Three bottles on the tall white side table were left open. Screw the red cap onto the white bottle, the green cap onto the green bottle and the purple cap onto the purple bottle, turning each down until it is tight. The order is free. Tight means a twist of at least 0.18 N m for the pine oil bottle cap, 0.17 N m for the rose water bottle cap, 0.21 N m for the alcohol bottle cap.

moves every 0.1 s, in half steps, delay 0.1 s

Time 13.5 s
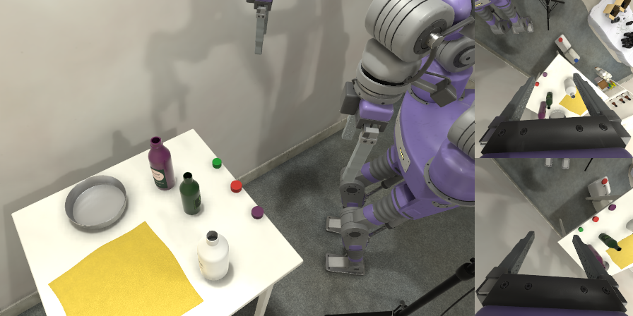C553 R516632447500600500483500401080e619568465 L548617343500600500483500401080e641559389

hold
R497492501e500492500 L498492499
R496474500e499474502 L497476501e499478502
R496460500e499452502 L495462502e498462504
R496462500500500500500e501442503 L495464502500500500500e500456506
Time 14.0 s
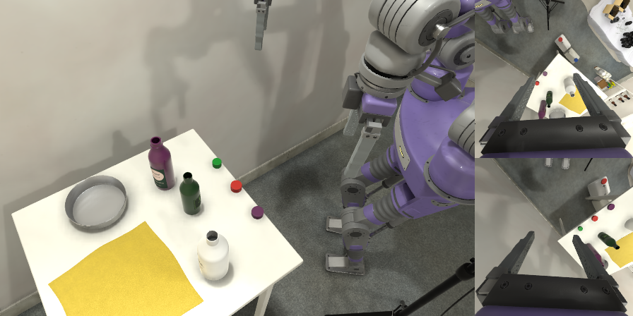C553 R516627447500600500483500401080e618566465 L548613343500600500483500401080e640557389

R499478502e503452503 L500476500e501466507
R506498500e504476502 L505494498e502484505
R510504498
hold
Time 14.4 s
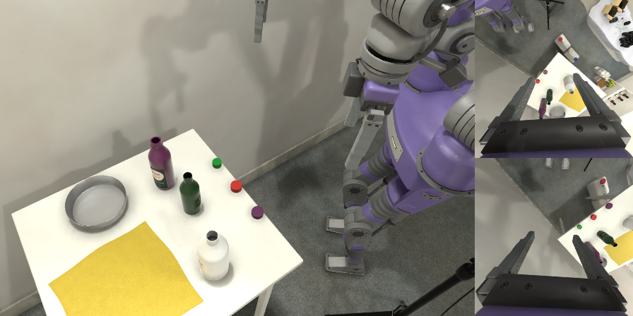C553 R516624447500600500483500401080e619556466 L547609343500600500483500401080e640550390

hold
hold
R482518490 L488518508500498500500
R473538476500498504500 L484542513500492500500
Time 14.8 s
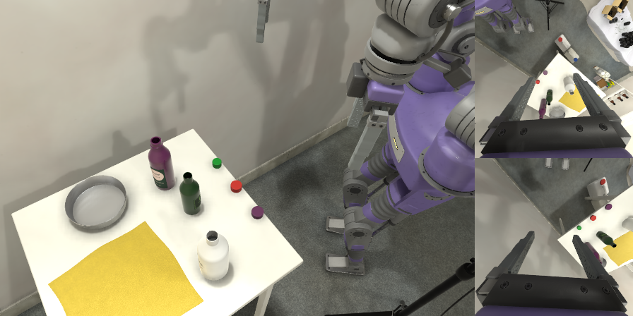C553 R516624447500600500483500401080e619556466 L548609343500600500483500401080e641550390

R462554461502492516500 L475568518500474500500
R451566451504486528500 L468586526500456500497
R445570449504482536500 L464594529500442500500
R445566451504482538500 L464592529500434500493
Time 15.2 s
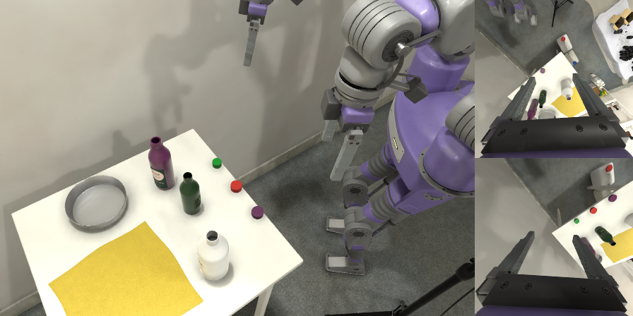C553 R507637438485599501490500400080e615558464 L542626347500600500508500400077e638550388

R446564452502482538500 L464592529500432500500
R449564451499480539500 L464592529502432501493
R450564449497480538500 L464592529502434501500
R447562450497482538497 L466590529500434500493
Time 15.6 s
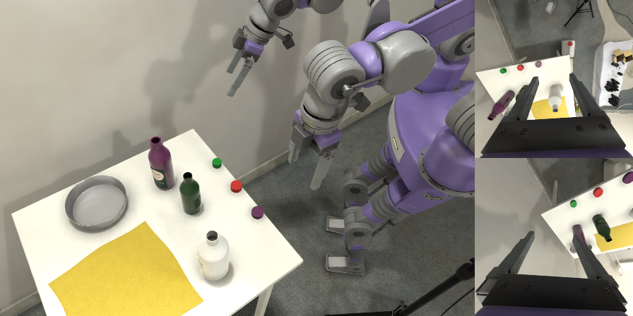C553 R495652427457590498505500400080e614559461 L534646354500600500555500417063e629550384

R448562448495482537500 L464592529500432500500
R450562449494482536496 L465592527502432501493
R450562449494482536500 L467592527502432501500
R451560447493480538500 L467592527500432500500
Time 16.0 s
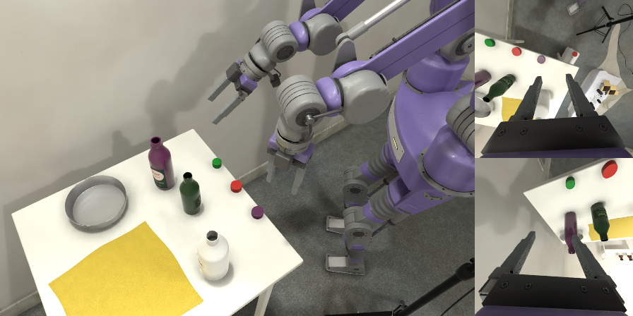C553 R484665416435575488518500402076e605565456 L527667360500600500589500454049e614553380

R453560446491480537500 L468592526500432500500
R452560448488482534500 L469592524500434500500
R454562449490484528500 L471590523500446500500
R457560452493488523500 L477584519500462500500
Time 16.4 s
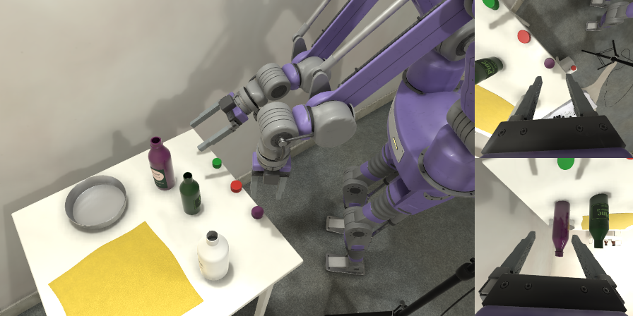C553 R473679404420553473532500405076e591578450 L520687365500600500600500502049e596560378

R468546463495492513500 L486560512500480500500
R481528477 L494536504500492500500
R493512491499500502500 L500516500
hold
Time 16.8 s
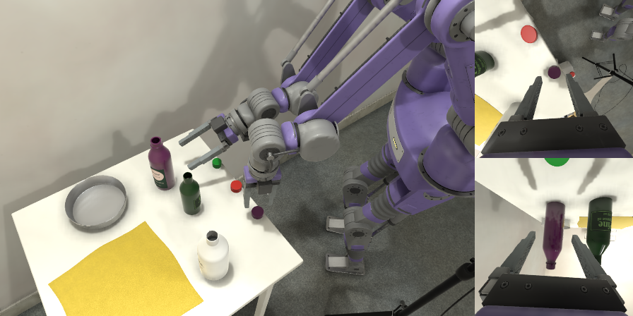C553 R467688397417546467537500407076e582591445 L517699367501600500599499516049e584568378

L500500500
hold
R496500498 L500502500
R474502489 L500518500
R449506481 L501536498
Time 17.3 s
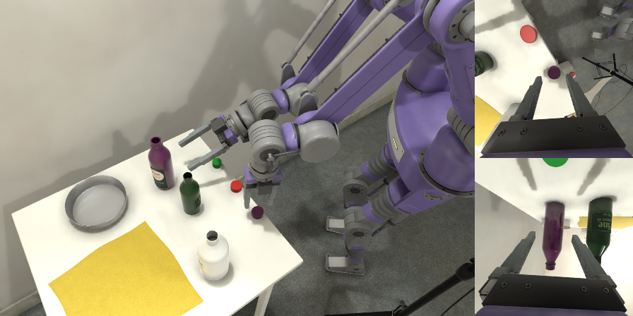C553 R467688397417545468536500407076e582592445 L517699367500600500599500516049e584568378

R435508475 L501544498
R433508474 L500540500
R446506480 L500528500
R460502486 L500518500
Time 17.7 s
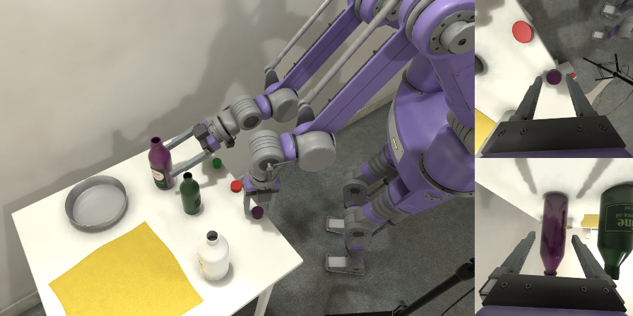C553 R454689392417545468536500407076e578600443 L517708367500600500599500516049e578573377

R480500492
L500502500
hold
R500500500500500500495 L500500500500500500495
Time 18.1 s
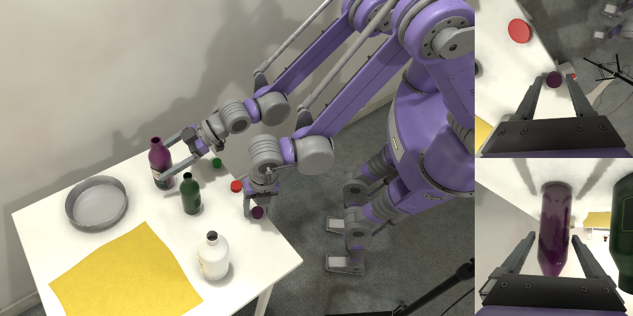C553 R449690390417545468536500407076e576605442 L517710367500600500599500516049e576575377

hold
hold
L500500500500500500495
R502500501500500500495
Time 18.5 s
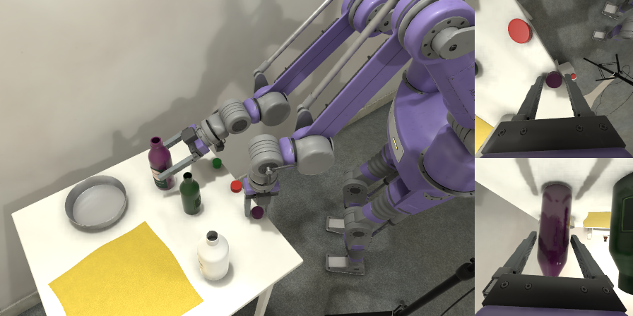C553 R449690390417545468536500407071e576605442 L517710367500600500599500516040e576575377

L500500500500500500495
R500500500500500500495
L500500500500500500495
R500500500500500500495
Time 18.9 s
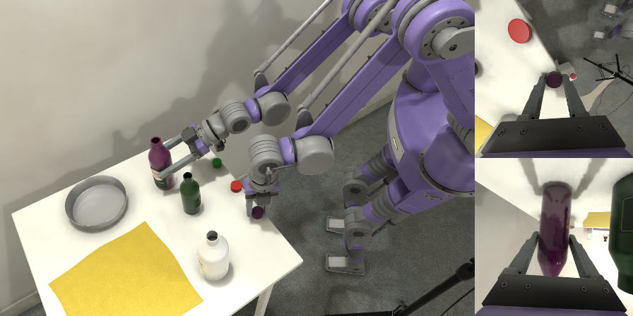C553 R449690390417545468536500407061e576605442 L517710367500600500599500516033e576575377

L500500500500500500495
R500500500500500500495
L500500500500500500495
R500500500500500500495
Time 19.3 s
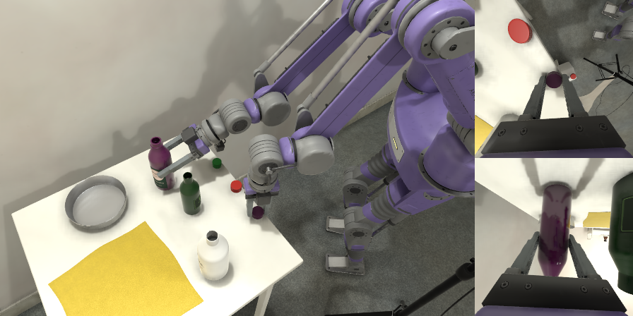C553 R449690390417545468536500407056e576605442 L517710367500600500599500516032e576575377

hold
R500500500500500500504
hold
hold
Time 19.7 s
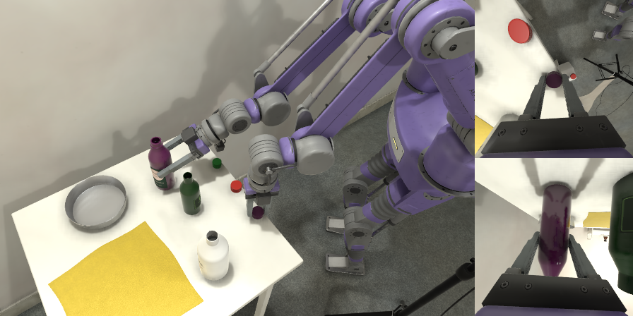C553 R449690390417545468536500407056e576605442 L517710367500600500599500516032e576575377

R500494500 L500474500500498500500
R500488500 L497442501500490500500
R506486500 L494408504499472502500
R515490500 L484386506499456502500
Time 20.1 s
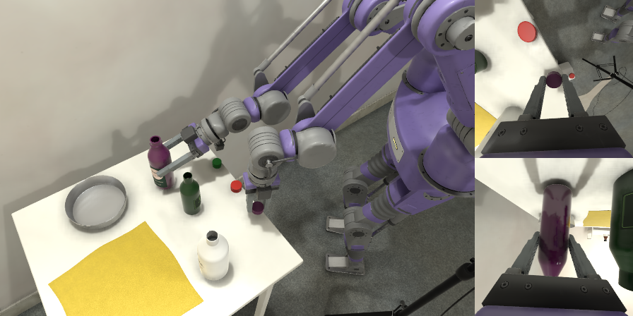C553 R449688390417545468536500407055e577604442 L517702367501600500598499522032e580571377

R518496499 L469382513500448500500
R515504500 L450388521500444500500
R507510499 L428402528500442500500
R503512499 L409418536499440502500
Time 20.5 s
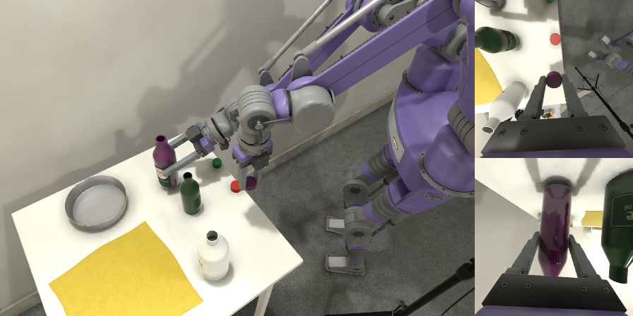C553 R452688390417545468536500407055e578602442 L509677371501600500581499558032e593562380

R500510500 L394440541499442502500
L387458544501442503500
L383472547501444503500
L381478548499448502500
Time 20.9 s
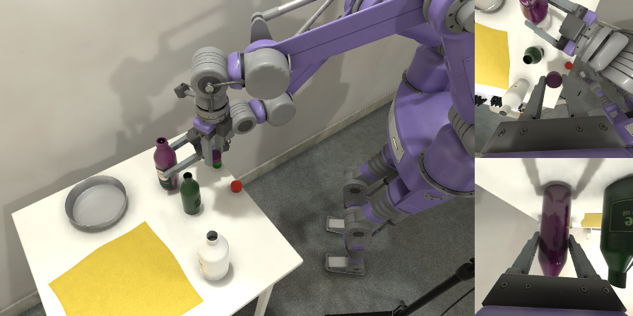C553 R452690390417545468536500407055e577603442 L486664380500600500549500587032e585567382

L385482548500466500500
L394484542501484503500
L422488531501494503500
L454494518
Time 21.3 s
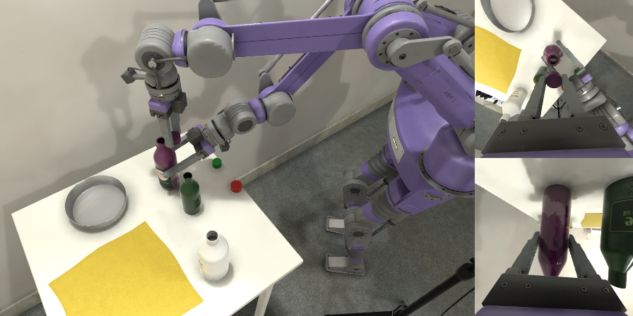C553 R452690390417545468536500407055e577603442 L462660389501600500528500596032e567585385

L479498509
hold
hold
hold
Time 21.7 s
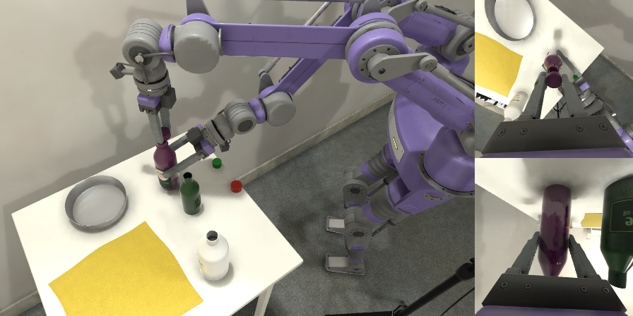C553 R452690390417545468536500407055e577603442 L458659391500600500528500596032e562593386

L491508501
L486514503
L488518502
L495518502
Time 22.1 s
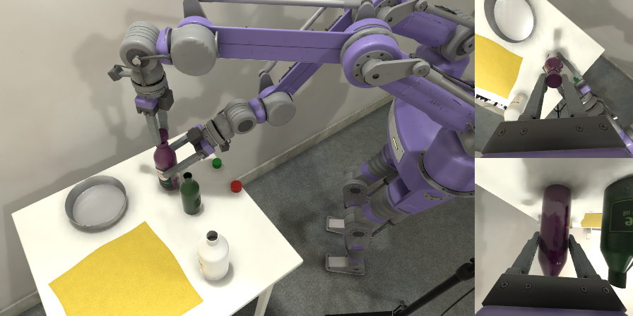C553 R452690390417545468536500407055e577603442 L456661391500600500528500596032e560596386

L497514501
L500508500
hold
L500502500
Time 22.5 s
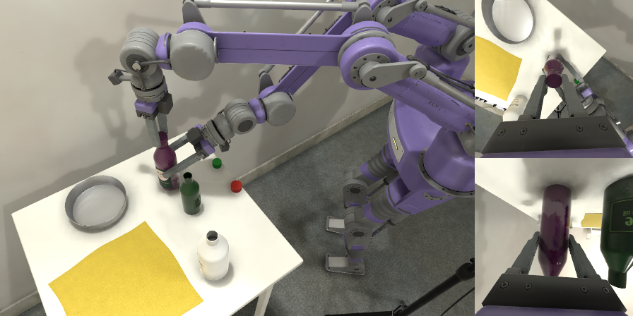C553 R452690390417545468536500407055e577603442 L456664391500600500528500596032e560597387

hold
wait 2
L501502498
L501504498
L500506500
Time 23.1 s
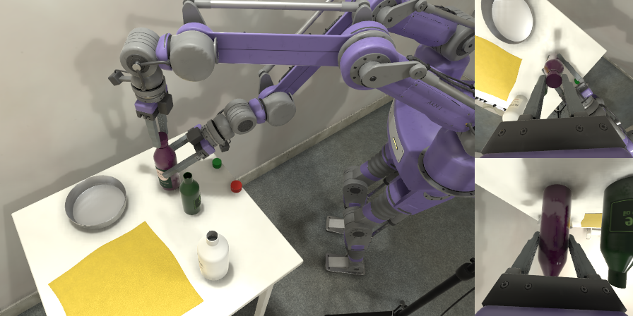C553 R452690390417545468536500407055e577603442 L456664391500600500528500596032e560597387

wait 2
L500500500
hold
L500502500
L500506500
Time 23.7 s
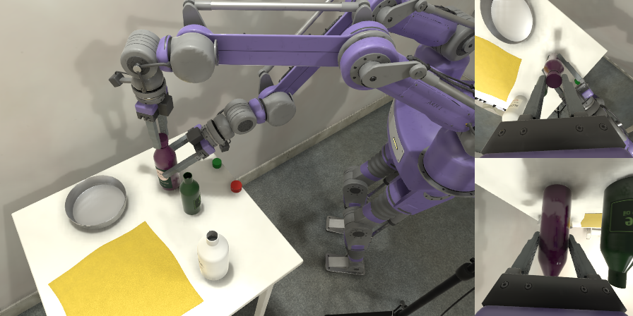C553 R452690390417545468536500407055e577603442 L456665391500600500528500596032e560597387

L500508500
L500508500
L500506500500506500500
L500504500500544500500
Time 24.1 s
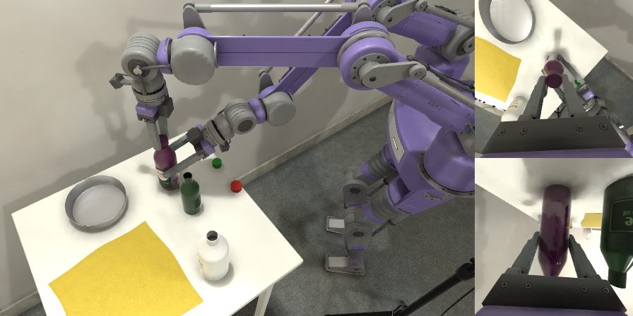C553 R452690390417545468536500407055e577603442 L456666391500600500528500596032e560597387

L500504500500584500500
L500504500500602500500
L500504500500606500500
L500504500500608500500
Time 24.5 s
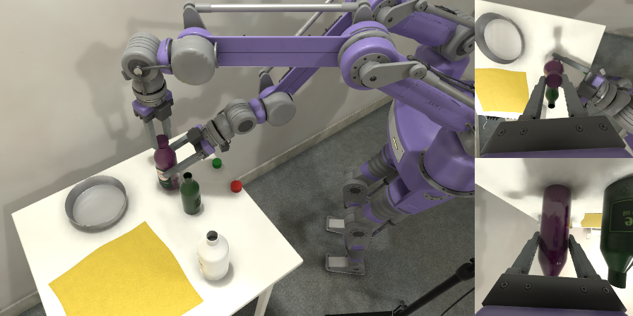C553 R452690390417545468536500407055e577603442 L456666391500600500572500570032e560597387

L500504500500608500500
L500506500500608500500
L500506500500608500500
L500506500500608500500
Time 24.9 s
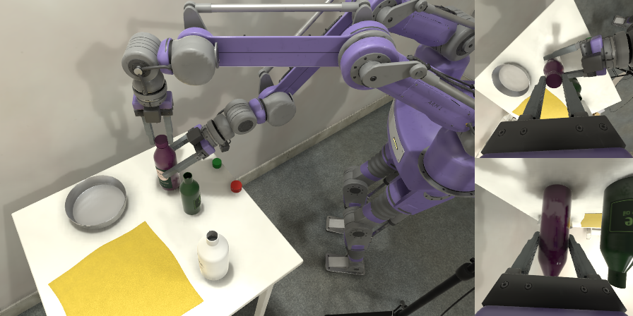C553 R452690390417545468536500407055e577603442 L456667391500600500600500497032e560597387

L500506500500606500500
L500506500500606500500
L500506500500608500500
L500506500500608500500
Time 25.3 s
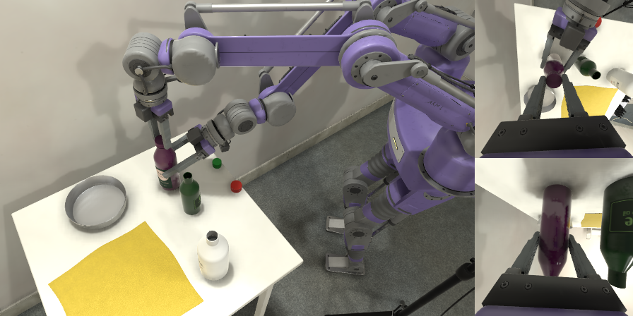C553 R452690390417545468536500407055e577603442 L456667391500600500568500426032e560597387

L500506500500608500500
L500506500501608498500
L500506500501608498500
L500506500500606500500
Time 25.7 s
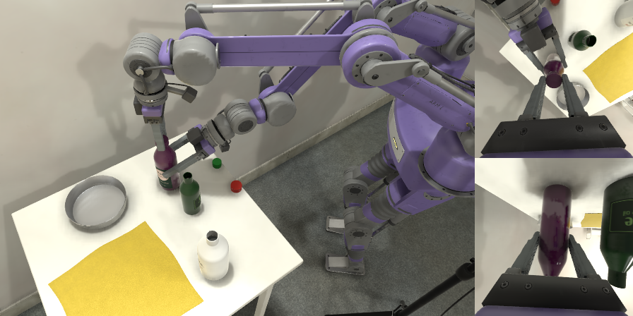C553 R452690390417545468536500407055e577603442 L456667391500600500494500400032e560597387

L500506500500606500500
L500506500501608498500
L498506499501608498500
L500506500500608500500
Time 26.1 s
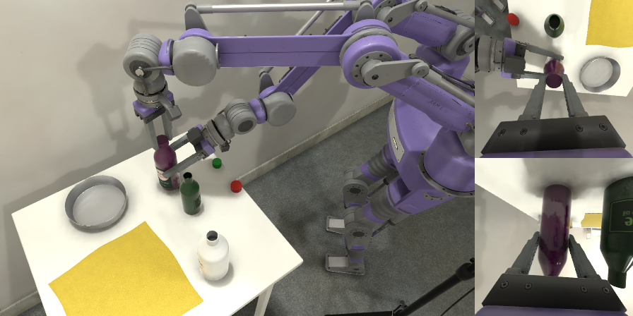C553 R452690390417545468536500407055e577603442 L456667391500600500424500435032e560597387

L500506500500608500500
L500506500500606500500
L500506500500606500500
L500506500498608499500
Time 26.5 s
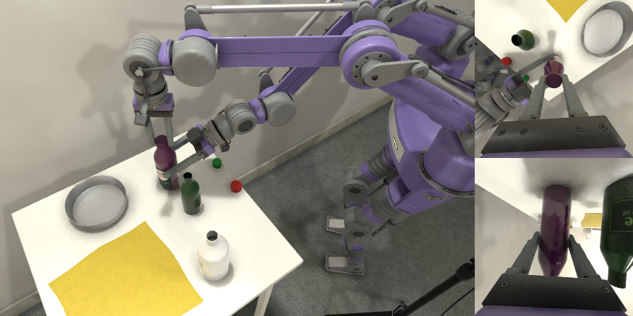C553 R452690390417545468536500407055e577603442 L456667391499600500400499508032e560597386

L500506500498602499500
L500504500498566499505
L500504500501528498500
hold
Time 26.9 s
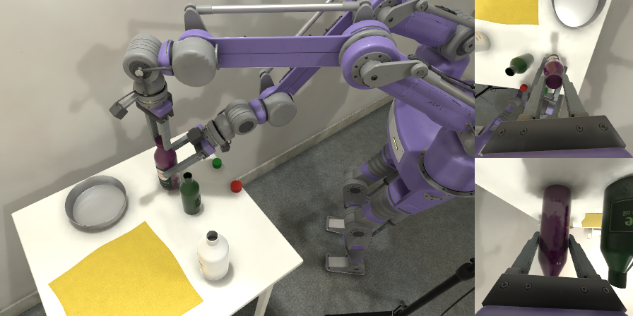C553 R452690390416545469535500406056e578603442 L456667391499600500426500567033e560597387

hold
hold
hold
R499500497500496500520 L500504500500502500517
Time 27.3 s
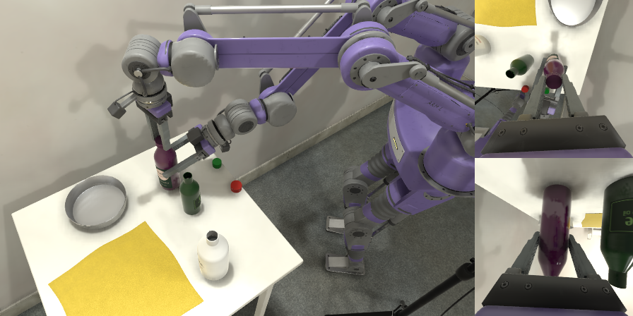C553 R452690390417545469535500406055e578603442 L456667391500600500428500569032e560597386

hold
hold
hold
hold
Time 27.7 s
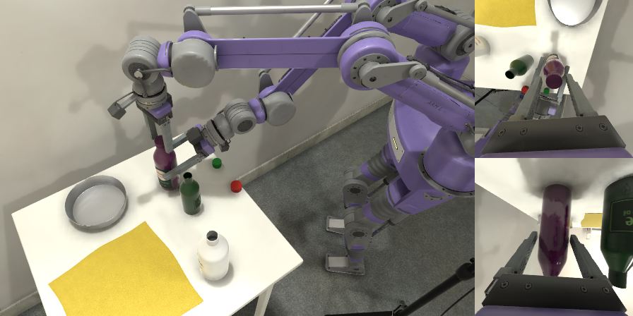C553 R452690390417545467537500407075e577603442 L456668391500600500428500569049e560597386

hold
hold
hold
R511498505 L504474502500492500500
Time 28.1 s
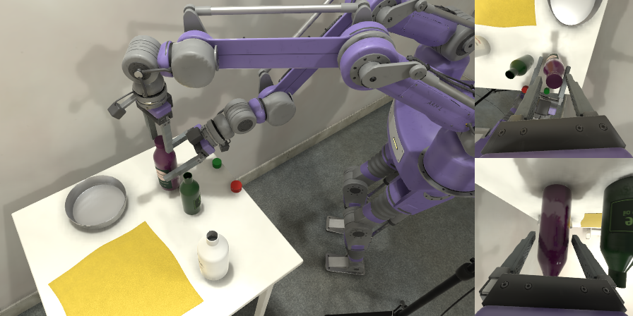C553 R452690390417545467537500407075e577603442 L456668391500600500428500570049e560597386

R526498511501500498500 L509448504500478500500
R546494515502498496500 L529438514500448500500
R562496517503496493500 L548446526500416500500
R571496516504494491500 L564470533500402500500
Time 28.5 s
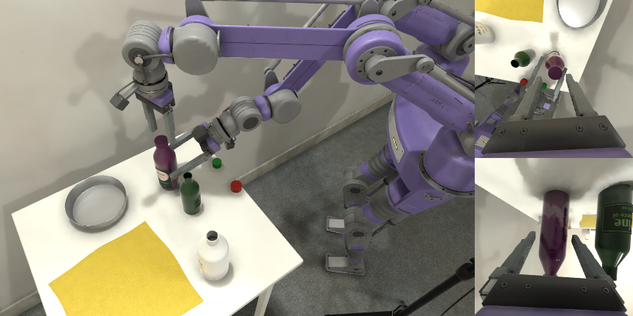C553 R458689392418547467537500407075e579598443 L459659392500600500416500554049e563592387

R573500513505494489497 L572496536500398500497
R574504509505494489500 L573520539500398500500
R574506505505494487500 L567534536501398498500
R574508500505494487500 L561548532501398498500
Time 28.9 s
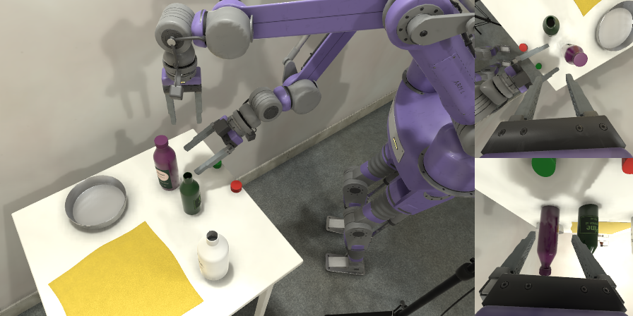C553 R474689395423553465541500409075e584588445 L473657400499600500402499481047e576575390

R574510498505494489500 L550560525501396498500
R574512494506494490500 L539572521501396498500
R573512491506494490500 L528578516501398498500
R571514490504494491496 L520582510501398498497
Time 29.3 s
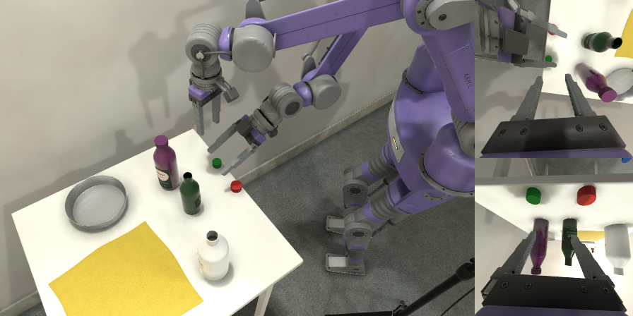C553 R490691394429561464545500411072e590581445 L485670406499600500443500418046e580571392

R568514492503496493500 L514584508500398500500
R560510492502498494500 L510586506500406500500
R546506493 L505586504500418500500
R532506496 L502568501501448498500
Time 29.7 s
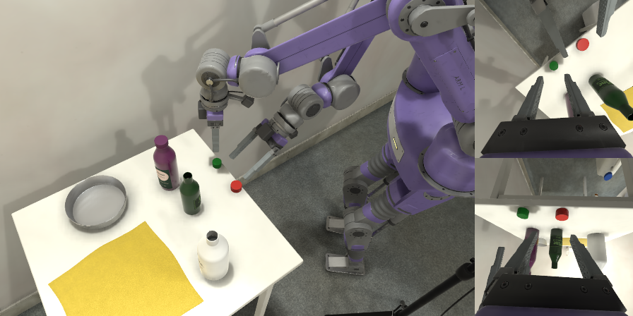C553 R505693392434566464548500412068e594578444 L488688408500600500514500401043e575576393

R520504498 L500544500501478498500
R510502498 L500522500500494500500
hold
hold
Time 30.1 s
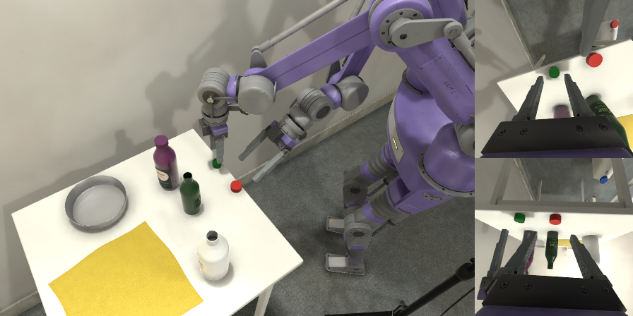C553 R510694392434566464548500412068e595577443 L489699408500600500538500408043e571581394

R499500502
L498502499
L499520497
L501538498
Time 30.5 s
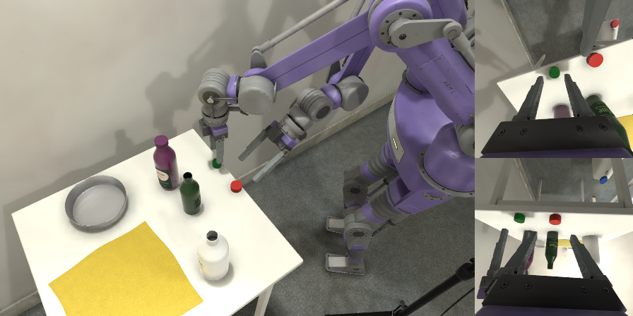C553 R510694392434566464548500412068e595577443 L489700408500600500538500407043e571582394

L501542498
L498540499
L500530500
L500518500
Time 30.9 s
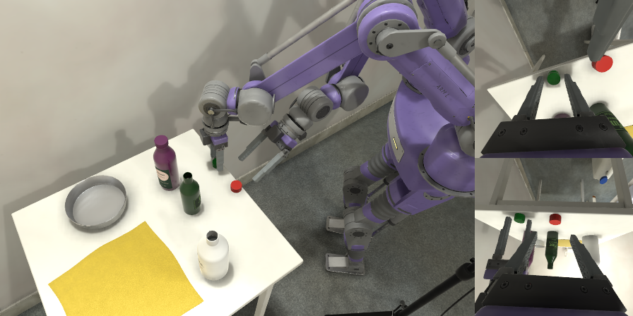C553 R510694392434566464548500412068e595577443 L488709408500600500538500407043e567586395

L500508500
hold
hold
L500500500500500500496
hold
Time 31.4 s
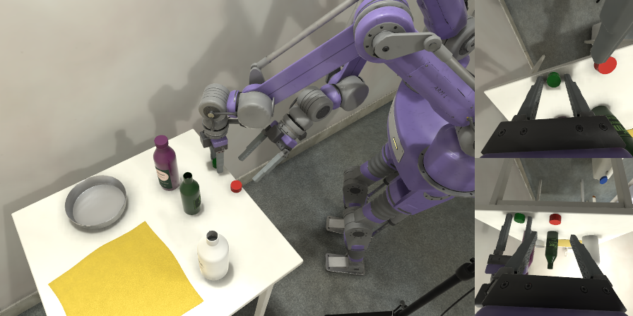C553 R510694392434566464548500412068e595577443 L488710408500600500538500407043e566588395

hold
L500500500500500500496
hold
L500500500500500500496
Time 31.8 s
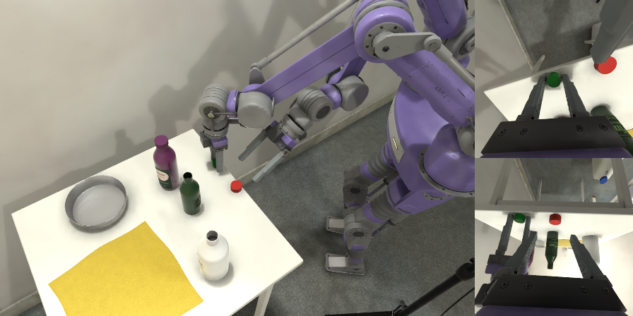C553 R510694392434566464548500412068e595577443 L488710408500600500538500407035e566588395

hold
L500500500500500500496
hold
L500500500500500500496
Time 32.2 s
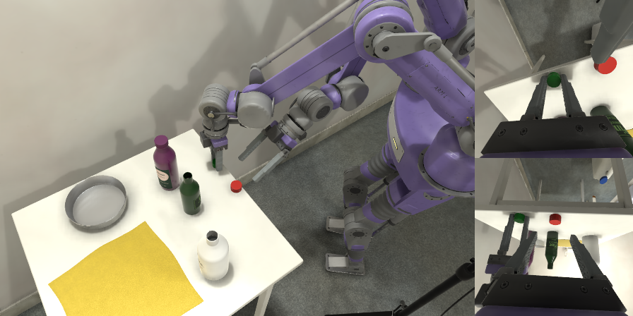C553 R510694392434566464548500412068e595577443 L488710408500600500538500407028e566588395

hold
L500500500500500500496
L500500500500500500505
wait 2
L500476500500492500500
L500448500500478500500
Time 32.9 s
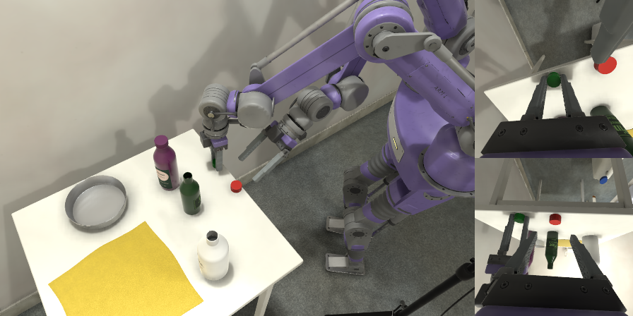C553 R510694392434566464548500412068e595577443 L488710408500600500539500408027e566588395

L501426498500450500500
L500414496500422500500
L497412492500408500500
L496416490502404501500
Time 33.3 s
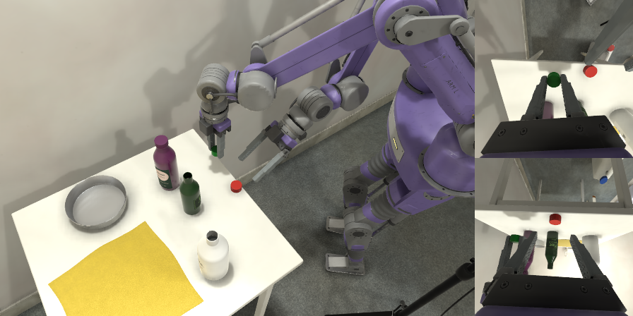C553 R510694392434566464548500412068e595577443 L488693407500600500575500433027e572580394

L494418482502402501500
R498500499 L493420475500402500500
R490500494499500502500 L488424467500402500500
R478500486498500504500 L483432456500402500500
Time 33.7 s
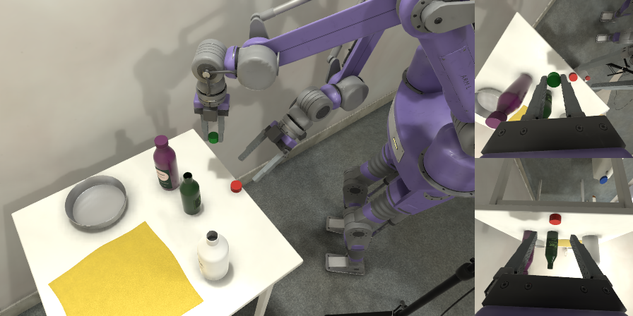C553 R510694392434566464548500412068e595577443 L487675403500600501600500501027e579572391

R458498476494500510500 L479448441500404500500
R444496468490500518500 L476464432500404500500
R438496466490500520500 L473482424498402499500
R440494467490500520500 L470496421498404499500
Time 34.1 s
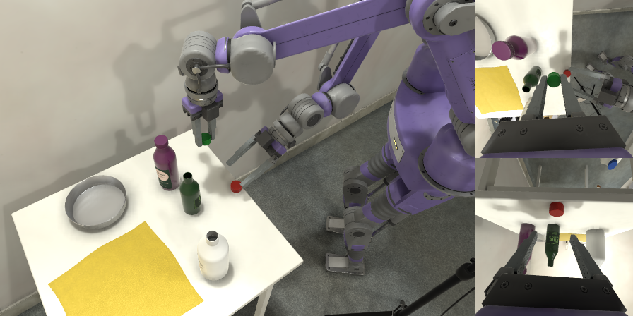C553 R500694386428557461548500412068e591582440 L482665390500600501573499568027e581570386

R447496471490500518500 L471508419499412502500
R455496477492500514500 L473516424499424502500
R468498483 L483524447500452500500
R480498490498500504500 L491526475500480500500
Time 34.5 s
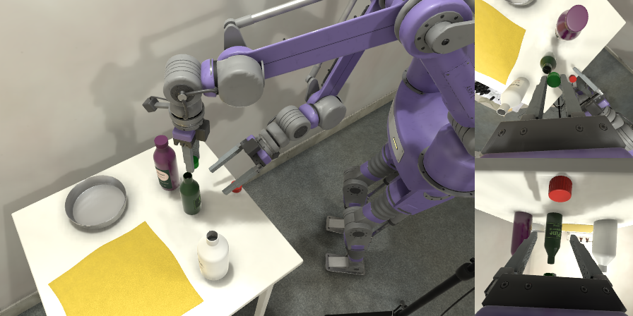C553 R489693380422546457548500412068e587590438 L476667373500600501521499598027e576575380

R491498496 L497516492
R498500499
L500502500
hold
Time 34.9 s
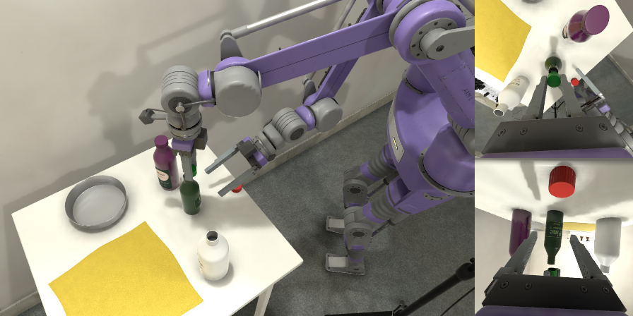C553 R487693379422545457548500412068e586591437 L476670371500600501516499599027e574577379

L500500500
hold
R488502493
R463504480
R443506470
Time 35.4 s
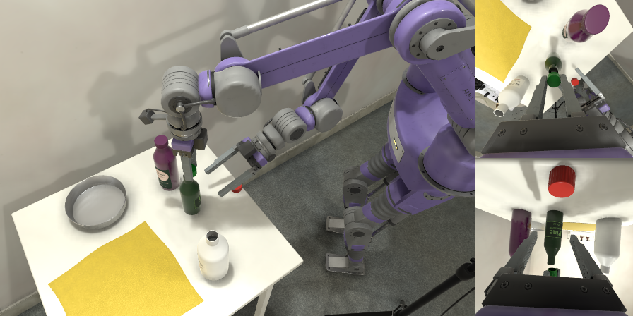C553 R486693379422545457548500412068e585592437 L476670371500600501517499599027e574577379

R437508465
R442508467
R454504475
R472502484
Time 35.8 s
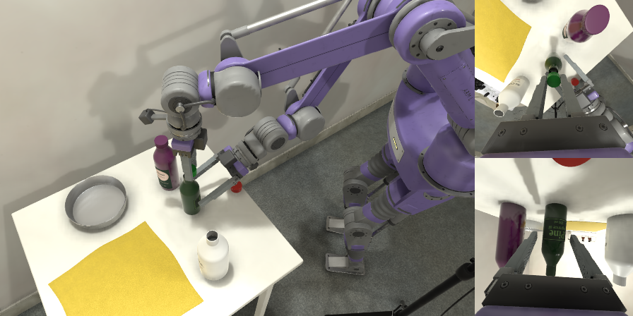C553 R473695372422546457548500412068e582599434 L476670371500600501517499599027e574577379

hold
R498500499
R500500500500500500494
hold
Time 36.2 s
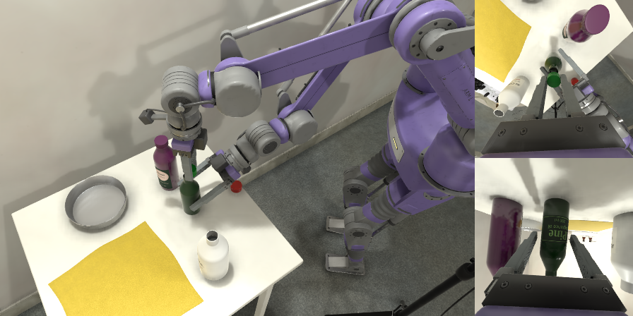C553 R470695369422545457548500412068e581602434 L476670371500600501517499599027e574577379

hold
R500500500500500500494
hold
R500500500500500500494
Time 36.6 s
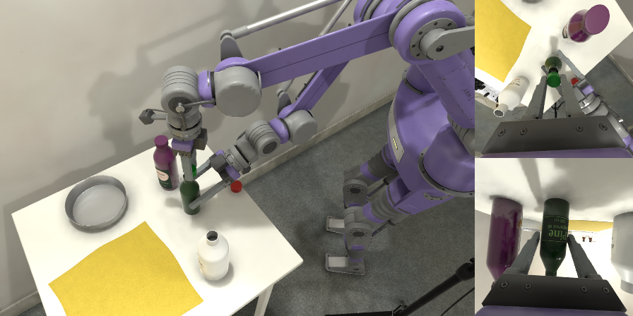C553 R470695369422546457548500412057e581602434 L476670371500600501517499599027e574577379

hold
R500500500500500500494
hold
R500500500500500500494
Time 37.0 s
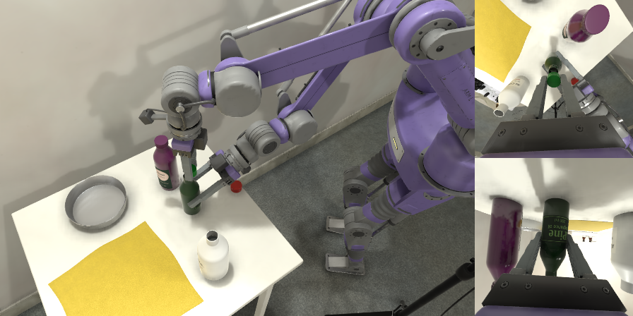C553 R470695369422546457548500412047e581602434 L476670371500600501517499599027e574577379

hold
R500500500500500500494
hold
hold
L493504501
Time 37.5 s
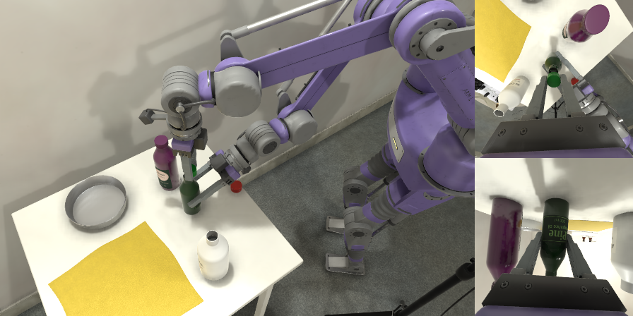C553 R470695369422546457548500412046e581602434 L476670371500600501517499599027e574577379

L486508503
L486512503
L493512501
L498508499
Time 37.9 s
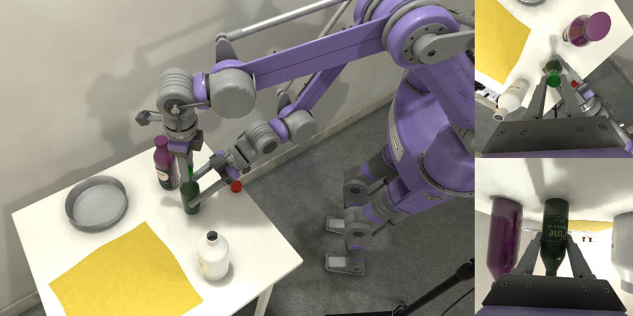C553 R470695369422546457548500412046e581602434 L473672371500600501517499599027e572579379

L500504500
hold
L500502500
hold
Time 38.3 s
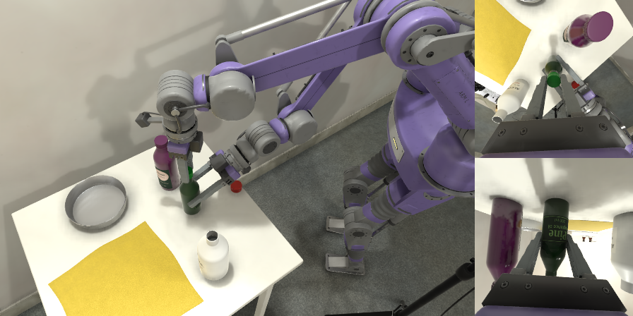C553 R470695369422546457548500412046e581602434 L473672371500600501517499599027e572580379

hold
L501500498
L501502498
L501504498
L500506500
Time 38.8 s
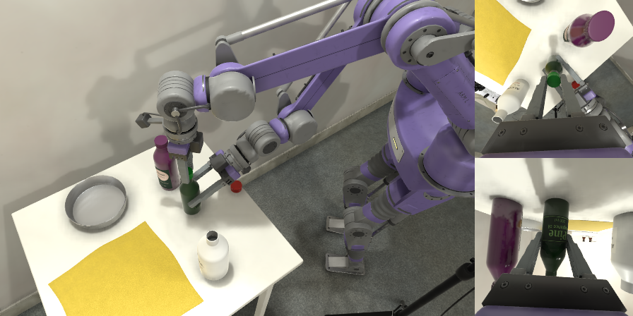C553 R470695369422546457548500412046e581602434 L473673371500600501517499599027e572580379

hold
hold
hold
L500508500
L500514500
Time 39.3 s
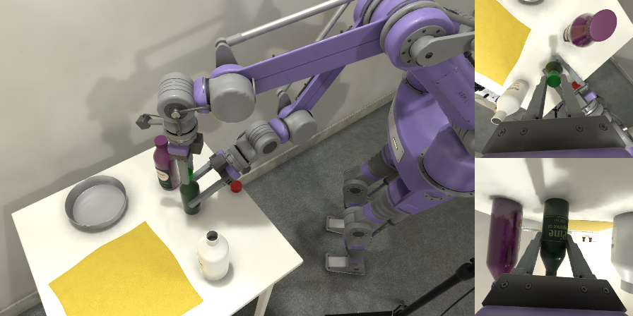C553 R470695369422546457548500412046e581602434 L473674371500600501517499599027e571580379

L500514500
L500508500500506500500
L500504500500544500500
L500504500500584500500
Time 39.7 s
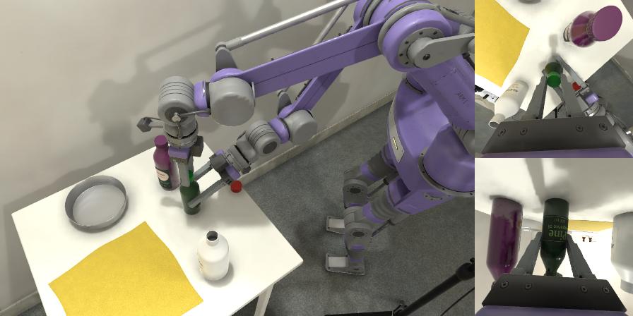C553 R470695369422545457548500412046e581602434 L473676371500600501518499598027e571581379

L500504500500604500500
L500504500500608500500
L500504500500606500500
L500504500500606500500
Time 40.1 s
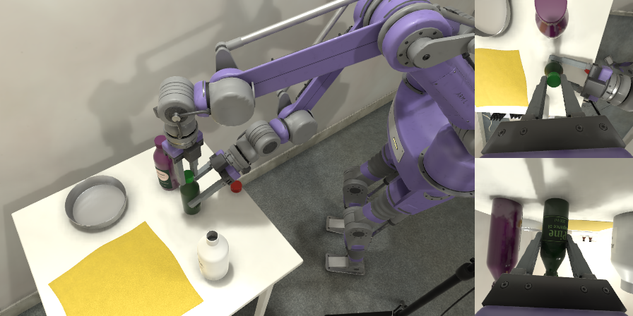C553 R470695369422545457548500412046e581602434 L473676371500600500578500563027e571581379

L500504500500608500500
L500504500500608500500
L500504500500608500500
L500504500500608500500
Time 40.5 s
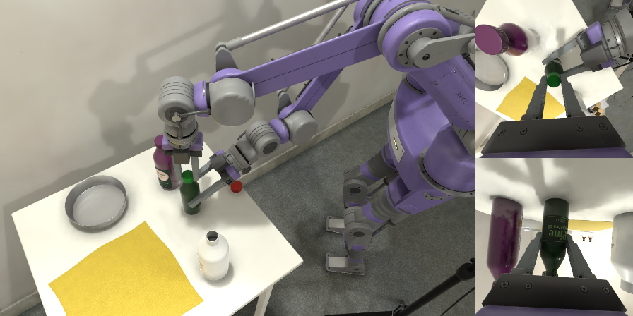C553 R470695369422545457548500412046e581602434 L473676371500600500599500489027e571581379

L500504500500606500500
L500504500500606500500
L500504500500608500500
L500506500500608500500
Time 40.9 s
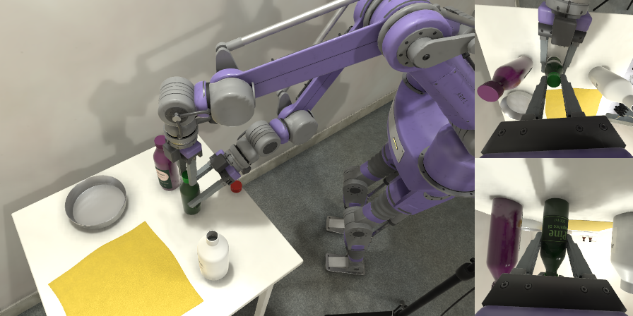C553 R470695369422545457548500412046e581602434 L473676371500600500561500421027e571581379

L500506500500608500500
L500506500500608500500
L500506500498606499500
L500506500498606499500
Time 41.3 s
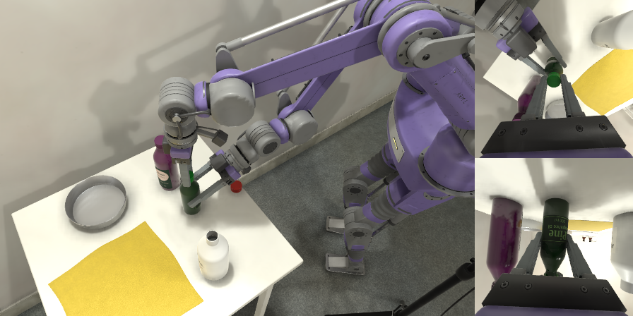C553 R470695369422545457548500412046e581602434 L473676371500600500485500401027e571581379

L500506500500608500500
L501506498500608500500
L501506498500608500500
L501506498500606500500
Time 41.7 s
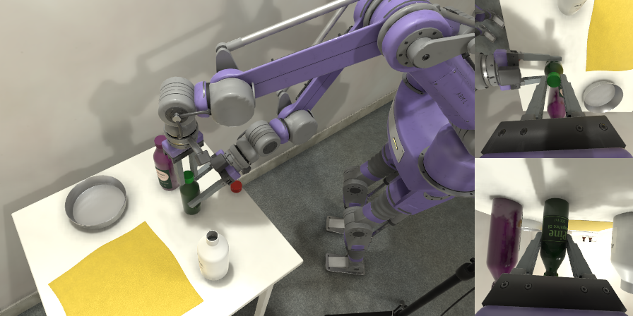C553 R470695369422545457548500412046e581602434 L473676371500600500419500441027e571581379

L501506498498606499500
L501506498498608499500
L501506498500608500500
R500500500500498500500 L499504497500602500500
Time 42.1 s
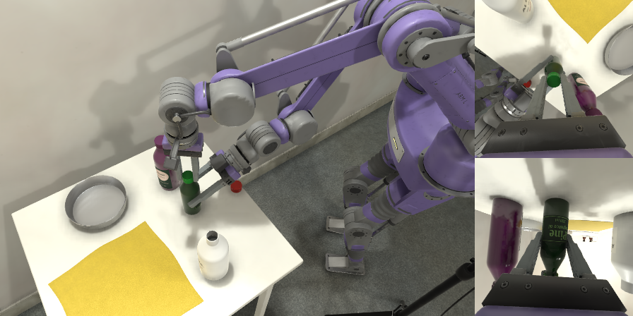C553 R470695369422545458548500412046e581602434 L473677371500600500401500516027e571581379

L500504500500566500500
L500504500500526500500
hold
hold
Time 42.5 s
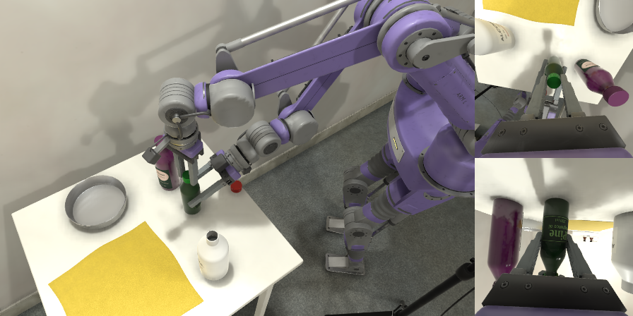C553 R470695370421545458547500412046e581602434 L473677371500600501420499559027e570581379

R498500499500498500522 L500504500498504499517
hold
L500504500500502500500
R501500498500498500500
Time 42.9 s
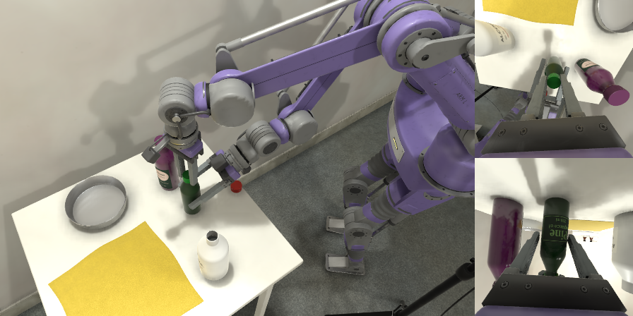C553 R469695370421545458547500412066e581602434 L473677371500600500420500561033e570581379

hold
hold
hold
R510500506 L502474501500490500500
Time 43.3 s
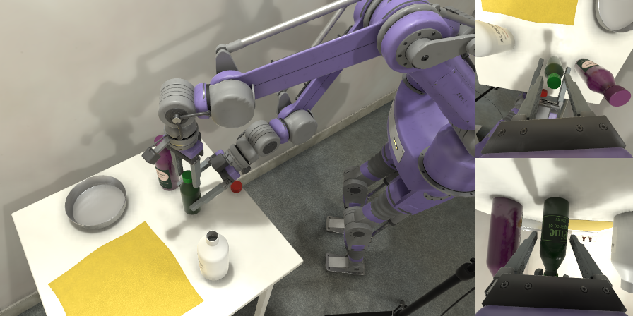C553 R469695369422545457548500412068e581602434 L473677371500600500421500561044e570581379

R525498513 L507448503500476500500
R546492519500498500500 L521434511500446500500
R562488522 L537436520500416500500
R571486516500494500500 L553452529500402500500
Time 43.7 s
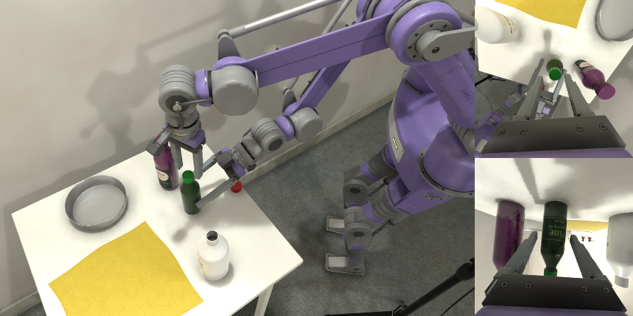C553 R475694372422545457549500413068e583598435 L475668372500600500409500542044e574576380

R572486508500490500505 L563474535500398500500
R574486500500488500500 L568494539500398500500
R575486492500488500508 L567512536501398498503
R574486483501488498500 L560532533501398498500
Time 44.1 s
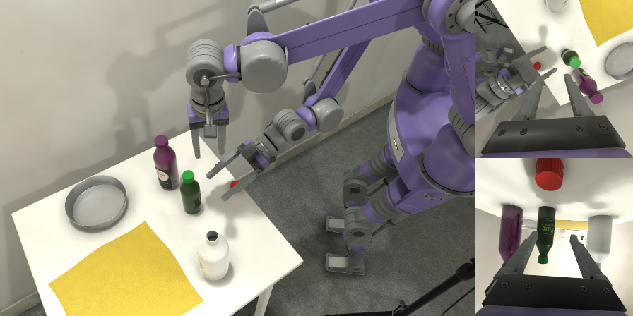C553 R491691374425545452554500416073e587590436 L488661379499600500405499469044e586566383

R571486475501490498503 L551550528500398500500
R570486473500490500500 L539564521500396500500
R569486470500488500500 L528574516503396499500
R567486469500490500500 L517578511503398499500
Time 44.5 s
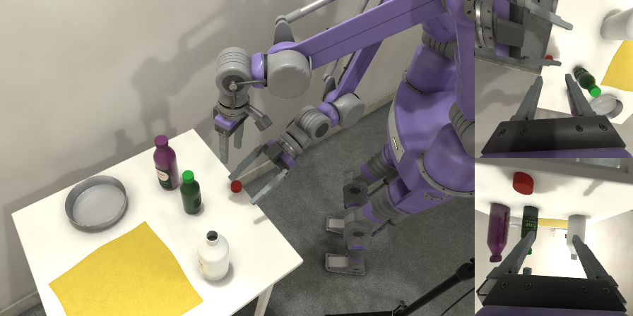C553 R507688370429545446561500420079e593584435 L500671386499600500454499411047e591563385

R564486470500492500500 L512580507501400498500
R555488473 L507582503501406498500
R543490479 L503580503500416500500
R530494484 L501564503500446500500
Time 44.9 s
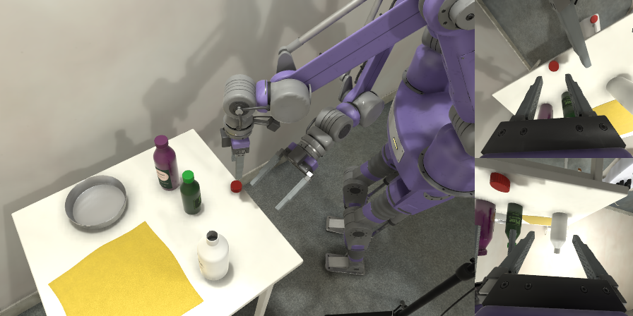C553 R521685363432545442565500424079e598579433 L503689387500600500527500404047e583568385

R521496491 L502544501500478500500
R510498496 L500522500500494500500
hold
R500500500
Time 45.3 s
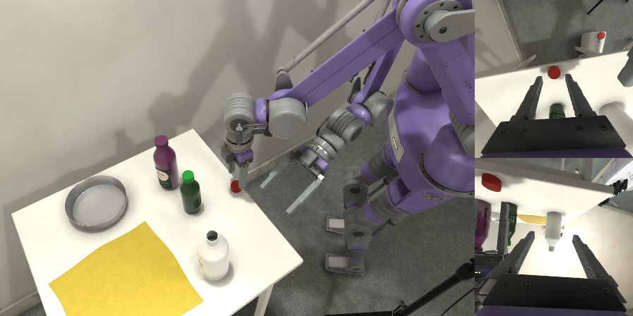C553 R526684361432545442565500424079e601578432 L503700388500600500550500413047e578573386

hold
L500502500
L501520498
L501536498
L500542500
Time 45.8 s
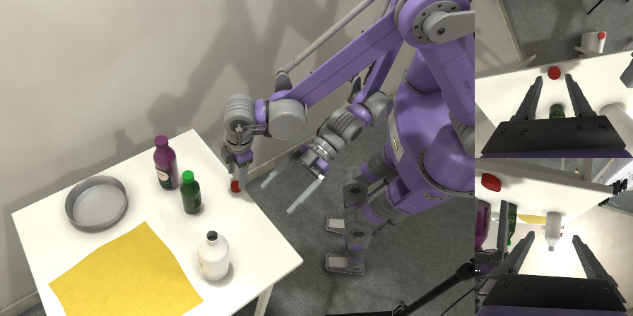C553 R526684361432545442565500424079e601578432 L503701387500600500550500413047e577574386

L500540500
L500530500
L500518500
L500508500
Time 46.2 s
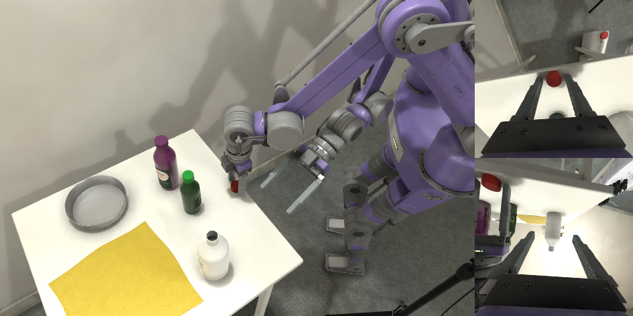C553 R525684361432545442565500424079e601578432 L503709387500600500550500413047e572579386

hold
hold
L500500500500500500496
hold
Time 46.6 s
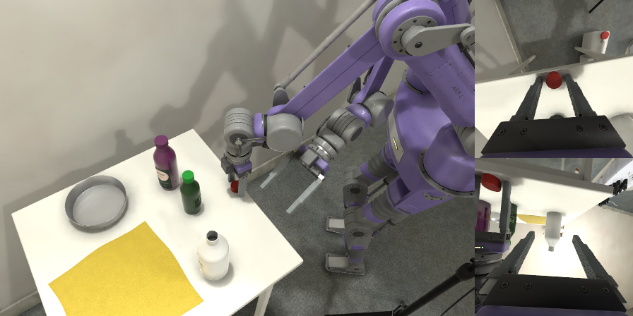C553 R526684361432545442565500424079e601578432 L503711387500600500550500413047e571580386

L500500500500500500496
L500500500500500500496
L500500500500500500496
L500500500500500500496
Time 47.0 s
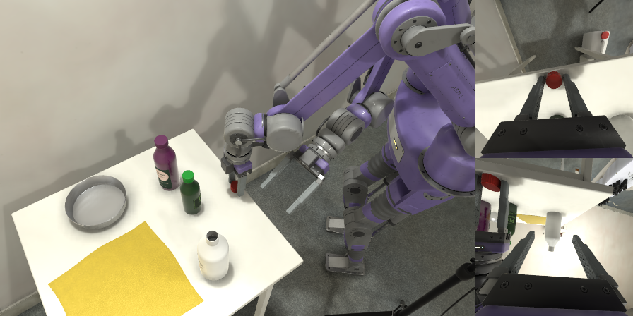C553 R526684361432545442565500424079e601578432 L503711387500600500550500413037e571580386

L500500500500500500496
L500500500500500500496
L500500500500500500496
hold
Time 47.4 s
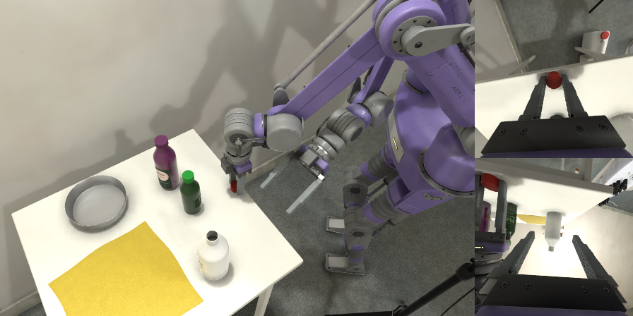C553 R526684361432545442565500424079e601578432 L503711387500600500550500413031e571580386

L500500500500500500496
L500500500500500500505
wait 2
R492502492 L500476500500494500500
R481506483 L500448500500484500500
R468510472 L500422496500458500500
R455514462 L499406491500430500500
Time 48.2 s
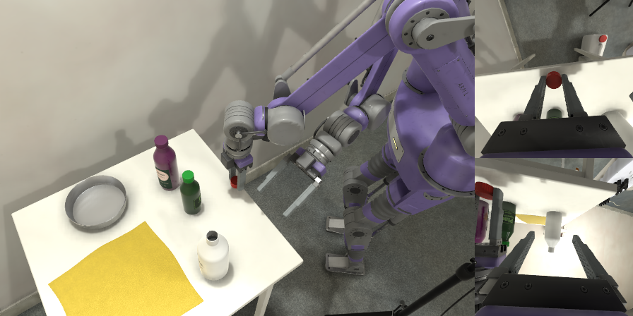C553 R523684359432545442565500424079e600579431 L503703387500600500558500419031e574576386

R449516455 L497402486500414500500
R449516455 L496408479500410500500
R449516455 L493414469500408500500
R452516459 L493418460500406500500
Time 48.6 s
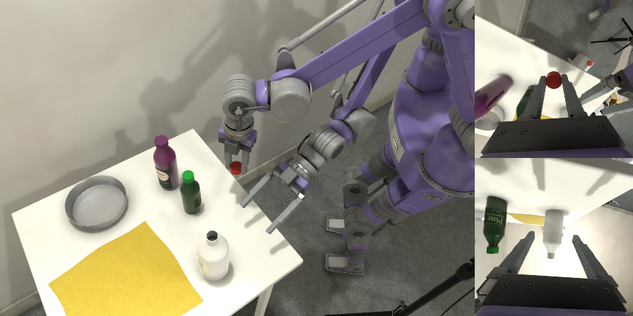C553 R512688349432545442565500424079e596586427 L502682383500600500595500470031e586566384

R458514465 L489426448500406500500
R468510472 L487436436499408502500
R478506480 L486450425499408502500
R486504488 L484462418500408500500
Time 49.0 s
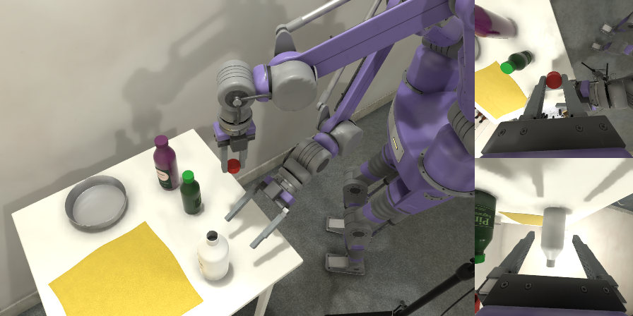C553 R503691342432545442565500424079e593593424 L500666371500600500592500539031e592562381

R492502494 L484474413500408500500
L483486411500408500500
R500500500 L482492408500408500500
L482496408498410499500
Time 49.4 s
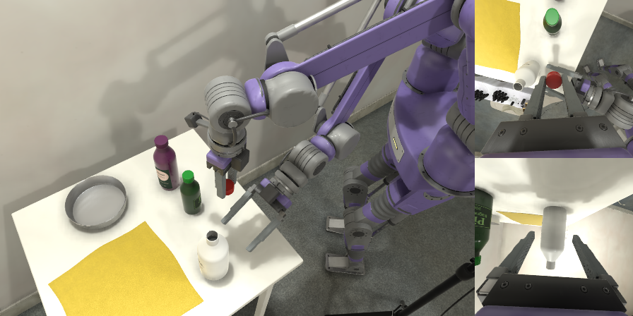C553 R502691341432545442565500424079e592594423 L496661352500600501545499589031e591563375

L483502406498420499500
L485508411499434502500
L489518439499460502500
L493522469498484499500
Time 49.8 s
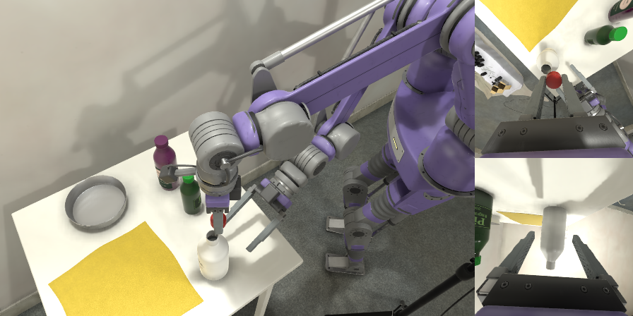C553 R502691341432545442565500424079e592594423 L493662333500600501492499600031e585568368

L498514488
hold
hold
hold
R479504483
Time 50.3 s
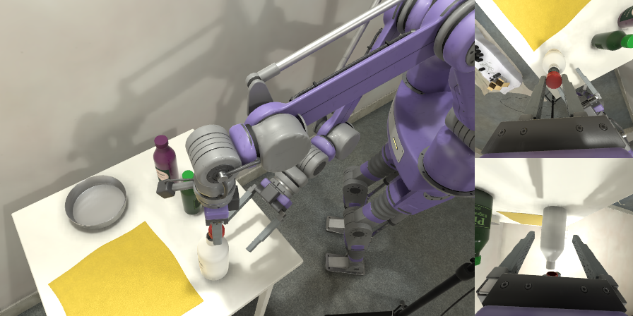C553 R502691341432545442565500424079e592594423 L492665330500600500488500599031e583570366

R457506463
R446508454
R446508454 L500502500
R453506461
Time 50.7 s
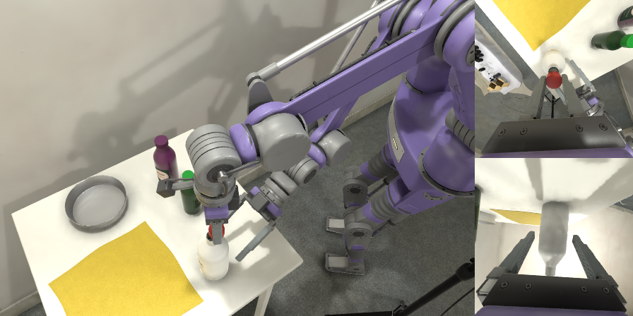C553 R494692334432546442565500424079e590600421 L492665330500600500488500599031e583570366

R467504471
R483502484
hold
hold
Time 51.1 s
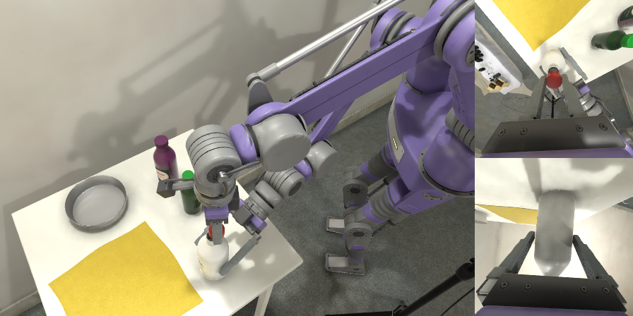C553 R487693328432546442565500424079e588607419 L492665330500600500488500599031e583570366

R502498501500500500496
hold
R500500500500500500496
R500502500500500500496
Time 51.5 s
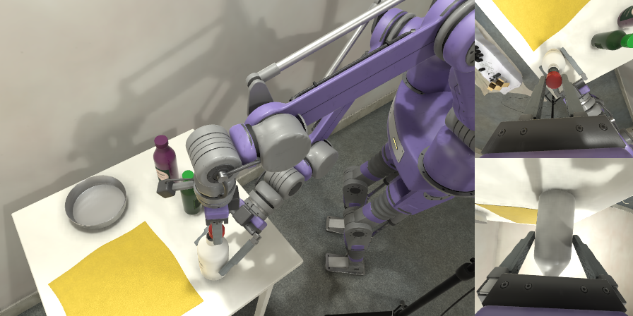C553 R487693328432545442565500424075e589607419 L492665330500600500488500599031e583570366

hold
R500500500500500500496
R500500500500500500496
hold
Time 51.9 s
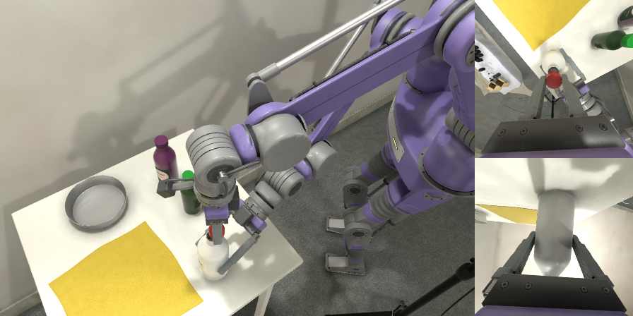C553 R487693328432545442565500424071e588607419 L492665330500600500488500599031e583570366

R500500500500500500496
hold
R500500500500500500496
R500500500500500500505
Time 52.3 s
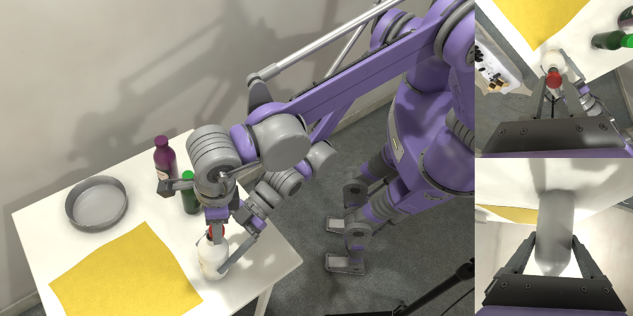C553 R487693328432545442565500424068e588607419 L492665330500600500488500599031e583570366

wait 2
L492504499
L484508498
L486510498
L494510500
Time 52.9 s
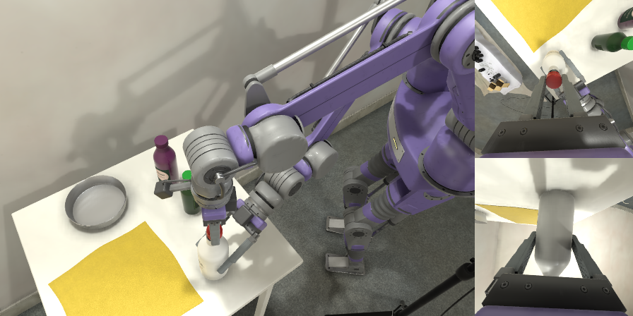C553 R487693328432545442565500424068e588607419 L491666330500600500488500599031e582572366

L500508500
L500506500
hold
hold
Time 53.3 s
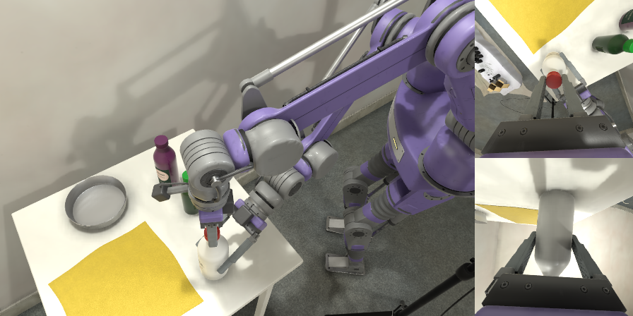C553 R487693328432545442565500424068e588607419 L490668330500600500488500599031e581573365

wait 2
L502502501
L502506501
L500506500
L498504499
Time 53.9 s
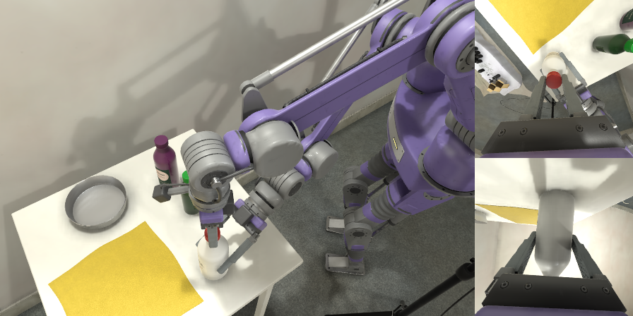C553 R487693328432545442565500424068e588607419 L490669330500600500488500599031e581573365

hold
hold
hold
L500508500
L500514500
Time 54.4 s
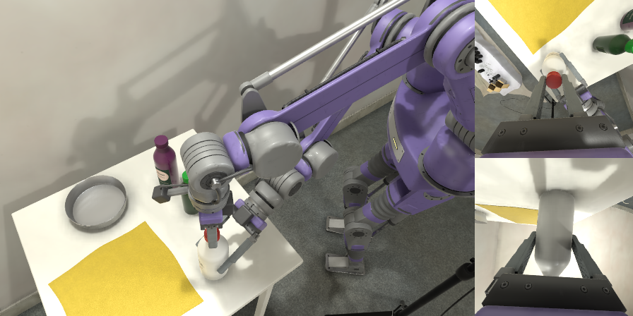C553 R487693328432545442565500424068e588607419 L490669330500600500488500599031e581573365

L500512500
L500508500500508500500
L500504500500544500500
L500504500500584500500
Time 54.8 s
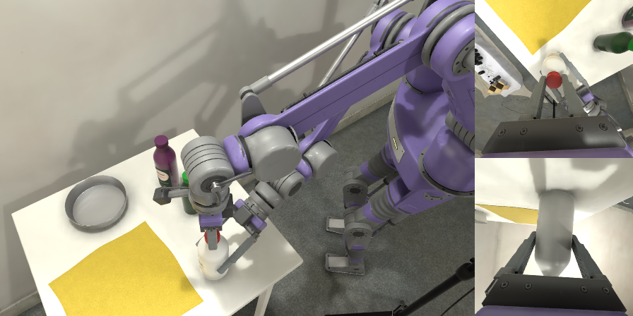C553 R487693328432545442565500424068e588607419 L490671330500600500495500600031e580574365

L500504500500602500500
L500504500500606500500
L500504500500608500500
L500504500500608500500
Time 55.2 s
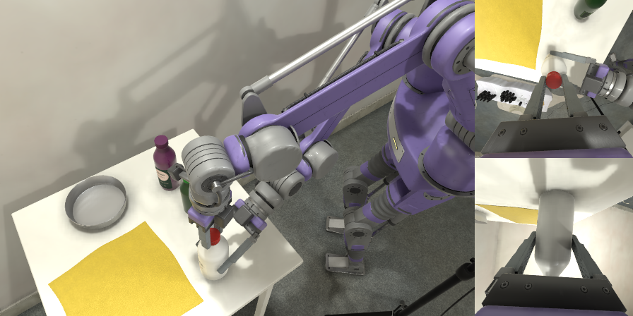C553 R487693328432545442565500424068e588607419 L490671330500600500564500576031e580573365

L500504500500608500500
L500504500500608500500
L500504500501606498500
L500504500501606498500
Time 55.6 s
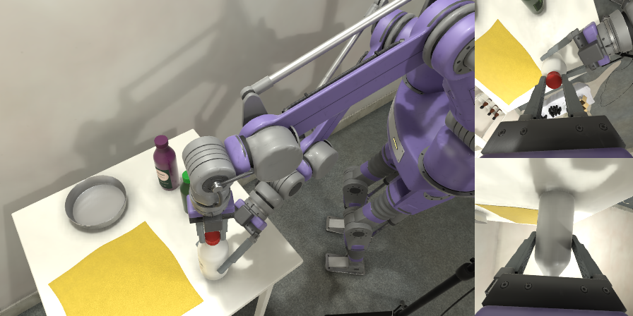C553 R487693328432545442565500424068e588607419 L490671330500600500600500507031e580573365

L500504500500608500500
L500504500500608500500
L500504500500608500500
L500504500500608500500
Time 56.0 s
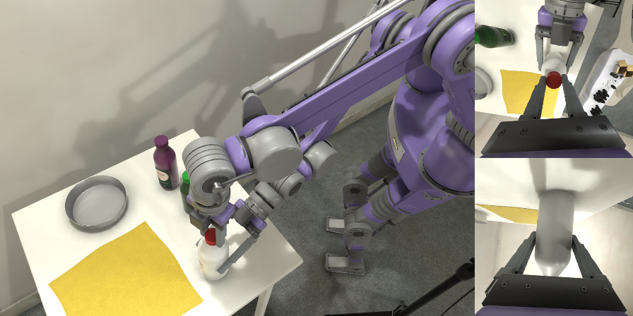C553 R487693328432545442565500424068e588607419 L490671330500600500574500433031e580573365

L500504500500608500500
L500504500500606500500
L500504500500606500500
L500504500498608499500
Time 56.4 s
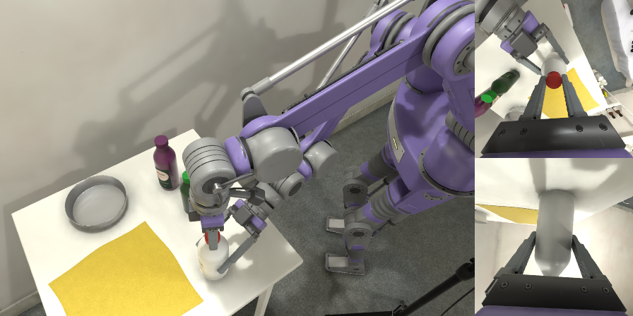C553 R487693328432545442565500424068e588607419 L490671330499600500504501400031e580573365

L500504500498608499500
L500504500500608500500
L500504500500608500500
L500504500500606500500
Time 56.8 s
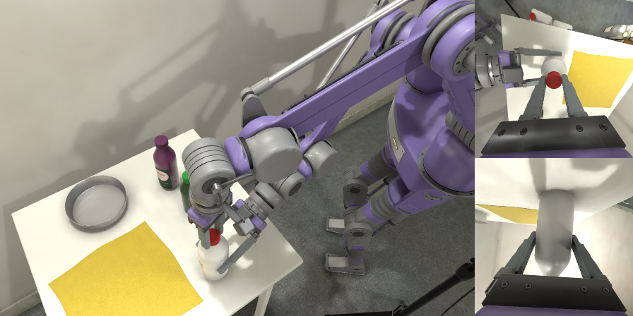C553 R487693328432545442565500424068e588607419 L490672330500600501431500428031e580574365

L500504500500606500500
L500504500500608500500
L500504500500610500500
L500504500500602500500
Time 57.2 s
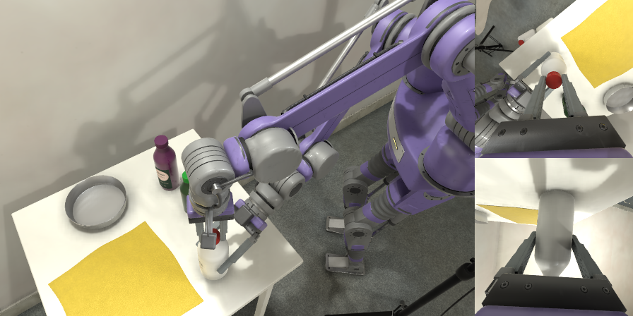C553 R487693328432545443564500423068e589607419 L490672330500600501400500498032e580574365

L501504498500566500500
hold
R500500500500498500505
hold
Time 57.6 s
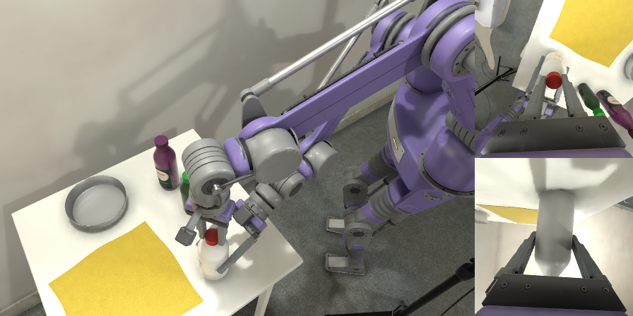C553 R487693328432545443564500424067e589607419 L490672330500600501406500535031e580574365

hold
hold
hold
R500500500500498500513 L500502500498504499517
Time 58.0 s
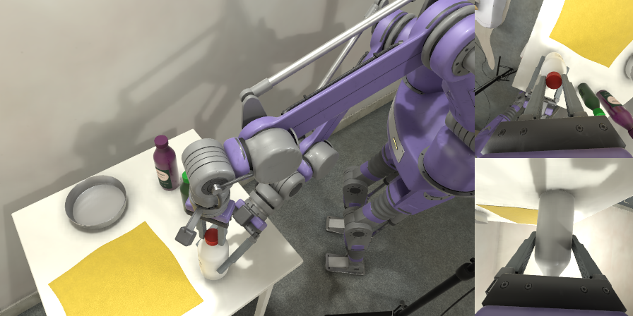C553 R487693328432545443564500424067e589608419 L490672330500600501406500535031e580574365

hold
hold
hold
R501500498500498500500
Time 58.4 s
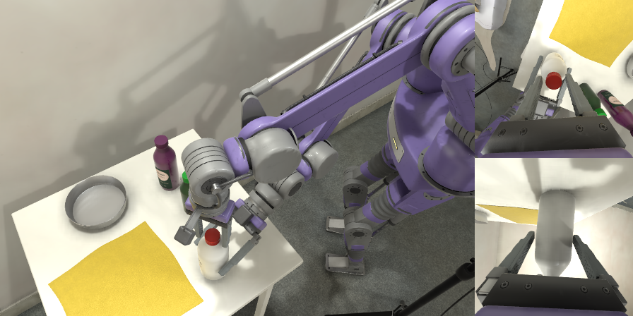C553 R487693328432545442565500424080e589607419 L490672330500600500407500536048e580574365

hold
hold
hold
R516496513 L502480501
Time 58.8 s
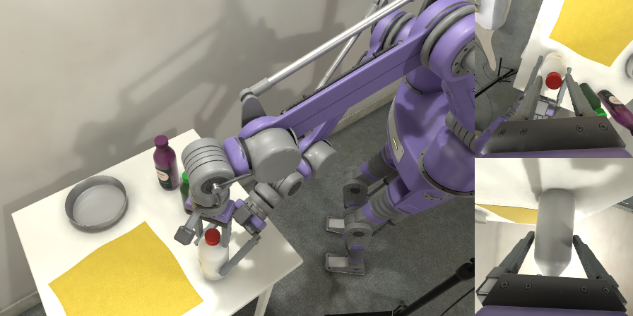C553 R487693328433545442565500424080e588607419 L490672330500600500407500537048e580574365

R535492530 L506458502
R557486550 L527436509
R573484563 L548422515
R575484564 L561430521
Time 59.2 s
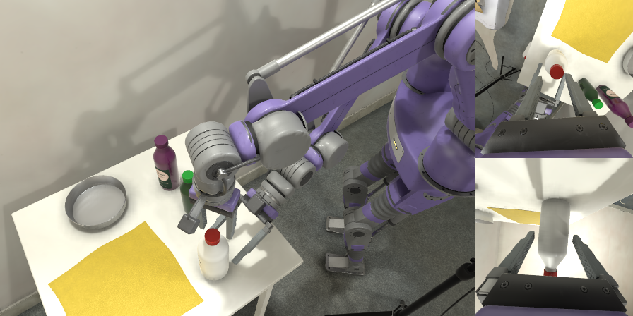C553 R496691336433545442565500424080e590600421 L494662331500600500407500537048e584570366

R567486558 L564450522
R548490541 L549470518
R527494524 L530482510
R511500509 L513492505
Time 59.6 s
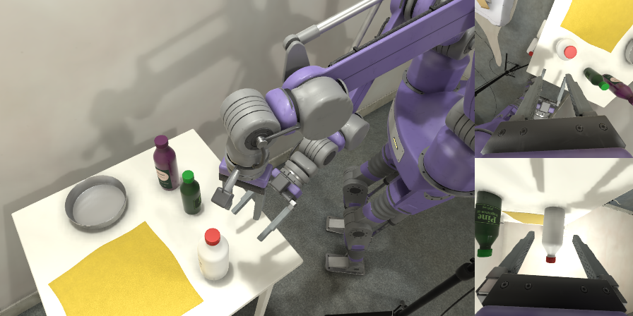C553 R509688347432545442565500424080e595589426 L506652336500600500407500537048e597560371

hold
hold
hold
hold
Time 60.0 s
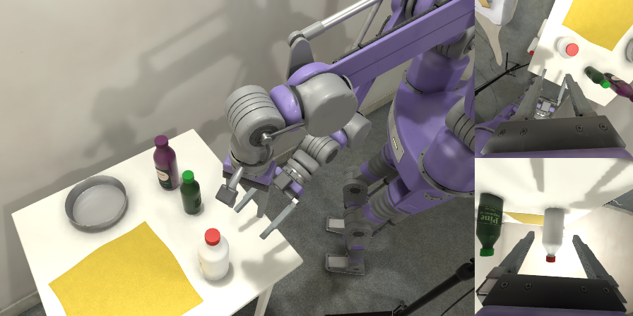C553 R510688347433545442565500424080e595588426 L507651336500600500407500537048e599559372

hold
hold
hold
hold
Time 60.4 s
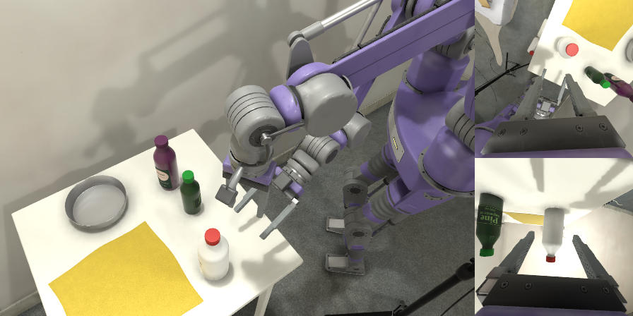C553 R509688347433545442565500424080e595588426 L506651336500600500407500537048e599559372

hold
hold
hold
hold
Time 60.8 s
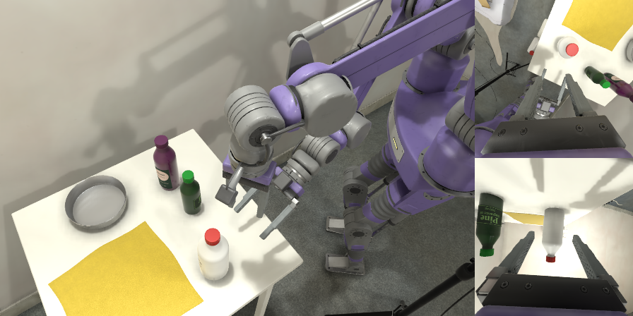C553 R509688347433545442565500424080e595588426 L506651336500600500407500537048e599559372

done
